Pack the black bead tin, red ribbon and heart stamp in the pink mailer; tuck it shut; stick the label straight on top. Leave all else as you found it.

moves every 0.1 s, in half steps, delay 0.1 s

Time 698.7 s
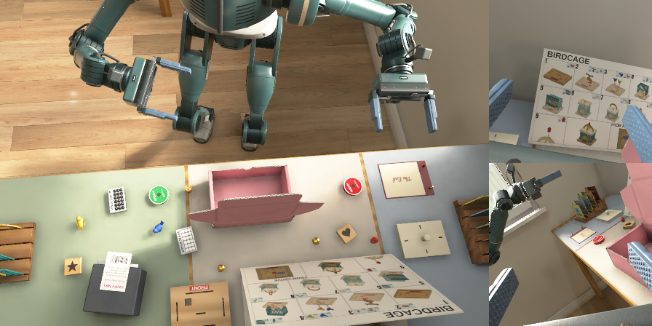C568 R479699371597508478476525406110e397740436 L602678340500507400400500500110e632716451

hold
R486502502498504504500
R465508502495512506500
R442512504490520511500
R426514505488526514500
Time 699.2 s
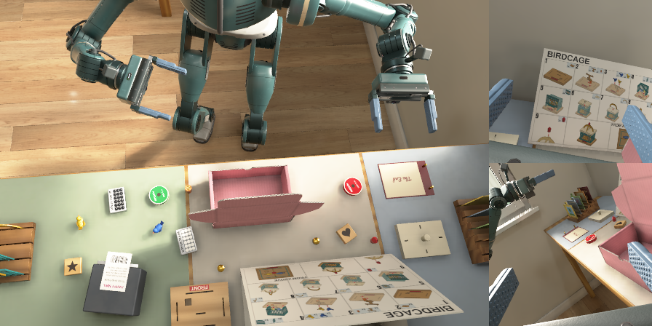C568 R472700371594511469467520408110e392739443 L602678340500507400400500500110e632716451

R421516505487528516500
R419516504487528516500
R419516504488528514500
R417516505488528514500
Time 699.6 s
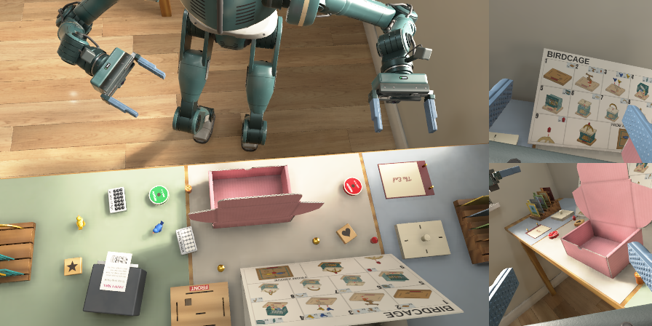C568 R456703372585517451449508415110e386736456 L602678340500507400400500500110e632716451

R419516506487526516500
R417514505487526516500
R417514505487528516500
R417514505488528514500
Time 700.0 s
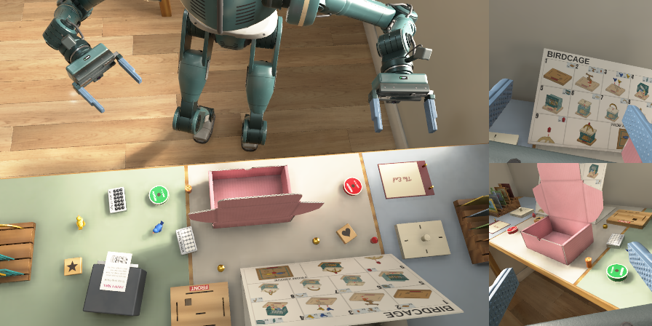C568 R437707373571520432432494427110e385734472 L602678340500507400400500500110e632716451

R415514504488528514500
R412514505487530516500
R414514506487530516500
R414514506488528514500
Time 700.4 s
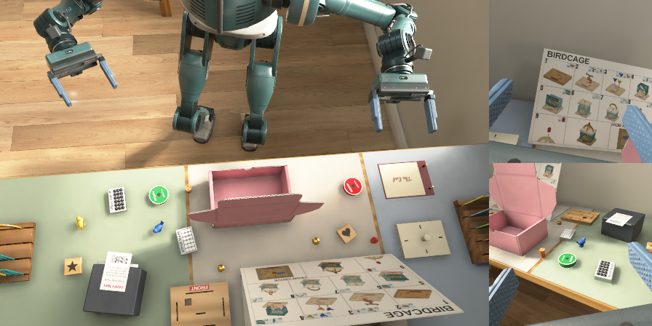C568 R418710375552520417419479445110e390738483 L602678340500507400400500500110e632716451

R411512507488528514500
R413512508487528516500
R422510508488526514500
R432508506490522511500
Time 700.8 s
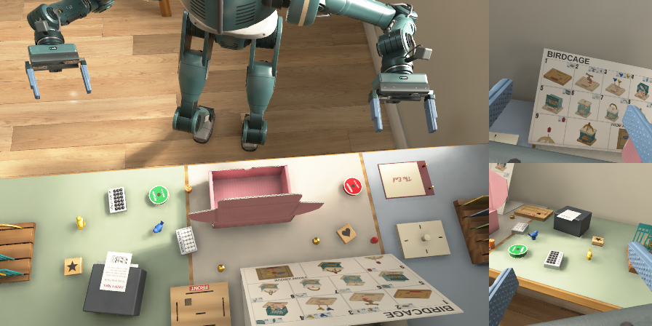C568 R399713376531517406413465465110e397743489 L602678340500507400400500500110e632716451

R455506504495514506500
R481502502498506504500
hold
hold
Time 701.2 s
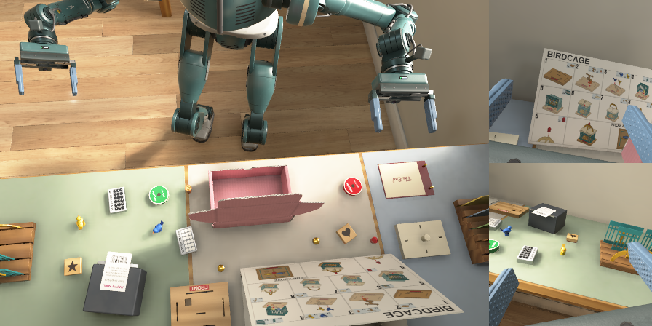C568 R391714377522515404412460474110e400745491 L602678340500507400400500500110e632716451

hold
hold
B503499506
B510495520
B520491538
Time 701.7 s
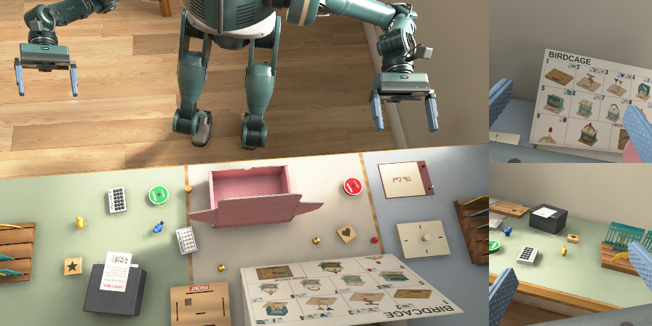C568 R392714375524515404413460473110e400745490 L603678341502507400400500498110e632716451

B527489551
B531488558
B530488558
B526489550
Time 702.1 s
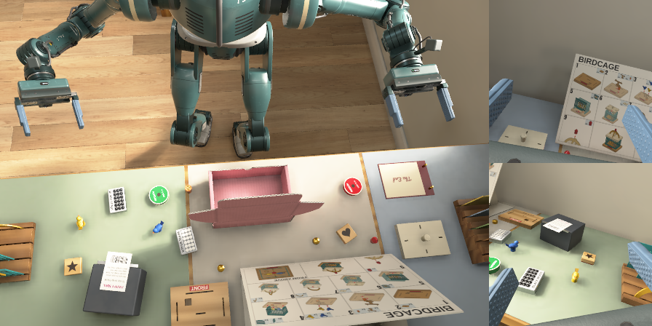C568 R402714347538515409418460459110e392745465 L615678347517507402401500483110e627716459

B518492535
B508496517
hold
hold
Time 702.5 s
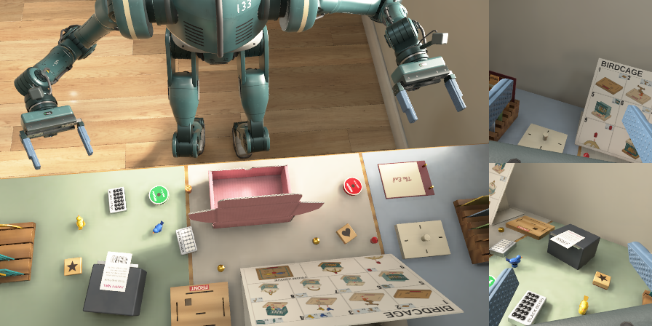C568 R410714332547515413422460452110e388745444 L622678351526507404403500474110e622716465

hold
hold
hold
R510516494513506500497 L480492483492508507500
R518530487527512500494 L458484468481516515500
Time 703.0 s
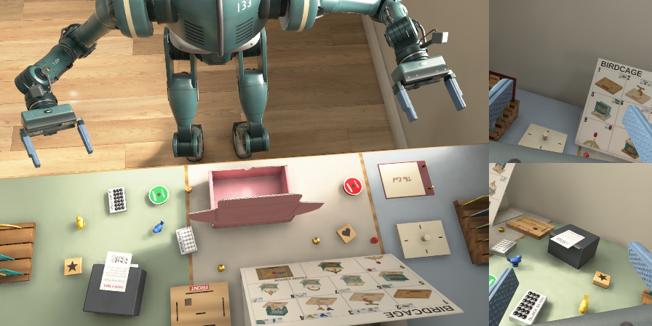C568 R409714333546515413422460452110e388745445 L622678351526507404403500474110e623716466

R522536484531514500500 L450480461478520518500
R521536486531514500497 L448478460478520518500
R521534486531514500500 L446478461477520520500
R521534486531516500497 L446480461477522520497
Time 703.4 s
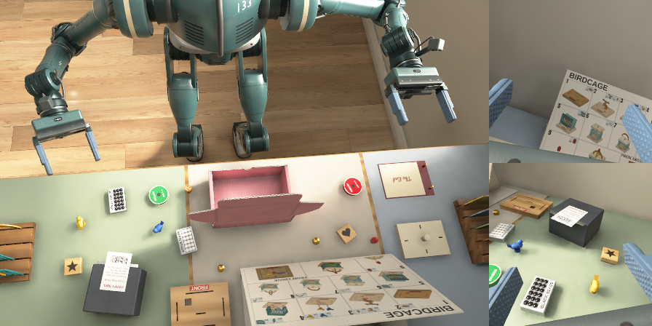C568 R413721330538534414417470452101e382739442 L612674343513494401402485488110e624715460

R522534488533516501500 L444482465475522519500
R522534488533514501497 L444484469475520519500
R520534488531514500500 L443488471477520520500
R519534489531516500497 L438490471479522519500
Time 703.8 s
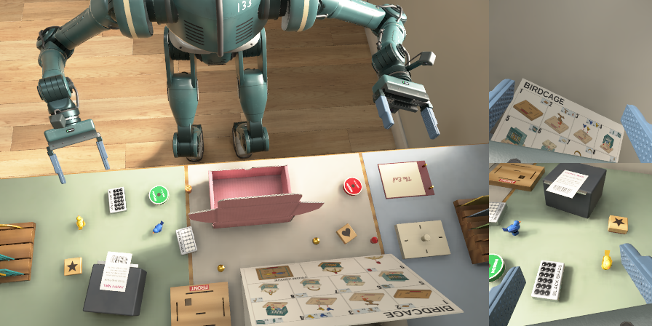C568 R418728327528555421412481456095e377733432 L600670336500477403405470507107e624720451

R521534490531516500500e489472438 L429494473488530510500
R521534490531514500497e499480436 L419498474497536501500
R518534491531514500500e508488435 L412504478501536498500
R518534491531516500497 L411508482504538497497
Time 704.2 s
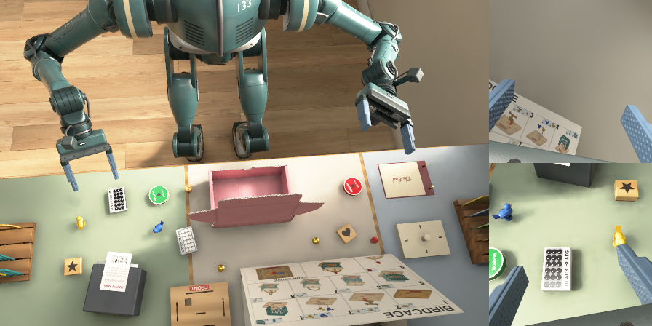C568 R423736325519572434408490463089e374727418 L585668330482467407412464530107e622724440

R520534492531516500500 L410512488504538497500
R522532491531514500497 L414516492504536497500
R522532491531514500500 L433518495503530499500
R520530492531514500500 L456516498503522499500
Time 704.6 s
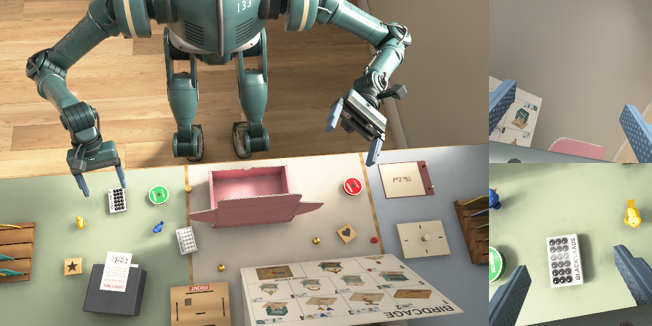C568 R427743323511586451404497472083e379728404 L565671327457469415422465552104e625717433

R513518497518508500500 L478510500
R504504500
R500500500500500500500
hold
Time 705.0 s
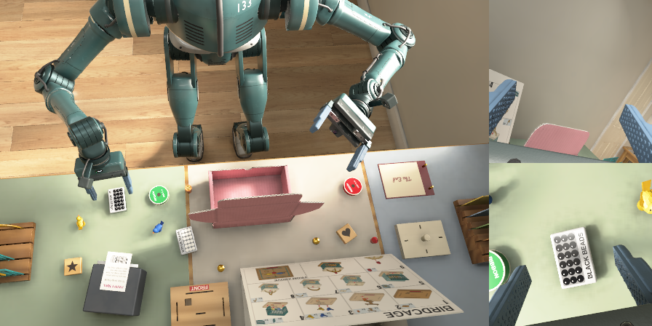C568 R430747322508593463402500478083e385729396 L559673326449470419428464559104e625714430

R500504500500500500492
R499516502
R498532504500498500486
R497540505
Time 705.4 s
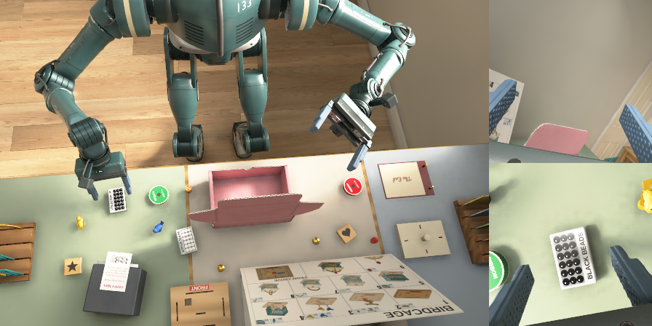C568 R430749322508593463402500478075e384729397 L559673326449470419428464559104e625714430

R497542505500498500495
R499536502
R500528500
R502516501
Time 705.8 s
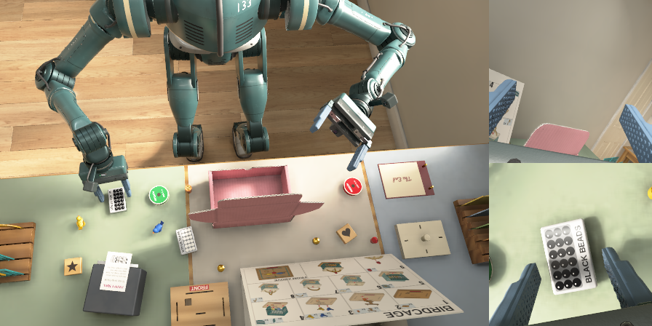C568 R429757323508593463403500477062e384731401 L559673326449471419428464559104e625714430

hold
hold
R500500500500500500460
R500500500500500500460
R500500500500500500460
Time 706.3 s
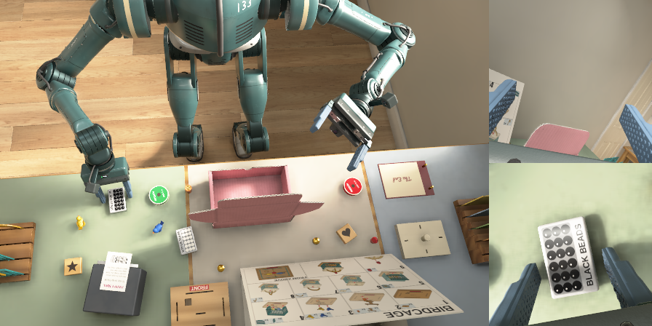C568 R430759323508593463403500477062e384732402 L559673326449471419428464559104e625714430

R500500500500500500460
R500500500500500500460
R500500500500500500490
R500500500500500500490
R500500500500500500490
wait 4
R500482500 L497520483513498493500
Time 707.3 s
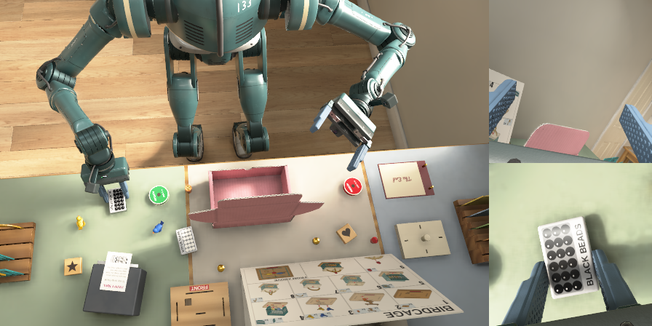C568 R430759323508593463403500477044e384732402 L559673326449471419428464559104e625714430

R502464501 L494542468525496486497
R507448499 L499548466529494483500
R519442498 L504550471531492484500e511444488
R540450496501502498500 L510550476531490484500e507454490
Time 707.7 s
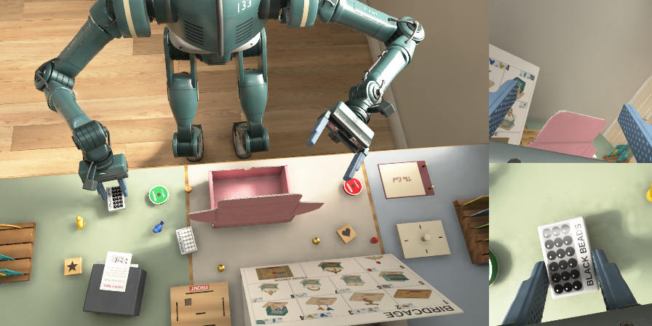C568 R430752323508593463403500477044e384730399 L559680321450487415423462551101e628704428

R562464493501504498500 L512554481531492482500e505464491
R571474493500504500500e533486445 L517556488531492482500
R575478493500504500500e524470445 L522560496531492484497
R573480492e526468448 L529560501531492484500
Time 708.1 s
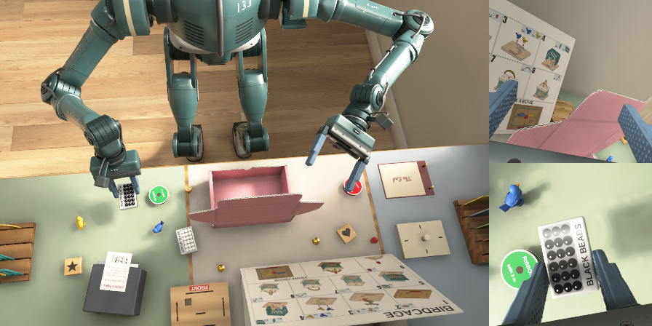C568 R442743322508593463402500479044e390729388 L562691316456513411415462537101e629696426

R575482493501502498500e533468449 L534562508531494484500
R575484493501504498500e534466450 L537562515529494483500
R576484496e539468450 L540562518529492483500
R576486496501504498500e546474454 L542560519531490484500
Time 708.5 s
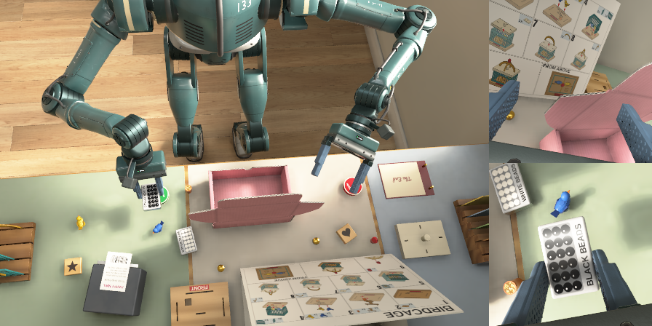C568 R461739320506593463402500482044e399720374 L570707319465540416408467522098e629694428

R577486499e549472457 L542560519531492484497
R577488499500502500500e552470459 L541560521531492484500
R579490500498504499500e553472462 L543560522531492484500
R576492500e557480468 L543560522529492483500
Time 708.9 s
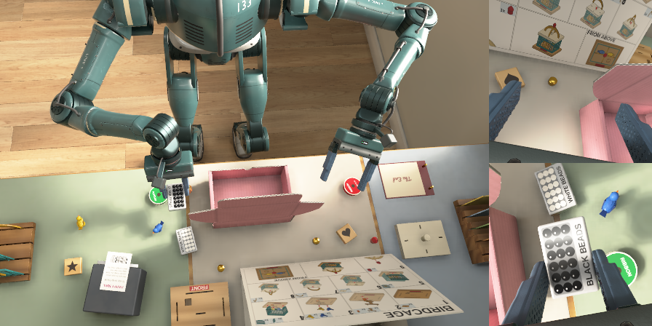C568 R477736319505593463401499485044e411713365 L579720323476563426404474509095e630693428

R577492503501502498500e559480472 L543560522529492483500
R578494506501504498500e563476474 L542558524531492484500
R578496506e559468476 L544558524531492484497
R576496505500502500500e564474481 L544558524531492484500
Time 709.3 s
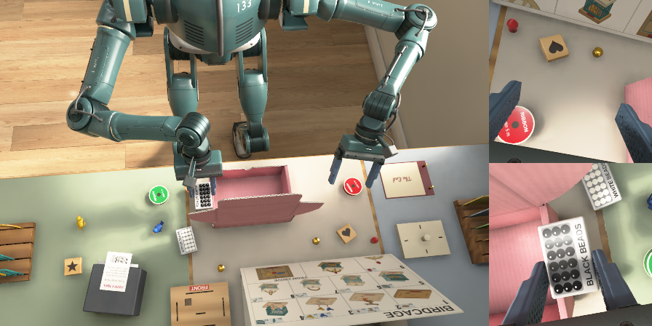C568 R492735320505593463401500487044e421710360 L588731328487578439401484500095e629694427

R574494504500504500500e570486486 L542558524529492483500
R561496504e558492491 L538552522528492485500
R544498502501502498500 L533542519524494488500
R524498501 L519524512513496493500
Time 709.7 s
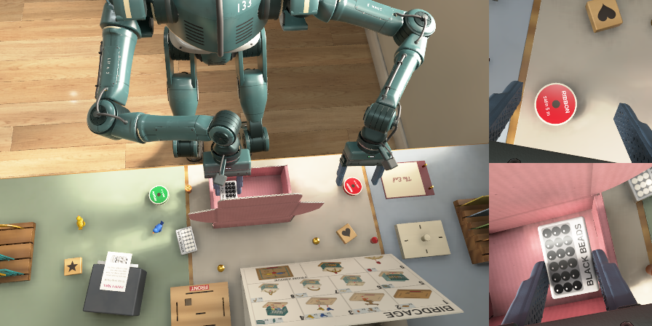C568 R508734321503593463401499490044e435706357 L597744333500590457400496492092e628695424

L507510504504498497500
L502500501
hold
hold
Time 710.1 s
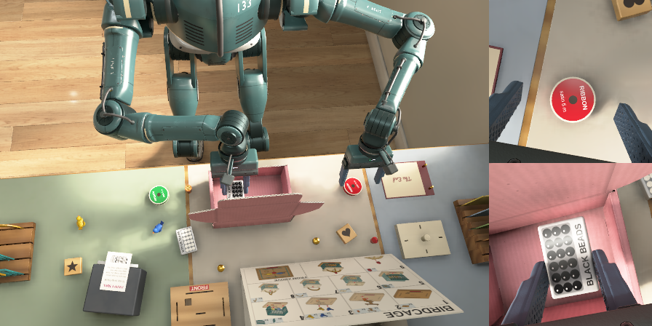C568 R511734321504593463400500490044e438705357 L600747334504593463400500490092e628696423

hold
R496516491500498500500 L497512501500500500493
R491536482500496500500 L493526501
R493558483 L491532500500500500492
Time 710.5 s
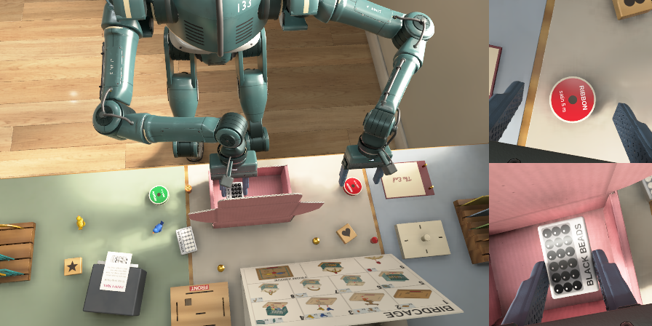C568 R510736320504593463401500489044e437706357 L599749334504593463400500490085e628696423

R496572491 L493532501500500500492
R499578497 L496528503500500500493
R500574500 L497522501500500500495
R500556500 L498518499
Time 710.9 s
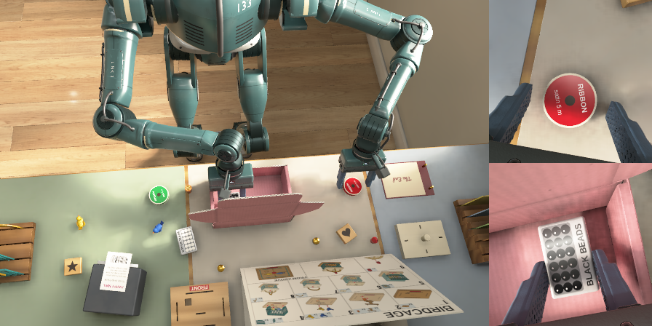C568 R509752318505593463401500488044e435713359 L598755335504593463400500490072e628698422

R500534500 L500516500
R500516500
hold
L500502500
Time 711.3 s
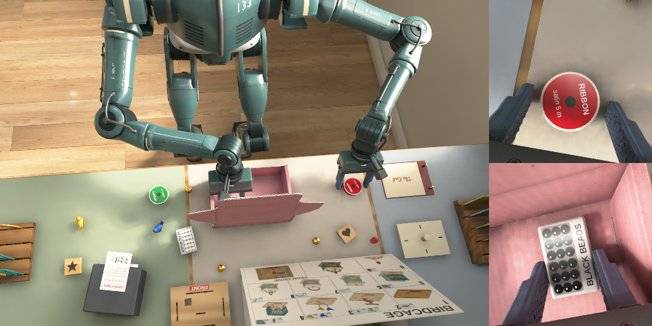C568 R509758318504592462401500488044e435716360 L598758335504593463401500490072e627699422

R502506501502500501512 L500502500500500500492
hold
L500500500500500500492
R497502501
hold
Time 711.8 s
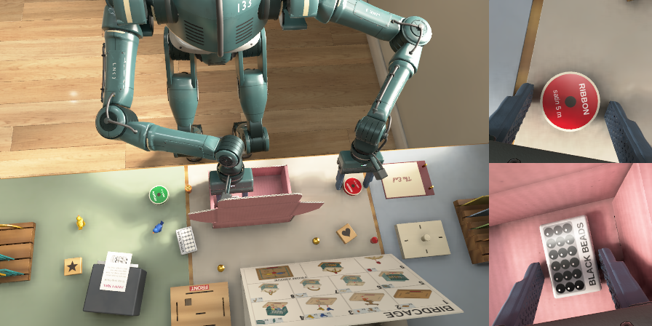C568 R510758318504593463401500488055e435716360 L598758335504593463401500490072e627699422

hold
L500500500500500500492
hold
L500500500500500500492
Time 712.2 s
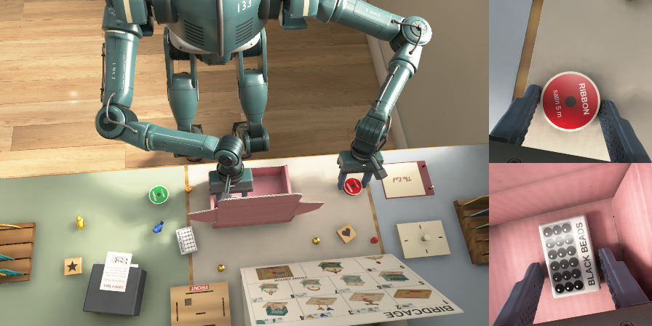C568 R510758318504593463401500488055e435716360 L598758335504593463401500490057e627699422

hold
L501500498500500500492
hold
L498500499500500500492
hold
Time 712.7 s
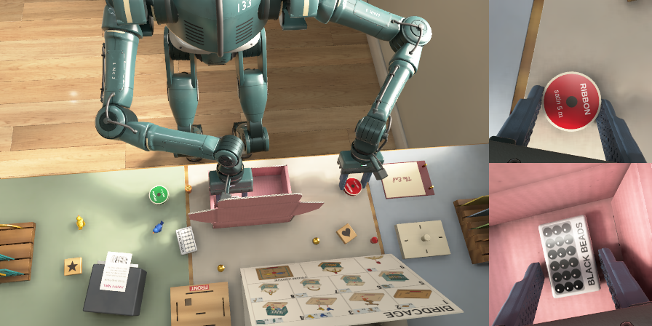C568 R510758318504593463401500488055e435716360 L598758335504593463401500490053e627699422

hold
hold
R499478502 L500486500
R497452505 L500470500
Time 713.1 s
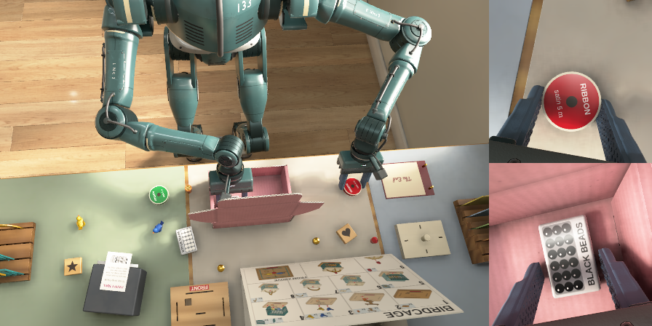C568 R509757318504593463401500488056e435716360 L598757334504593463401500490053e627699422

R498420508 L498456499
R496406512500498500500 L492448498
R487416516498490499500 L476450494
R473440518498482499497 L462456492
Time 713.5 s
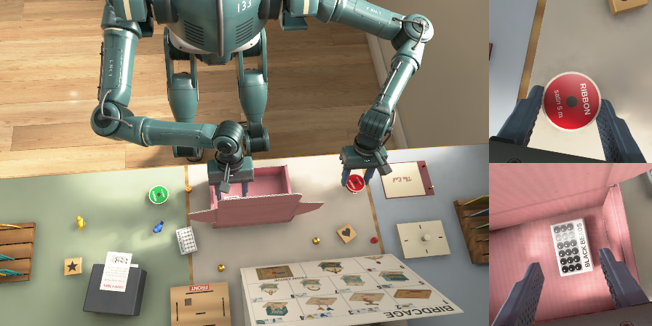C568 R509741320505593463401500487056e435710358 L596748334504593463401500490053e628697422

R461468519499472497500 L448466492
R455484522499466497500 L442474491e486496461
R454492519496466498500 L441480488e486494461
R455490513496466498497 L438480489
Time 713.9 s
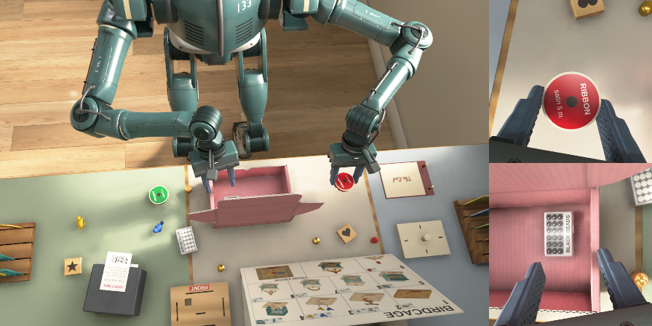C568 R500734325515592464406501466053e423707359 L585741332504593463400500490053e625696415

R457488505498466499500 L440480490
R458484499499464497500 L440478490
R460482491497464496500 L438480489
R460478482496464498497 L438482489
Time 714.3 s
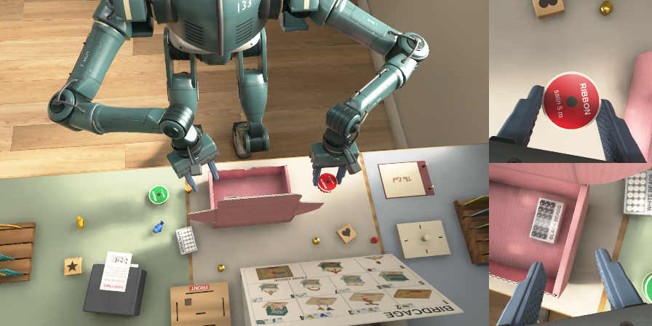C568 R490731325527591468421502439050e407706364 L570736330504593463400500490053e619696403

R461476476498466499500 L439484487
R462476474498466499500 L439484487
R462476474496464498500 L438488489
R462474474497464496497 L437492486
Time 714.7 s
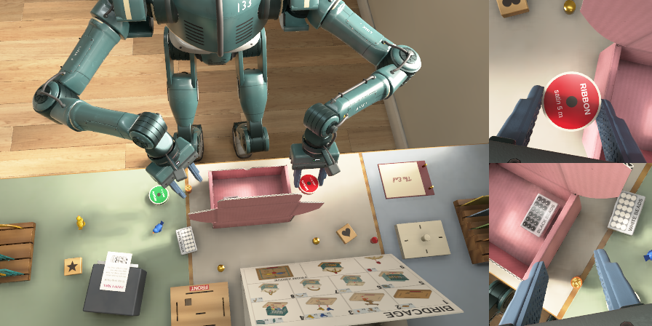C568 R482726320535590475437502423047e401704367 L558733327504593463400500490053e614695395

R466474474497464496500 L438494484499500502500
R469476473496464498500 L436496485
R476480472496466498500 L437500486
R484482469498466499497 L440504485
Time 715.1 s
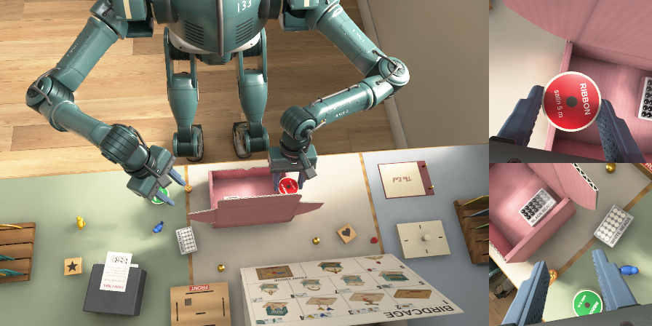C568 R475721314543589484460502408044e398702368 L544732324504593463400500490053e605696386

R491484469498464499500 L451504486
R498484468496464498500 L465504489
R508486466496466498500 L482502495
R516488463496466498497
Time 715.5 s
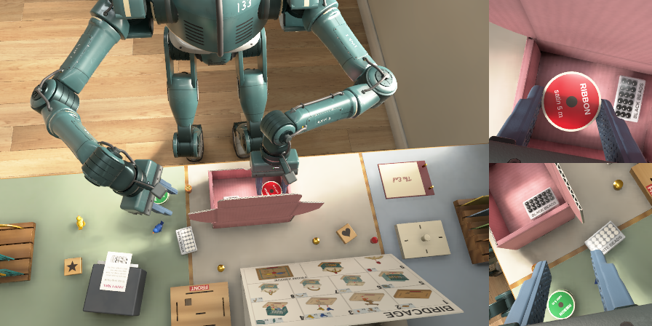C568 R473717307547588495486502401041e403699365 L535732321504593463400500490053e596696379

R523490463496464498500 L500500500
R527492464496466498500
R518496478498480499500
hold
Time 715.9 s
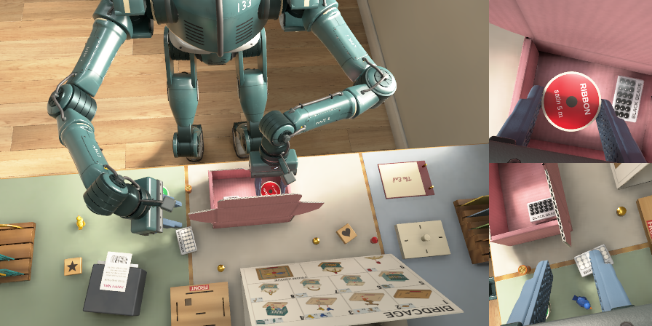C568 R479715300548587506511500401038e415694359 L535732321503593463400500490053e596696379

hold
hold
L501520498
L499540497
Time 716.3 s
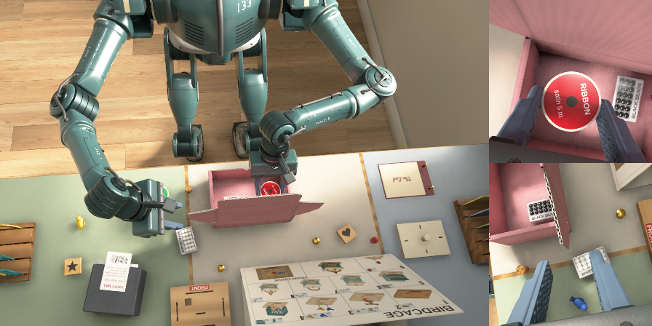C568 R479715300548587506512500401038e417694358 L535733321503593463400500490053e596696379

L498558495
L496568494500498500500
L498572495e496524503
L498566495
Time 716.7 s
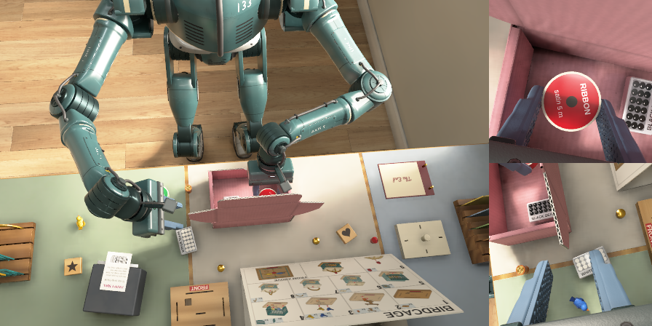C568 R479715300548588505511500401038e417694358 L534746320504593463401500489053e595702380

L500550496
L500534500500500500512
L500516500
hold
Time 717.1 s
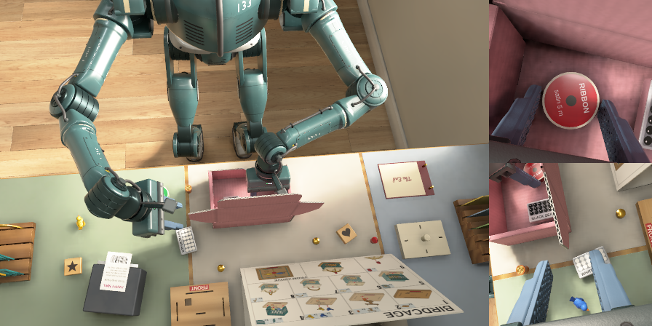C568 R478715300548588505511500401038e417694358 L534756319504593463401500489062e595706380

hold
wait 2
L501476503
L500450504
L501422507
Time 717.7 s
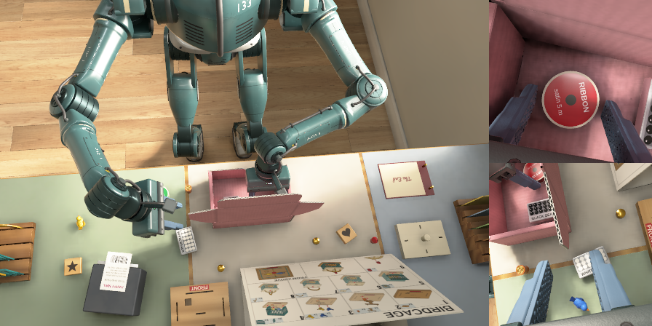C568 R478715300548588505511500401038e417694358 L534754320504593463401500489065e595705380

L503406513
L520410522500498500500
L545426532500496500500
L572446534
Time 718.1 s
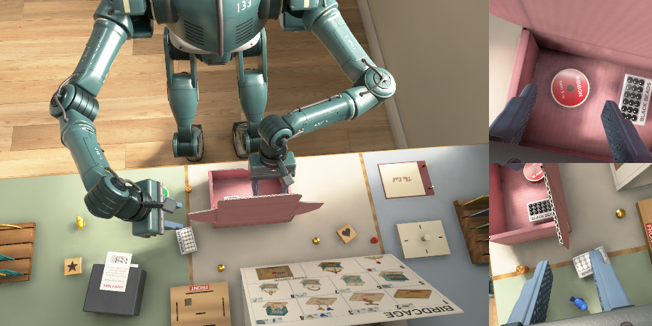C568 R478715300548587505511500401038e417694358 L536736323504593463401500489065e597697380

L587464533500496500503
L597486513500490500500
L600504488503486499500
L600518470503484499500
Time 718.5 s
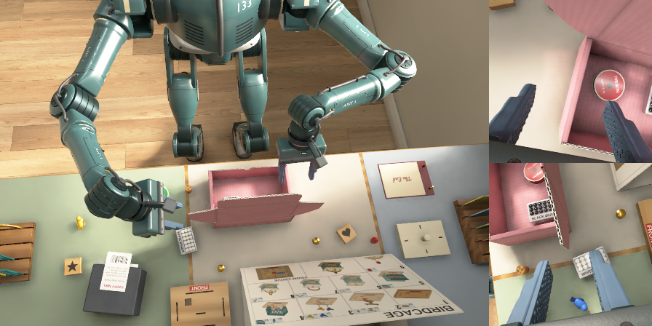C568 R479715300548587505511500401038e417694358 L554727329506592462401500484068e610694391

L596522461500484500504
L595524459498482499500
L593526458499482497500
L588530450501482498500
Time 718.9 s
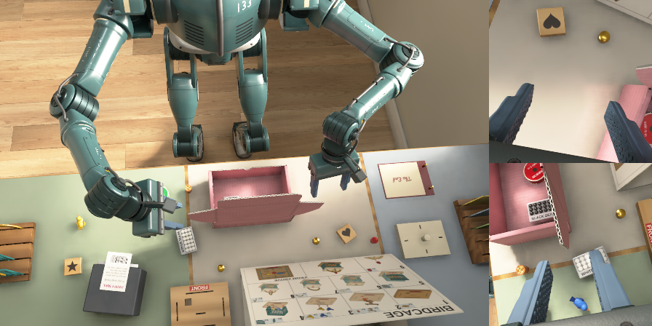C568 R479715300548587505511500401038e417694358 L575732321510593464404500472072e616695398

L575536441500480500506
L549546431500476500500
L523552424498472499500e453512447
L499544435498474499500
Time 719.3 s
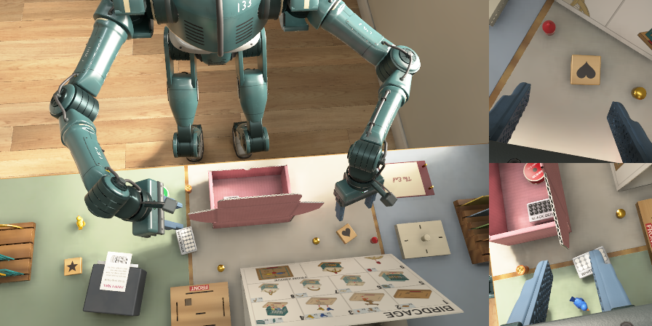C568 R479715300548588505511500401038e417694358 L591740309516593467410500457078e613698394

L489530452498482499500
L489516474498490499500
L493506492498496499503
L498500499
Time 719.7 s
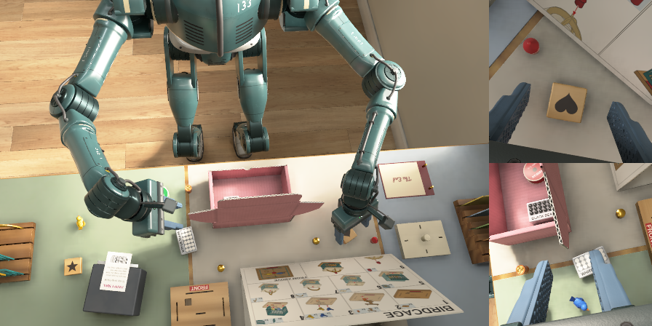C568 R478715300548588505511500401038e417694358 L591747298520593469417500444078e604699386

hold
hold
hold
L500522504500498500485
L499546506500498500479
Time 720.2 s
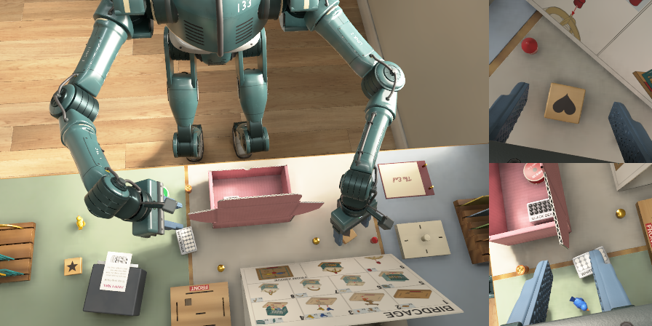C568 R478715300548587505511500401038e417694358 L591747298521593469417500444081e604699386

L499550506
L499536502500498500500
L500518500
hold
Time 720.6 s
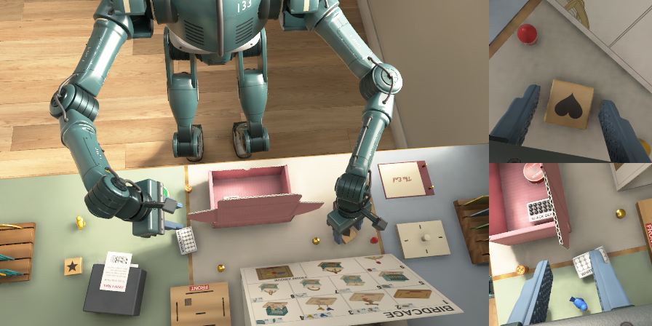C568 R479715300548588505511500401038e417694358 L591756299521593469418500443060e604703386

L500500500
L500500500500500500460
L500500500500500500460
L500500500500500500460
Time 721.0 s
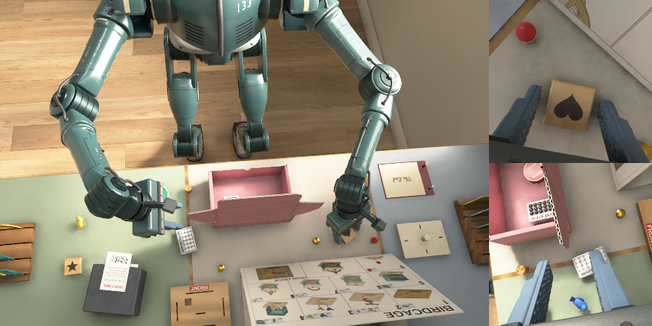C568 R478715300548587505511500401038e417694358 L591757299522593469418500443053e603704386

L500500500500500500460
L500500500500500500490
L500500500500500500490
L500500500500500500490
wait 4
L500478500
L501452503
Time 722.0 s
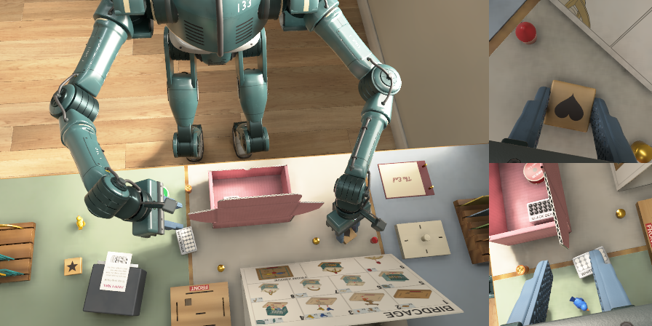C568 R478715300548587505511500401038e417694358 L591757299522593469418500443041e603704386

L505430516500504500500
L511422535500506500500
L511428557502510501500
L503440573502516501500
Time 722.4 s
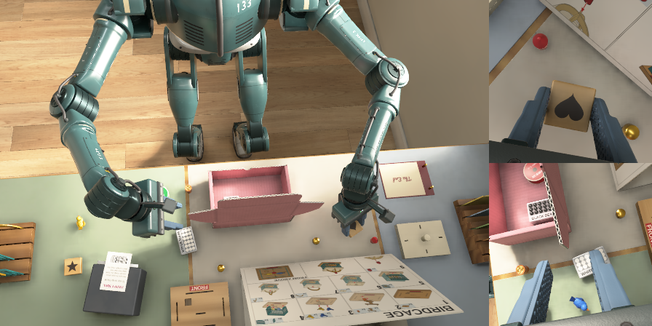C568 R478715300548587506511500401038e417694358 L592743303521592468417500445041e608699389

L473454571500518500500e540478545
L439466563500516500500
L415476553502516501500
R500500500 L408480545502516501500
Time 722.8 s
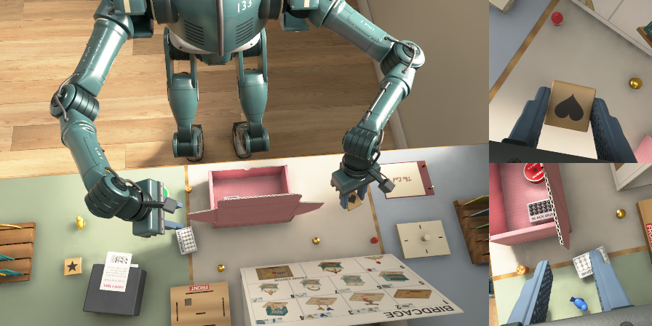C568 R479715300548587506511500401038e417694358 L586732318517592466411500455041e616694398

L403482541502516501500
L402482542502514501500
L401484540502514501500
L402486533500516500500
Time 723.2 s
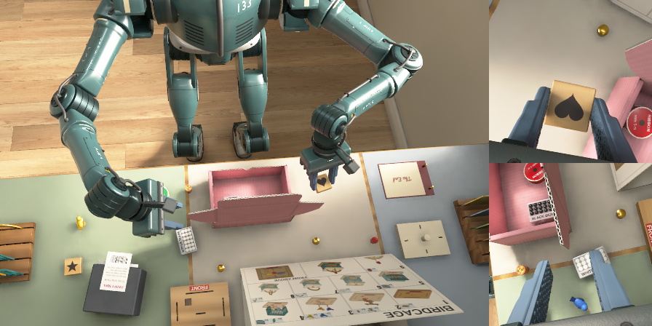C568 R479715300548588506511500401038e417694358 L565728327513593465406500466041e613694394

L399494523499518502500
L396502510499518502500
L397512495502518501500
L402520482500516500500e431502450
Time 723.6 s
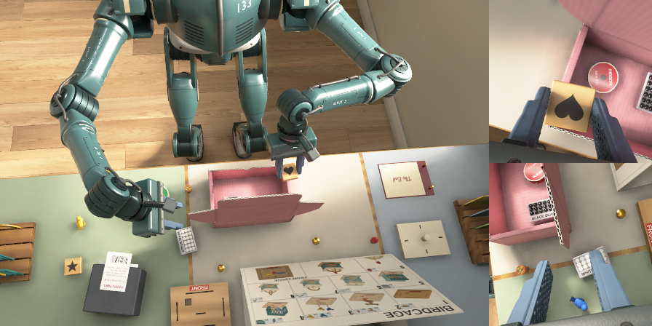C568 R479715300548588505511500401038e417694358 L544727332508593463402500478041e604694385

L422522476500512500500e443504462
L446518477499510502500e463502477
L473512486e479506489
Le495500497
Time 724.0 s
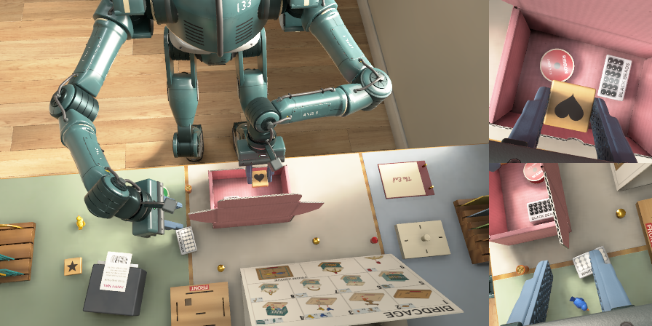C568 R478715300548588505511500401038e417694358 L526731328505593463401500488041e592694376

L499500502500500500500
L502500501
L500502500
L501518503
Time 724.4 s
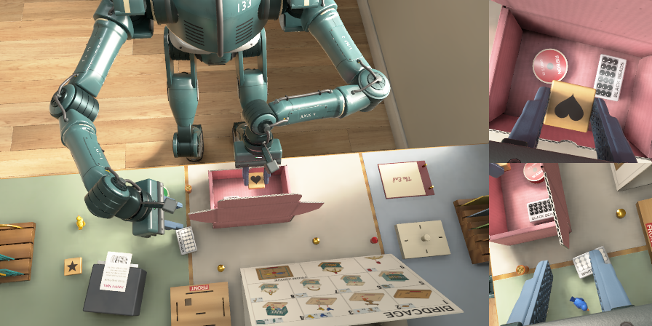C568 R478715300548588505511500401038e417694358 L525731327504593463401500489041e591694376

L501540507
L502560510
L502570510
L501574512500502500500
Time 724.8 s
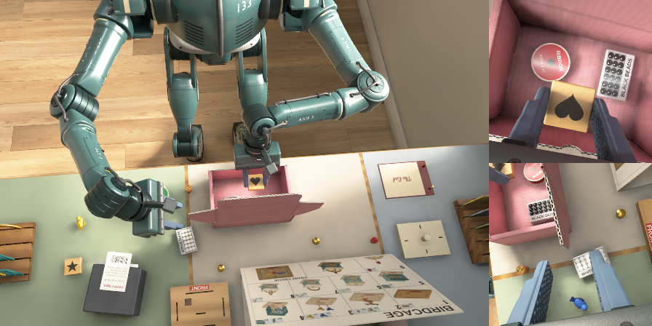C568 R479715300548587505511500401038e417694358 L526739329504593463401500488041e592698377

L501568512
L501554507
L502536501500500500512
L501516498
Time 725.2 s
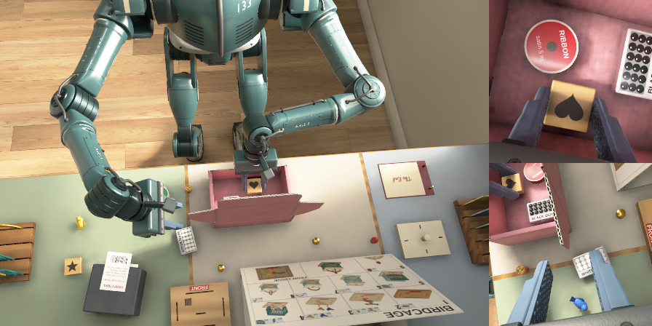C568 R479715300548588505511500401038e417694358 L526754331504593463401500489041e593706379

L500504500
hold
hold
hold
L500474500
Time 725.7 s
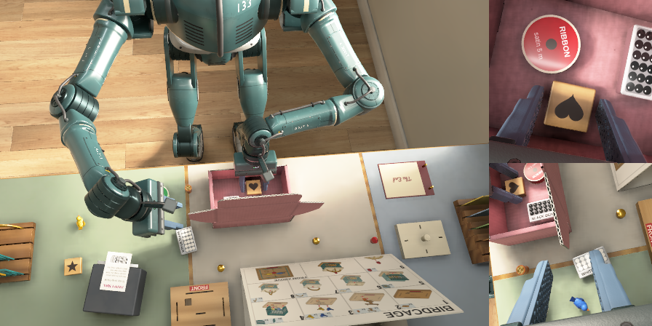C568 R479715300548587505511500401038e417694358 L526756331504593463401500489053e593707379

L500446500
L500418500
L503402499500498500500
L512408499503490504500
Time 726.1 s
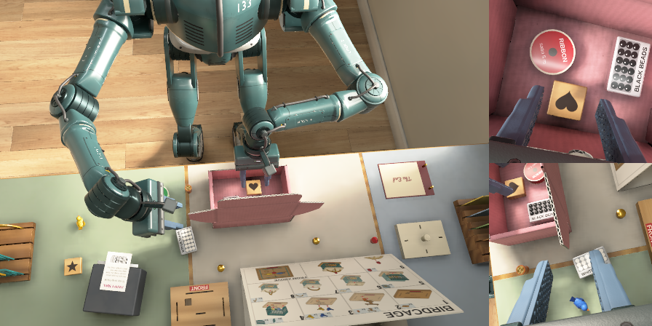C568 R479715300548587505511500401038e417694358 L526742331504593463401500489053e593702378

L524428501505480507497
L533446501508472511500
L535458502510468512500
L537464503512466513500
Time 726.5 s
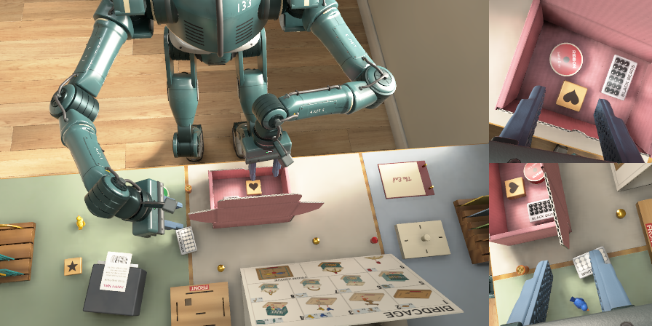C568 R479715300548587505511500401038e417694358 L531727331503595468404494473050e595695378

L538464504512466513500
L538464504510466512500e520466513
L538464501510466512497e524460514
L538464501510466512500e517466515
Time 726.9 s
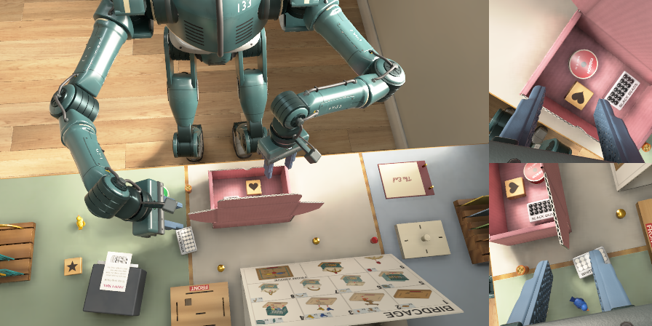C568 R479715300548587505511500401038e417694358 L539719332502597476415489449050e599690381

L536466500510466512500e519466516
L536468496510466512500e517470515
L532470494512468513500e511486510
L530472489512468513500
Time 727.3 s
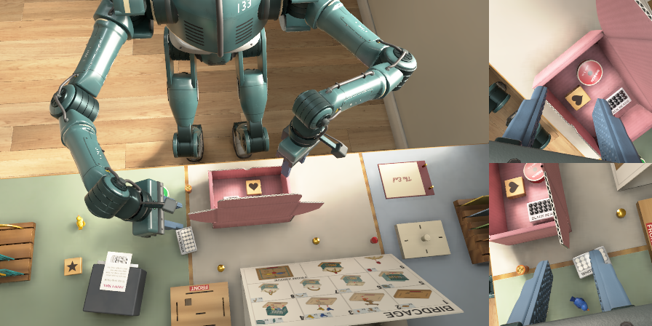C568 R479715300548587505511500401038e417694358 L548711331497599485435486426047e604682384

L530478486510466512496
L529480483510466512500e503488504
L526484480510466512500e504476506
L524486474510466512500e499480502
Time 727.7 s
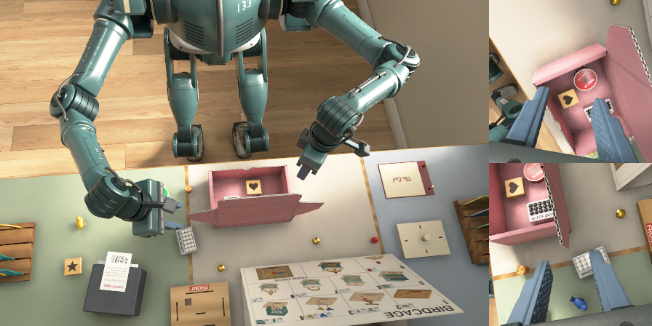C568 R479715300548588505511500401038e417694358 L554707328491599490454487412043e604681385

L523488472510466512500e495488497
L523494469510468512500e490496493
L520496465510468512496
L518498460510466512500
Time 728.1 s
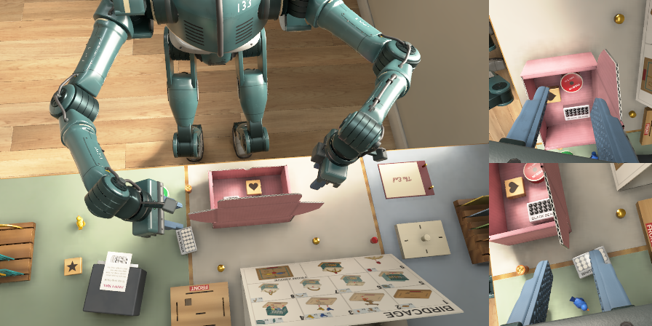C568 R478715300548588505511500401038e417694358 L559705322484599495479492403043e603678385

L517500457510466512497
L516506454510466512500
L515506456508468511500
L510504471504480506500
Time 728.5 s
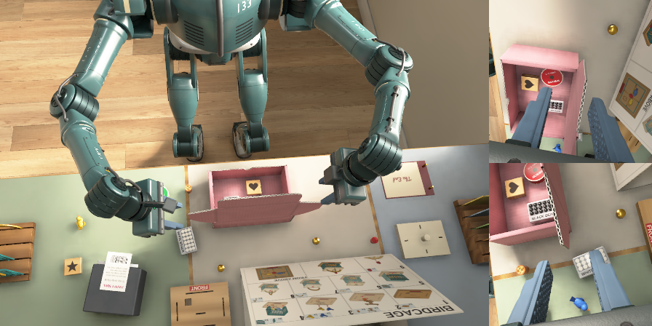C568 R479715300548588505511500401038e417694358 L562705312476597498505499400037e598678381

hold
hold
hold
R511516505500498500500 L492514498
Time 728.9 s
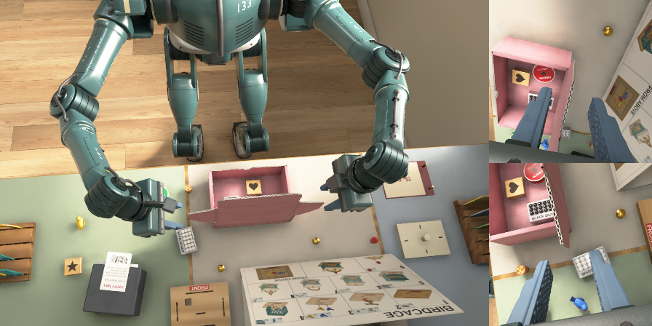C568 R479715300548588505511500401038e417694358 L563705310474597497511500401037e596678379

R522532509500498500493 L485528499500498500493
R528546507500498500500 L483540498
R527548505 L487544498500500500493
R525544504500500500493 L489538499
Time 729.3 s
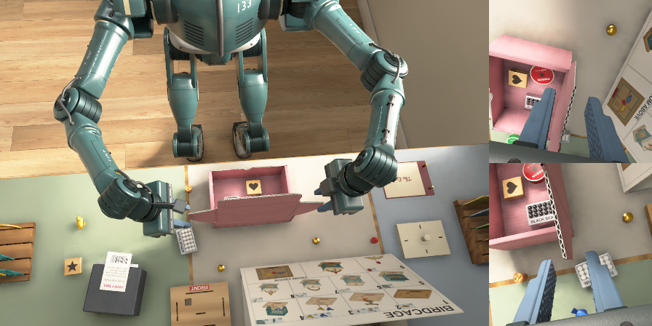C568 R483722301548588506513500401031e418697358 L560712309474597497512500401026e596681379

R519534503 L493528501500500500495
R511518501500500500496 L496514500
hold
R500502500 L500500500
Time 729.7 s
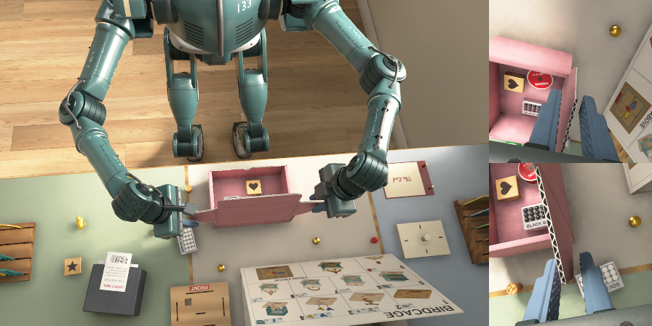C568 R487728302548588506513500401020e419701358 L559717309474597497512500401020e597684379

R500500500500500500493 L500500500500500500493
hold
R500500500500500500495 L500500500500500500495
hold
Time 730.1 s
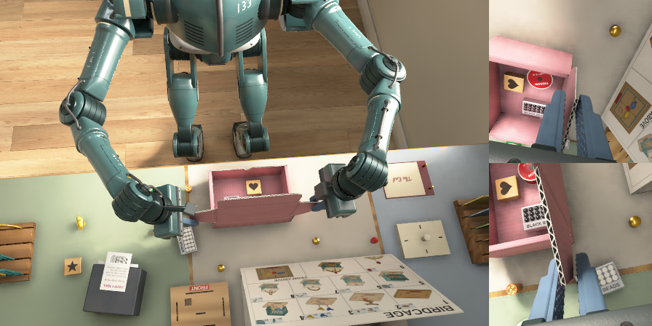C568 R487728302548588506513500401009e419701358 L559717309474597497512500401008e597684379

R499500502500500500497 L500500500500500500497
hold
R498500499
hold
R500500500500500500497
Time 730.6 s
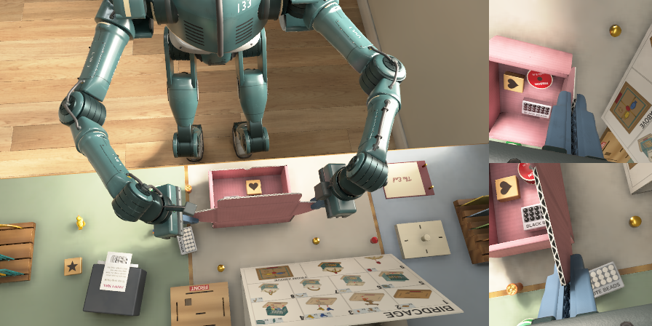C568 R487728302548588506513500401002e419701358 L559717309474597497512500401002e596684379

L500500500500500500504
hold
R500500500500500500504
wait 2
R498500504500508500500 L501500503500492500500
R498500508500518500500 L499500506500482500500
R498498513501528498500 L499500511500472500500e521496515
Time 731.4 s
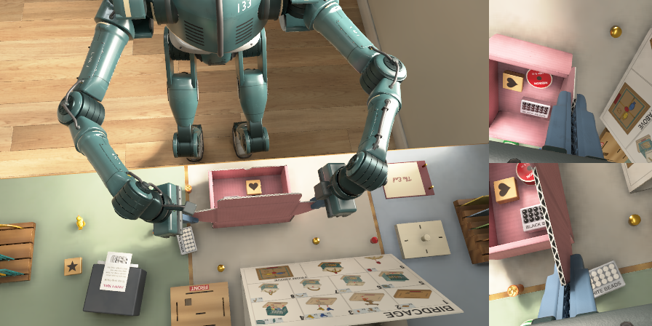C568 R487728302548588504509500400002e418701359 L559717310474597496516500401002e597684379

R499498515501532498500 L498500513500468500500
R501498516501534498500 L498500513500466500500
R503500517503536499500 L496500512500464500500
R503498515503536499500 L495500511500464500500
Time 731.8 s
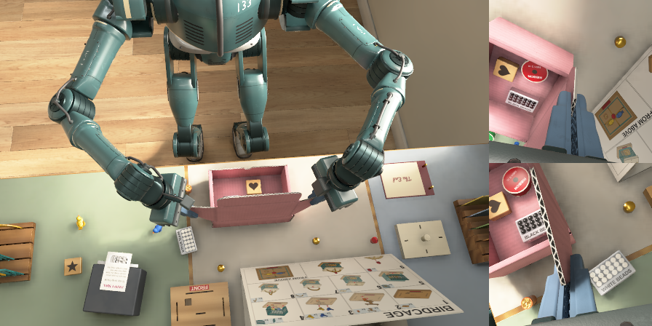C568 R487728305548587492484500401002e411704362 L558717312476597490539500408002e601684383

R503498515500536500500 L495498511500466500500
R506498514500534500500 L492498512500466500500
R506500514502534501500 L492500512500464500500
R508500515503536499500 L491500509500464500500
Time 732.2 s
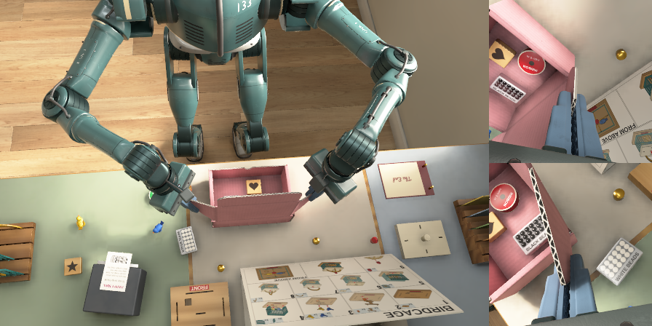C568 R488728309544587479459499409002e407705364 L557717315480597484562500421002e604685385

R508500515503536499500 L491500509500466500500
R509500513502534501500 L489498508500466500500e503490504
R510500512502534501500 L489500508500466500500
R512500513503536499500 L487500507500466500500
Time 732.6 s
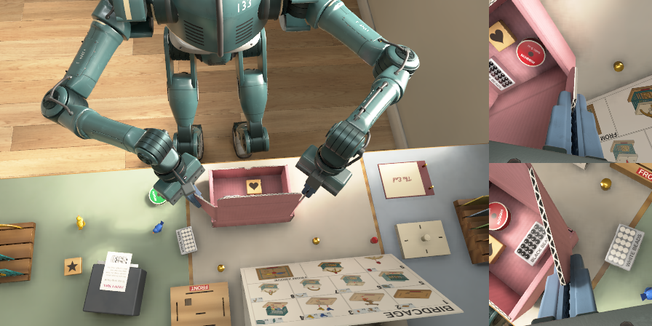C568 R489728312537587469436500423002e406705364 L555717317485597479580500440002e606684386

R512500511501536498500 L487498507497466501500
R513502513498534499500 L487500507496466500500
R513504513496532498500 L487502509493466501500
R513504513493532496500 L486504511490466502500
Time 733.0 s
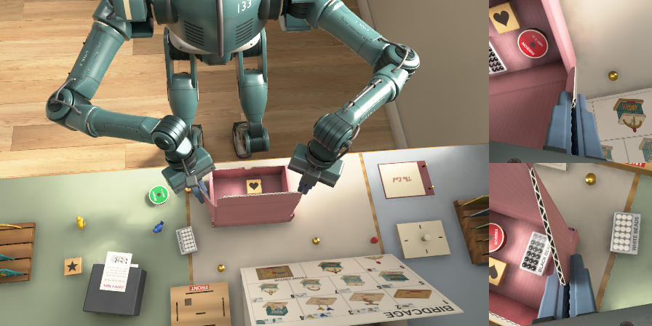C568 R492728314528586458418499443002e409706363 L552717318491596475593499463002e605683386

R513506513491532495500 L486504511487468503500
R514506512489532495500 L487504513486470502500
R514510512489530495500 L487506513483470503500
R512512511488530494500 L485508512483470503500
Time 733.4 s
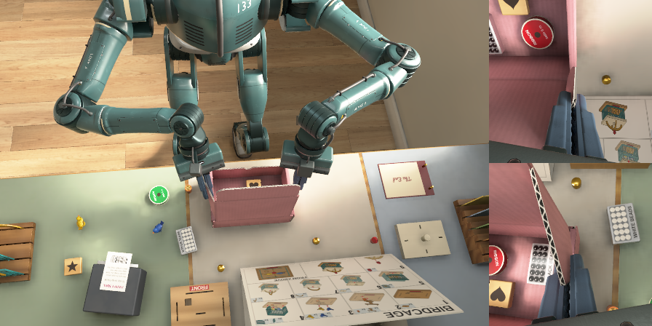C568 R495730317517581443405497468002e414708362 L549718322499593463599497490002e607684387

R512512511488530494500 L486508511482470504500e502502501
R512512511487528491500e528520498 L486510511481472506500e503500499
R512514511485526490500e524516497 L487510512481474506500
R513512509487522491500e517500493 L488510510484476505500
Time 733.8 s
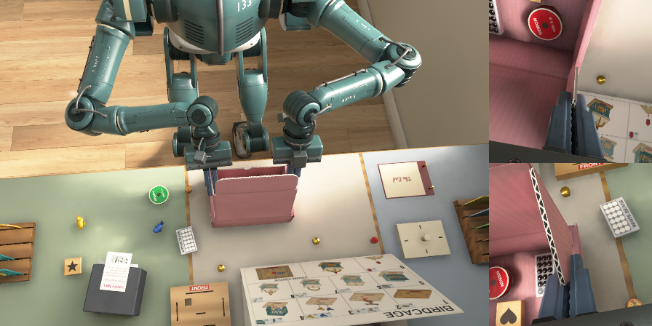C568 R497732319508573432401499487002e419710361 L546720324505588452599500510002e607684387

R510508507493516492500e513484493 L490506506489482504500
R507506504496508494500e504490496 L494504504494490504500
hold
R502504501
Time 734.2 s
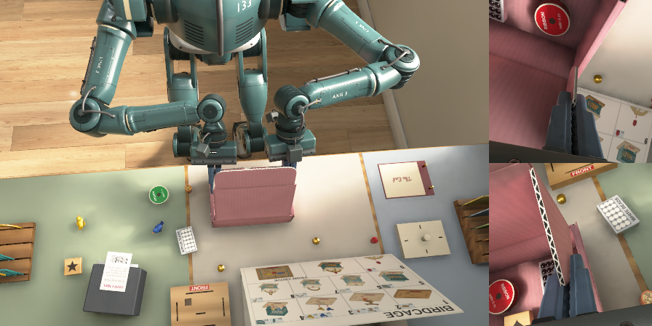C568 R499733320503568426400503498002e422709360 L545721325509584446598503522002e606685387

hold
R502504501501500498500 L500502500500502500500
R503508504495504497500e501494498 L498506504494500499500
R506512505487506495500e500486496 L498510508485498499500
R504518506480504495500e497484496 L498516513479500498500
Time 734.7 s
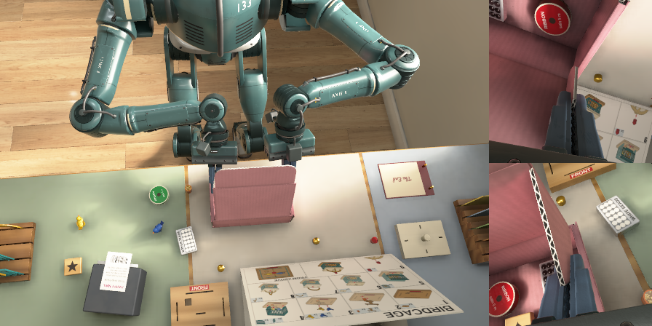C568 R499733320502564424400504501002e423709359 L545722326510581443598504522002e607686387

R502520505478500495500e495486497 L497518514475502496500
R501520507479496498500e493480496 L499518515475506496500
R500518504482494500500e500456491 L498516513482506495518
R500512504491494500500e500454491 L499510506490504497500
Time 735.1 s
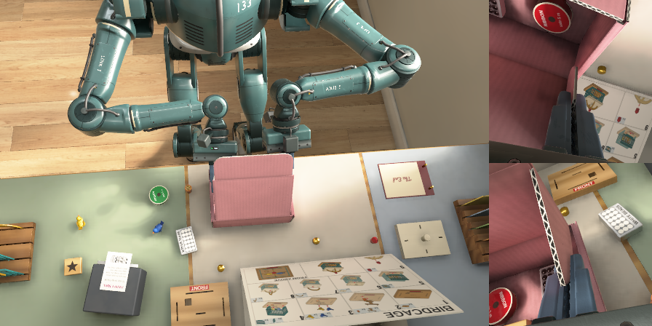C568 R499736321503549413400506500002e422705358 L545725329511569428598505519002e610689390

Re499482497
hold
L499498502
L497482519
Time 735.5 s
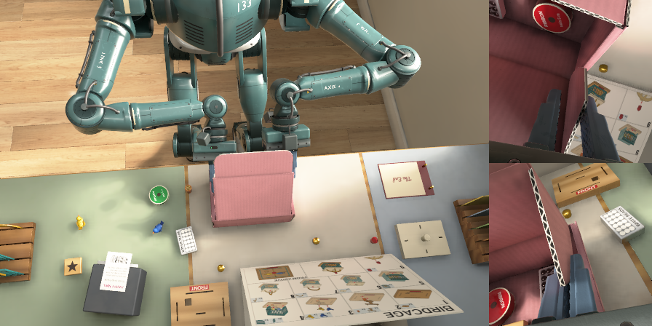C568 R499737321504546411400506498002e423699357 L545726329510567426598505518020e611690391

R500504500 L497464537500502500500
L502454541504510497500
L509452536508520493506
L514452530509528491500
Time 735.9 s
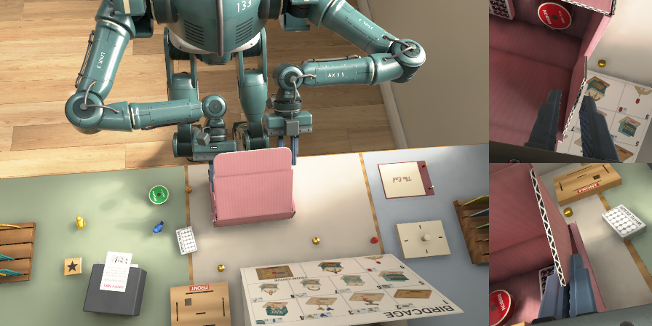C568 R499737322505547412400506497002e422699357 L545718337507568427599503513020e612687393

L518454527512532490507
L518456522512532490500
L515456519512532490503
L509456513512534490500
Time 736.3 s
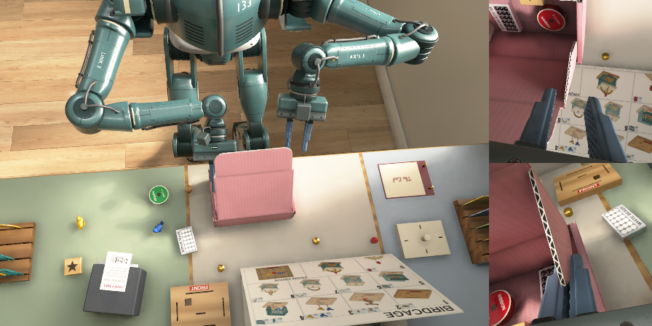C568 R499737322505547412400506497002e423699357 L548708342495574432599496489032e619682403

L504458506510534489504
L496460498510534489500
L491460491512532490503e493476492
L485462486512532490500
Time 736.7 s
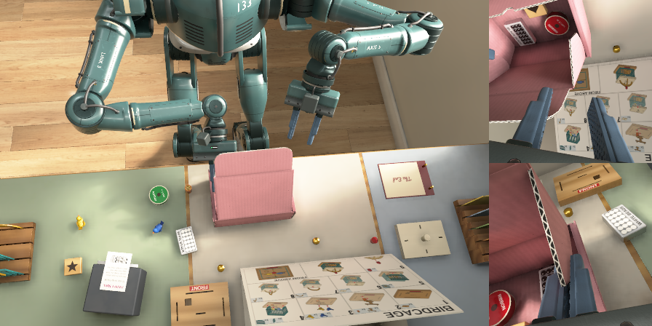C568 R499737322505547412400506497002e423699357 L548698343483580443591491460039e621677406

L480464478510532489504
L473464473510534489500
L472466472512534490503
L471470469512532490500
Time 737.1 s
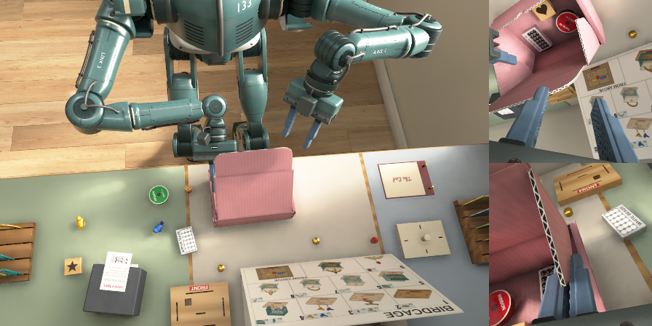C568 R499737322505547412400506497002e423699357 L543690339477585453579488440046e616673400

L471478469510532489504
L470484471510534489500
L472490472509532491503
L471498469509532491500
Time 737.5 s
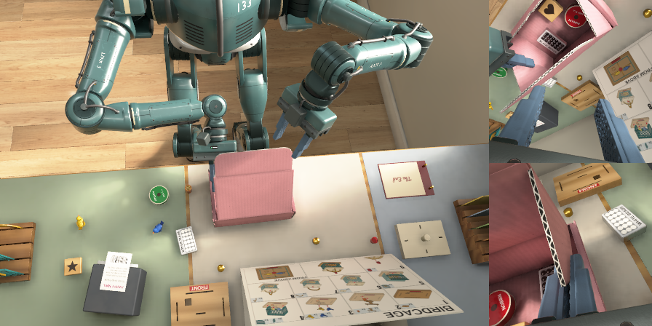C568 R499737322505547412400506497002e423699357 L537686333474591467561489421053e607670390

L471506469512532490503
L470512471512532490500
L470518471510534489504
L471526469510534489500
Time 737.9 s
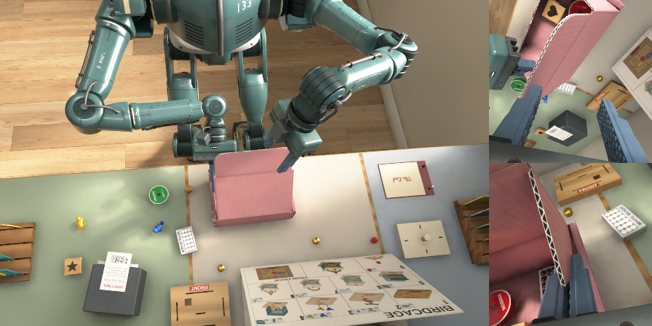C568 R499737322505547412400506497002e423699357 L531687326474595482538493408060e596668382

L471532469510532489503
L472536470510532489500
L473534473509530491500
L483520485504518496500
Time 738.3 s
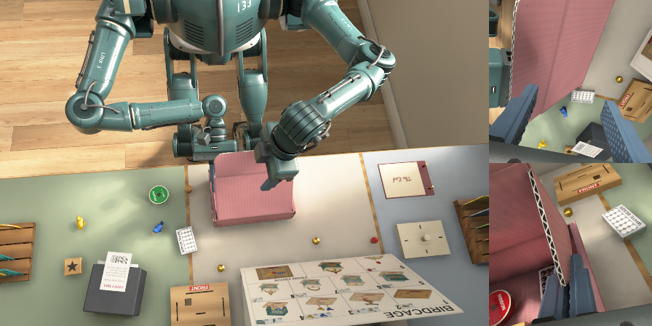C568 R499737322505547412400506497002e423699357 L524694320478597496514499401063e583669374

L494508495501506498500
hold
hold
L500510518500498500500e521498508
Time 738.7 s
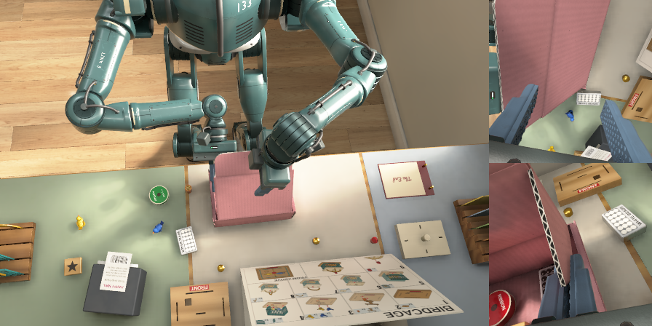C568 R499737322505547412400506497002e423699357 L523695318479598498508500400063e578670372

L500520536500496500500
L500524540500494500500
L498528535
L496534529
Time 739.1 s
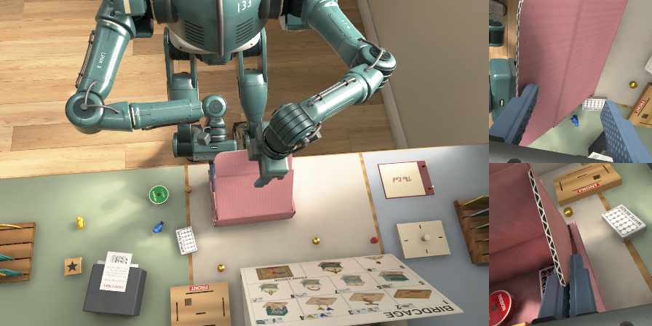C568 R499737322505547412400506497002e423699357 L523700325480598497511500401063e584671374

L498542526502498501495
L500550518
R499498497500502500500 L500554509500500500496
L502554496
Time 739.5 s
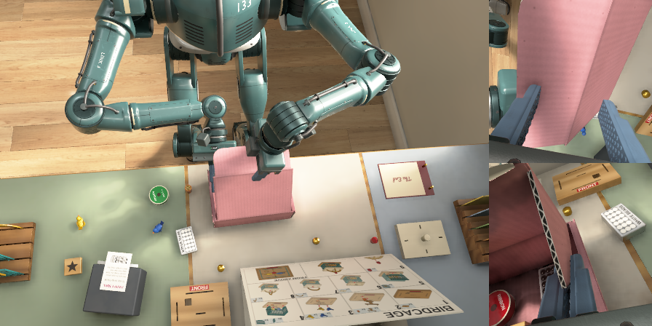C568 R499738322505547412400505497002e422700357 L522708330479598498512501401056e589676376

L503550486496502498493
L504544475487500498500
L504538471479500498494
L503532477483500498500
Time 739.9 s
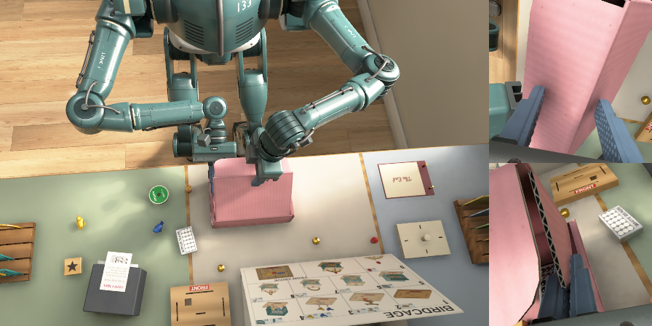C568 R498738321503546411400503499002e423700357 L522716328480598493512495401049e590680376

hold
L499528488496498498493
hold
R504496504502496496504
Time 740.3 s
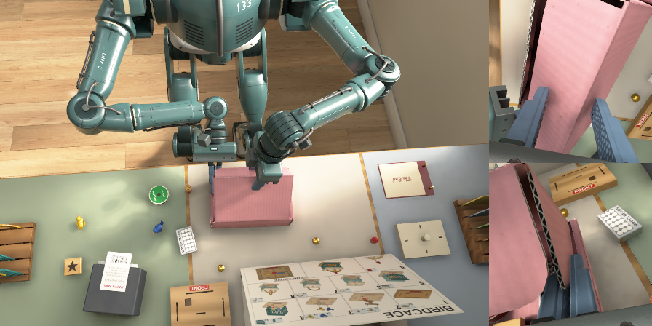C568 R498738321503547412400504499003e423700357 L523718325481597488512490401043e591681376

hold
hold
hold
hold
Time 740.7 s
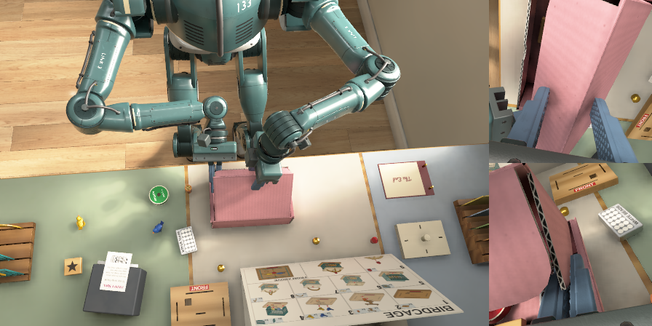C568 R498738321503548412400504499002e423700357 L523718326481597487512489401042e591682376

hold
hold
hold
R502496501499498497515
hold
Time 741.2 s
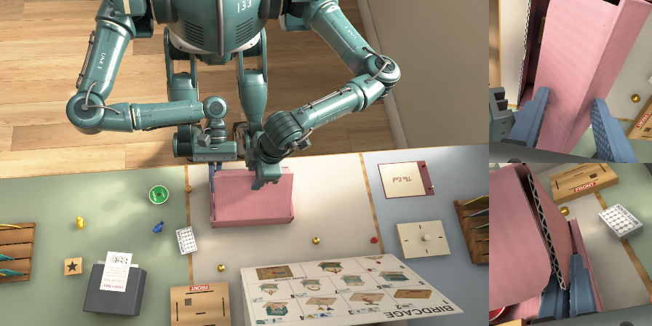C568 R499738321504547412400505498007e423700357 L523719326481597487512489401042e592682376

hold
hold
R498502513e504486497
R497502537e510472494
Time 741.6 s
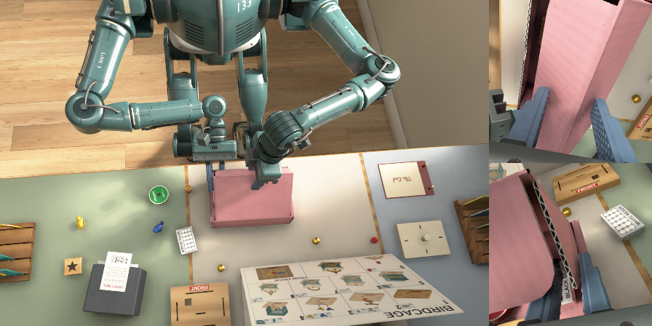C568 R499737322505547412400505498018e423699357 L523719326481597487512489401042e592682376

R489500557e511458492
R474498570e508444493
R447492556e488426501 Le500502500
R418488525501498503500e452412516
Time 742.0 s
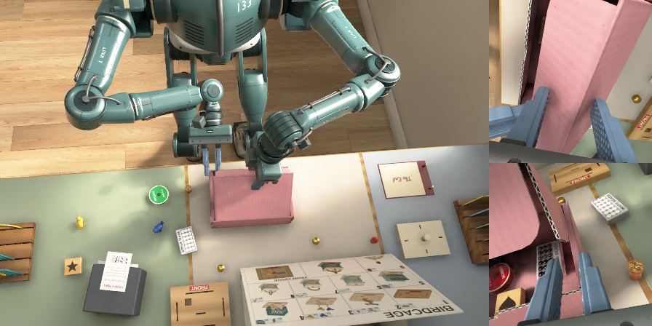C568 R494737335505547412400506497017e425691356 L523719326481597487512490401042e592682376

R415490495504494511503e424428526 L500510500492500498500
R439496478505486521500e429450529 L498520508479500498500
R458502468505482530505e451460527 L499526515468500497500
R467502459504480531500e458464526 L498528517466500496500
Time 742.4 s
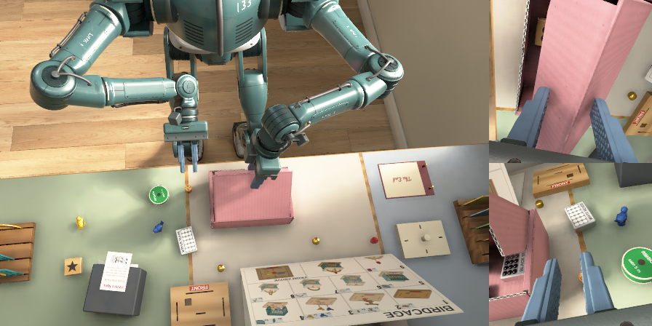C568 R479735333506549413401495490024e412676361 L522721327482596477512479403042e594682377

R467504454504478531503e460468527 L499530515466500496500
R467504454505478530500e464470527 L499530515466500496500
R469504455505480530503e466482523 L497530514466502496500
R469504455504480531500e462502521 L498532513466502496500
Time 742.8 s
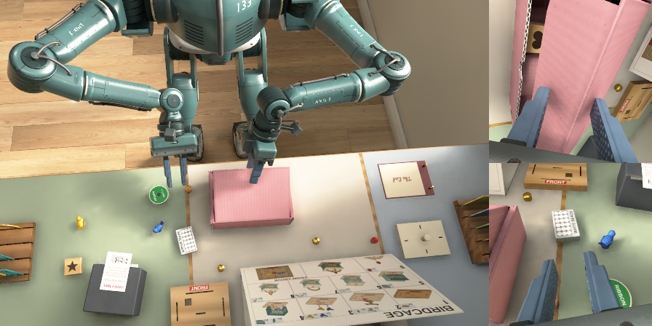C568 R471736323508554416407473474030e403668366 L522727331485587453511454412042e600685381

R467504454504480531503e458514521 L496528512472500497500
R467502454505478530500e462518521 L497522510487500498500
R467504454505478530500e473510518 L497518510504500500505
R465504453504478531500e479510514 L499514511523500503500
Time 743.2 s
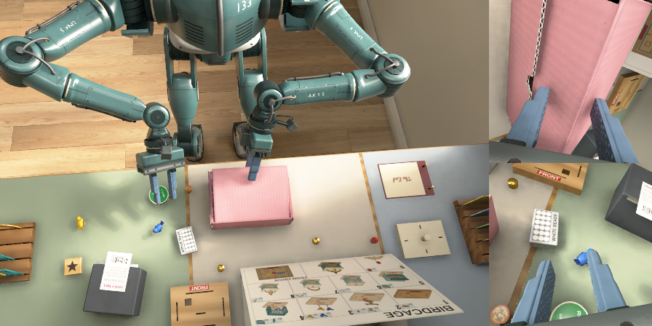C568 R464737313507560420421454459033e395670371 L522732333486579440510441420043e602689383

R467504454504478531505e483504512 L499508511532500503513
R467504454504478531500e490508506 L499506511534500504500
R467504454503480530503e494506504 L500508513536500505522
R466504456503480530500e499498502 L499510515537500503500
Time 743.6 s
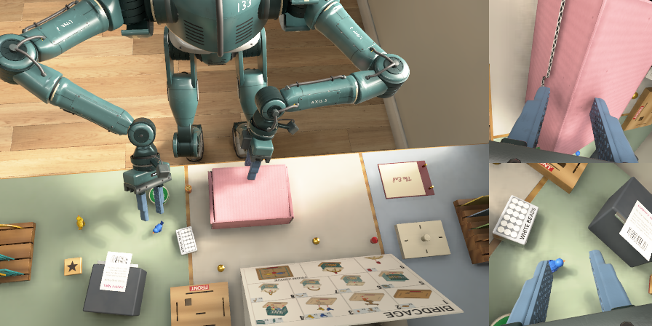C568 R457738303505564424442440446041e391672374 L521734336484590459511461409042e601688382

R466502456504478531503e502494501 L499516515532500503521
R467502454504478531500e501502498 L498526513523500503500
R467504454505480530503e502506496 L498530508514500503500
R467504454505480530500e503510495 L500528504
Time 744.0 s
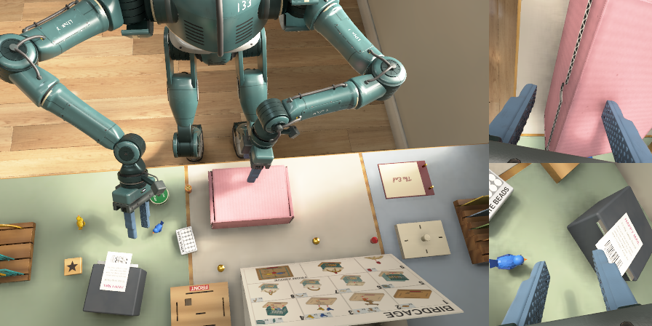C568 R449738293501568426466431436047e391672374 L521738339482596479512481403066e599689381

R467504454504478531503e505508494 L501520503
R464504455504478531500 L500510500
R473502464503484524500 L500494500
R488500483501492512500 L500470500
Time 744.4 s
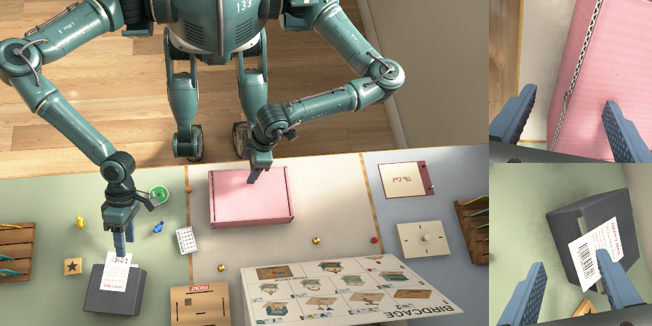C568 R442739283497571429492429430050e393673372 L521741339481596480512482402066e599691381

L506452492504502502493e503474499
R499500502e500500500 L519446480506506505500e510474507
L533456465508510511500
L547474452512512517493
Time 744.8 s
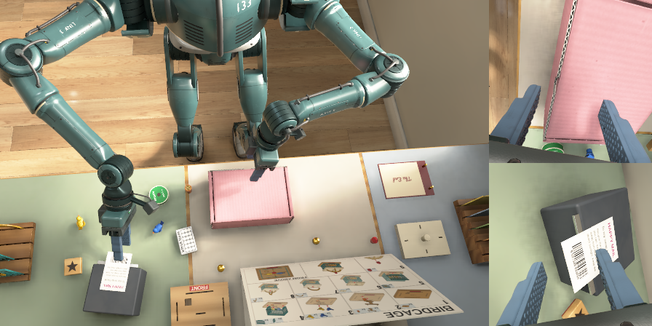C568 R441739282496571429496429429050e394672371 L524731337478596484509485402059e600687381

L558484444515514519500
L561488441515516519493
L553488448512516517500
L540490460509512513500
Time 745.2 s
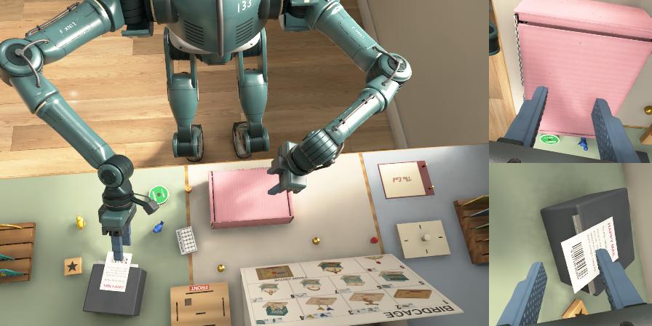C568 R441739282496571429496429430050e394672371 L536727325463593497500497400045e603689383

L525494472504508509500
L511498488503504504500
hold
hold
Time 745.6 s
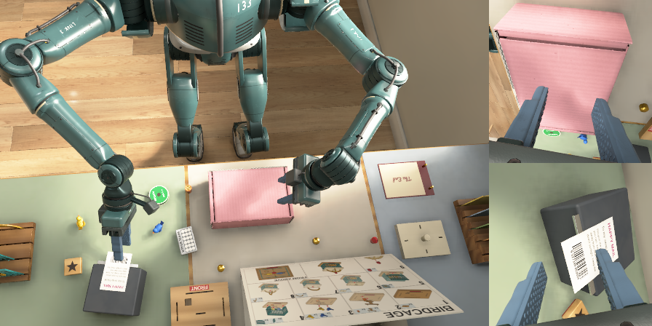C568 R441739282496571429496429430050e394672371 L540726320457590503494500400045e601690382

hold
R493496492500502500500 L500500500500500500460
R486490484 L500500500500500500460
R488492478 L500500500500500500460
R495498475
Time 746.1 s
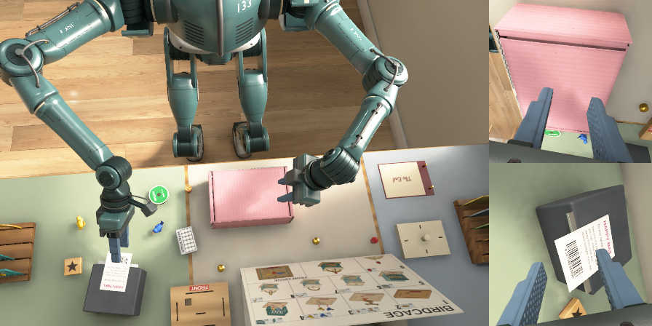C568 R440738281496571429495429429050e394672371 L540726320458591503494500400031e601690382

R499502484
hold
R500500500
R500500500500500500460
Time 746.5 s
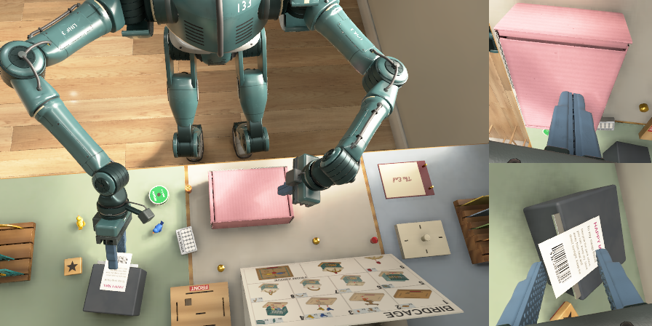C568 R439738277496571429495429430050e396672370 L540726320458591503494500400000e601690382

R500500500500500500460
R500500500500500500460
R500500500500500500460
hold
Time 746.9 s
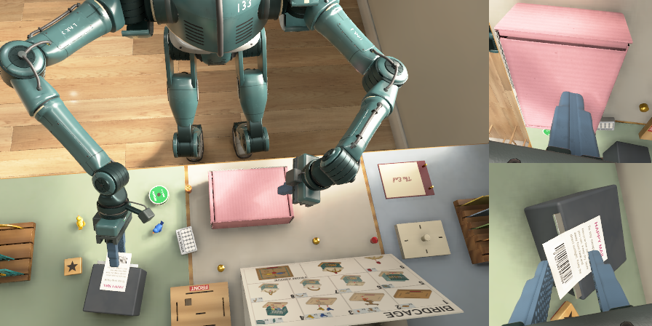C568 R439738278496571429495429429031e395672370 L540726320458591503494500400000e601690382

hold
R500500500
hold
hold
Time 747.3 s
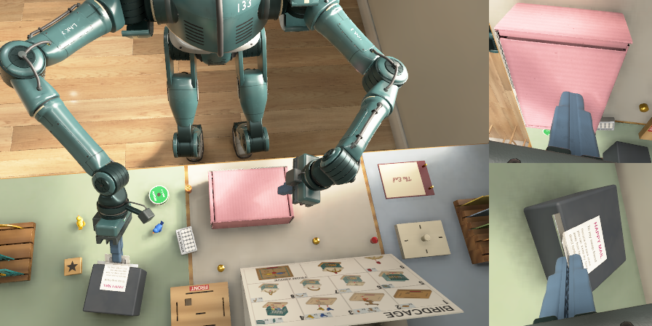C568 R439738277496571429495429429000e396672370 L540726320458591503494500400000e601690382

hold
R499486493
R498468486
R498448477
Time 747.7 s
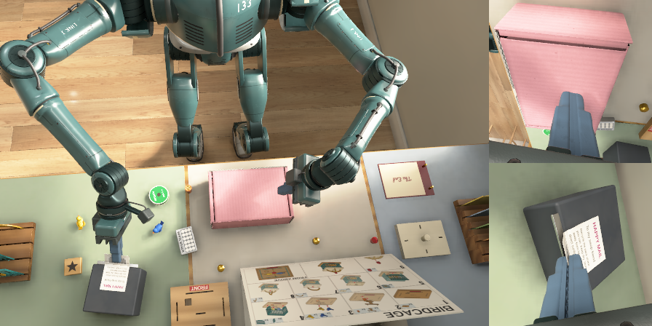C568 R439737277496572430495430429000e396672370 L540726320458591503494500400000e601690382

R501442476
R521442497
R544448524499498502500
R570468544499496502500e515470501
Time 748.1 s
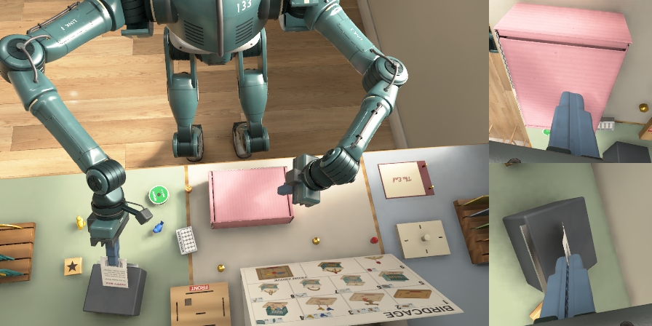C568 R442724275496571430495429429000e397668370 L540726320458591503494500400000e601690382

R586490555500494500500e523476494
R594502559500494500500e528482489
R591504560500494500500e532488485
R593504560501494498500e539486484
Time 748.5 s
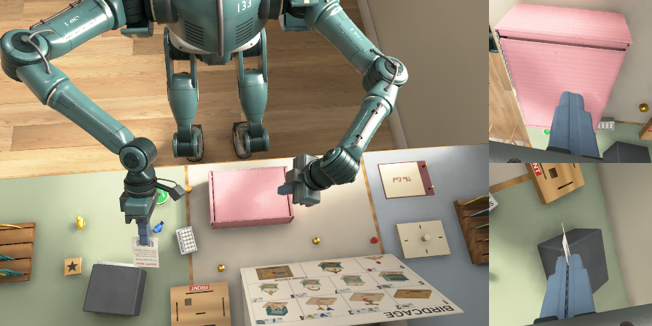C568 R460721287498570429499429430000e402662369 L540726320458591503494500400000e601690382

R591504560503494499500
R591502560502494501500
R592502558500494500500
R592504558500494500500
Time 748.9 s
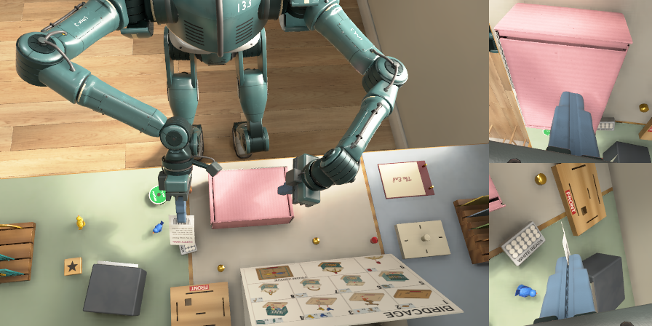C568 R481722300501571429502429429000e411660366 L540726320458591503494500400000e601690382

R591504560500494500500e569488483
R593504560500494500500e573486488
R591502560500494500500
R591504560502494501500
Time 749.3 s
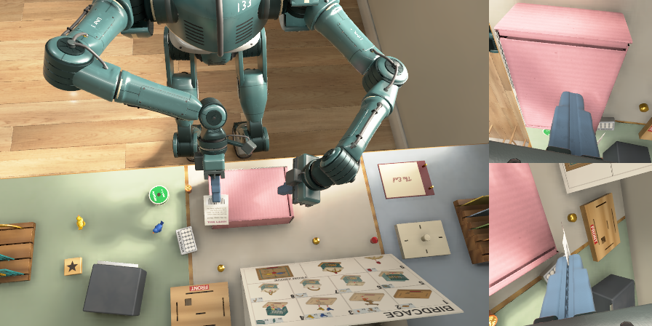C568 R501723313505570429505429430000e426657362 L540726320458591503494500400000e601690382

R588502556503494499500
R575502547501494498500
R554502534500496500500
R529500519
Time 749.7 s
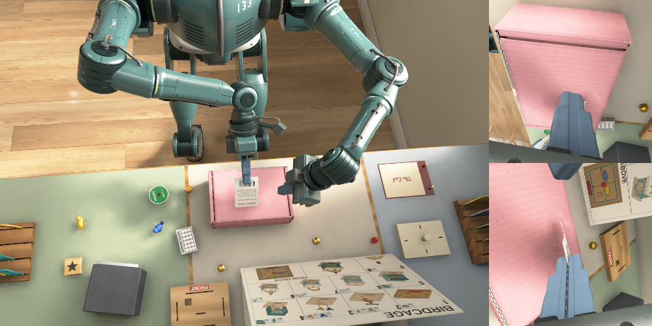C568 R519723324508571430508429430000e442658361 L540726320458591503494500400000e601690382

hold
hold
hold
R498520495500498500500 L487506495
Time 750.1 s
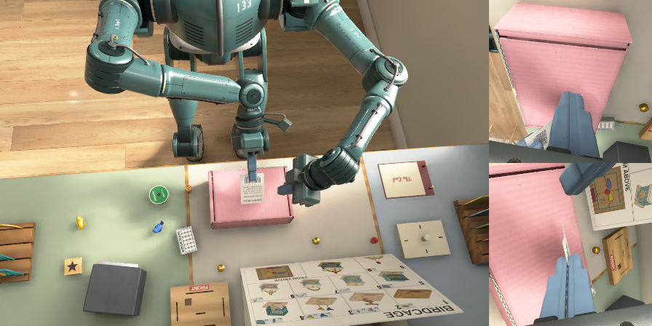C568 R521723325508571430508429430000e446658361 L540726320458591503494500400000e601690382

R496538491 L472510488
R495544497500498500500 L458516481500502500500
R498538508e507512495 L448520478498504499500e461500471
R498534513 L443526484
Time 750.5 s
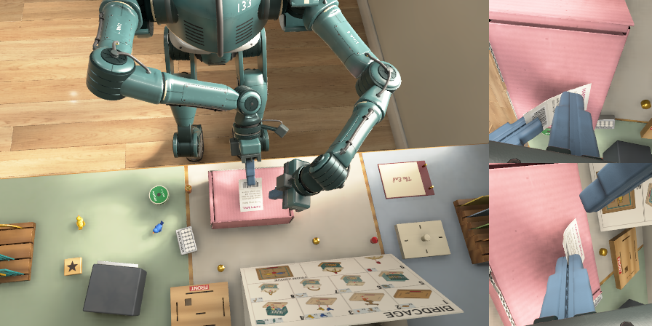C568 R520731325509571430509429430000e446661360 L533728317458591503493500400000e596691379

R498530513 L445530493
R498528513 L456530498
R499520511 L469522500
R499510506 L479522501
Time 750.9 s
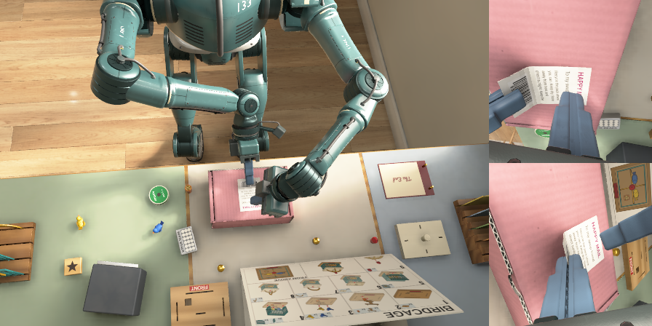C568 R520737328509571430509429430000e448664359 L522735315458591503493500400000e588693374

R499504502 L489524499
R500502500 L496520498
L498516499
hold
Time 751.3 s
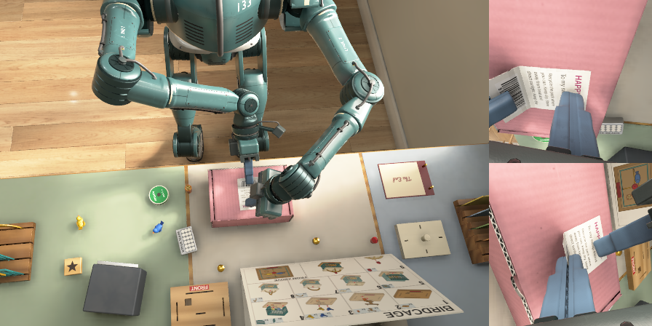C568 R520738328509570430509429430000e448664358 L521738315458591503493500400000e587695374

hold
R502498496501500498514 L500508500
R501494494 L500506500
R502494492
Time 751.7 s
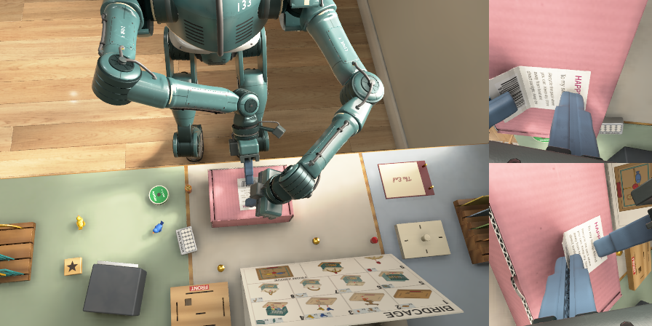C568 R520738328509571430509429430006e448665358 L521738315458591503493499400000e587695374

R501494498
R497488514
R494482530
R487478538
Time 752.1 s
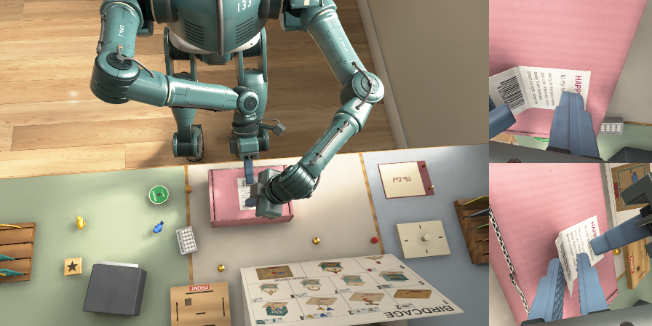C568 R520735329509571430509429430014e448664359 L521738315458591503493500400000e587695374

R477478537499500502520 L499502502
R448472527 L498494504
R420466516500500500532e423464515 L499484511
R407462511 L496486529e523492512
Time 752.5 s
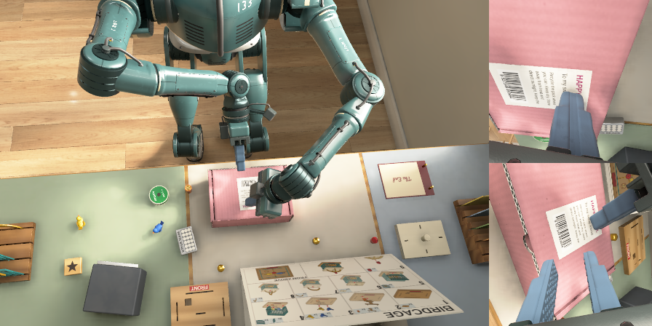C568 R511730336509570430509429430032e442659360 L521738316458591503493500400000e587695374

R410464510500500500523 L495498545e530496515
R425472507 L499512533
R445480503 L501520512
R470490501 L499516502
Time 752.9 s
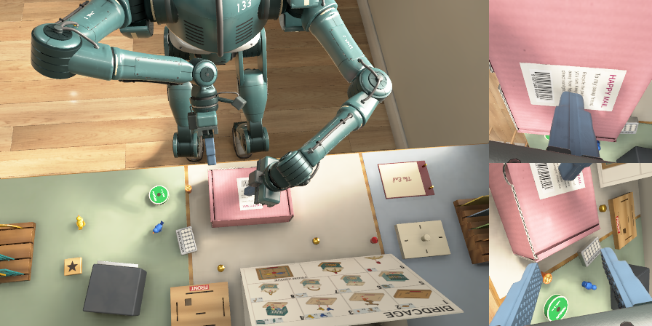C568 R492722338510571430509429430059e419652366 L520739323458591503493500400000e592695377

R491498500 L500504500
L501490503
R500500500 L500480509
L496484529
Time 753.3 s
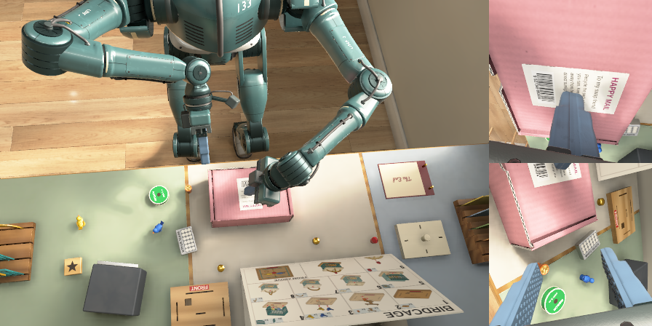C568 R491722338509571430509429430059e418652367 L520738323458591503493500400000e592695377

L494500546
L496514534
L500520513
L499516502
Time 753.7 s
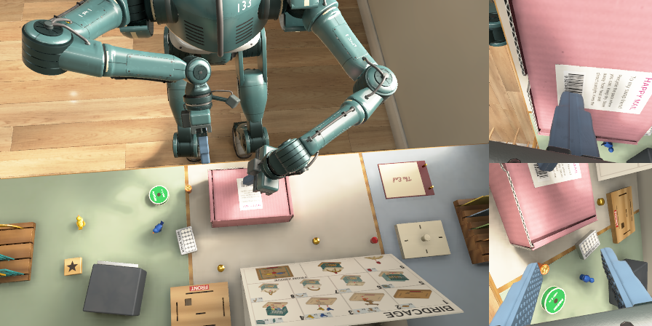C568 R491722339509571430509429430059e418652367 L519738330458591503493500400000e596696379

hold
hold
hold
L501484498500502500513
L503464499500502500532e501478498
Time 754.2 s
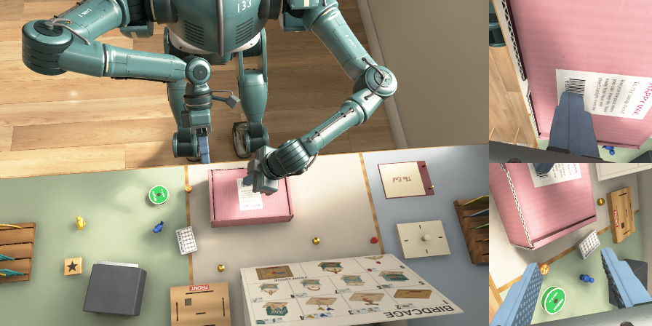C568 R491722339509571430509429430059e418652367 L519739330458591503493500400000e596696379

L513444497e506466501
L528434498502498501539
L541428498
L545430500500500500531
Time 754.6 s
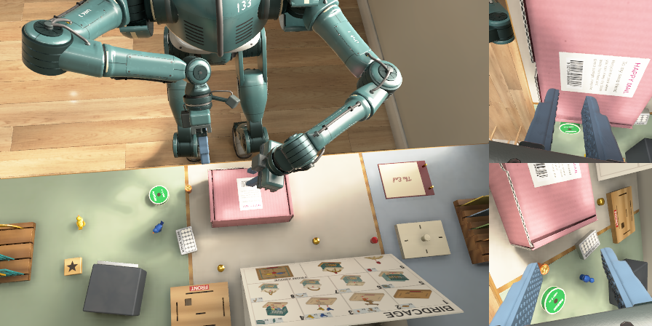C568 R491722339509571430509429430059e418652367 L523726330458591503493500400033e599689381

L540442500
L530460499
L517478497
hold
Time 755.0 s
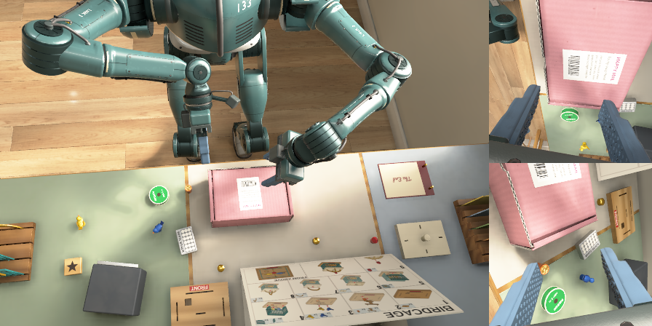C568 R491722339509571430509429430059e418652367 L531716330458591503492500400060e601686383

hold
hold
hold
hold
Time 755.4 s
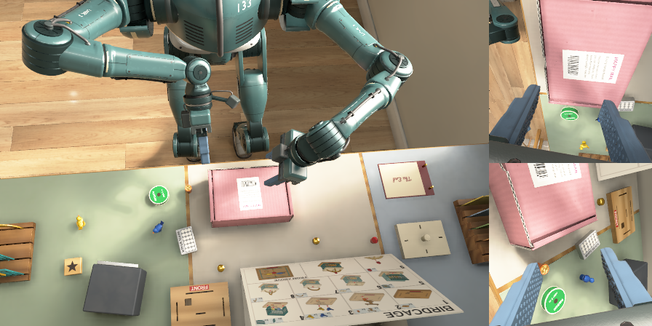C568 R491722339509571430509429430059e418652367 L531715330458591503492500400060e602685383

hold
hold
hold
hold
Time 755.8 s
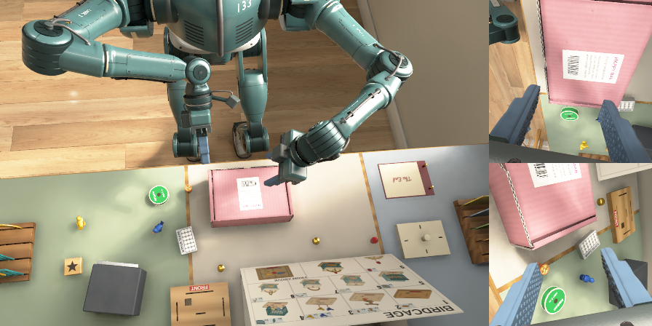C568 R491722339509571430509429430059e418652367 L531715330458591503492500400060e602685383

done
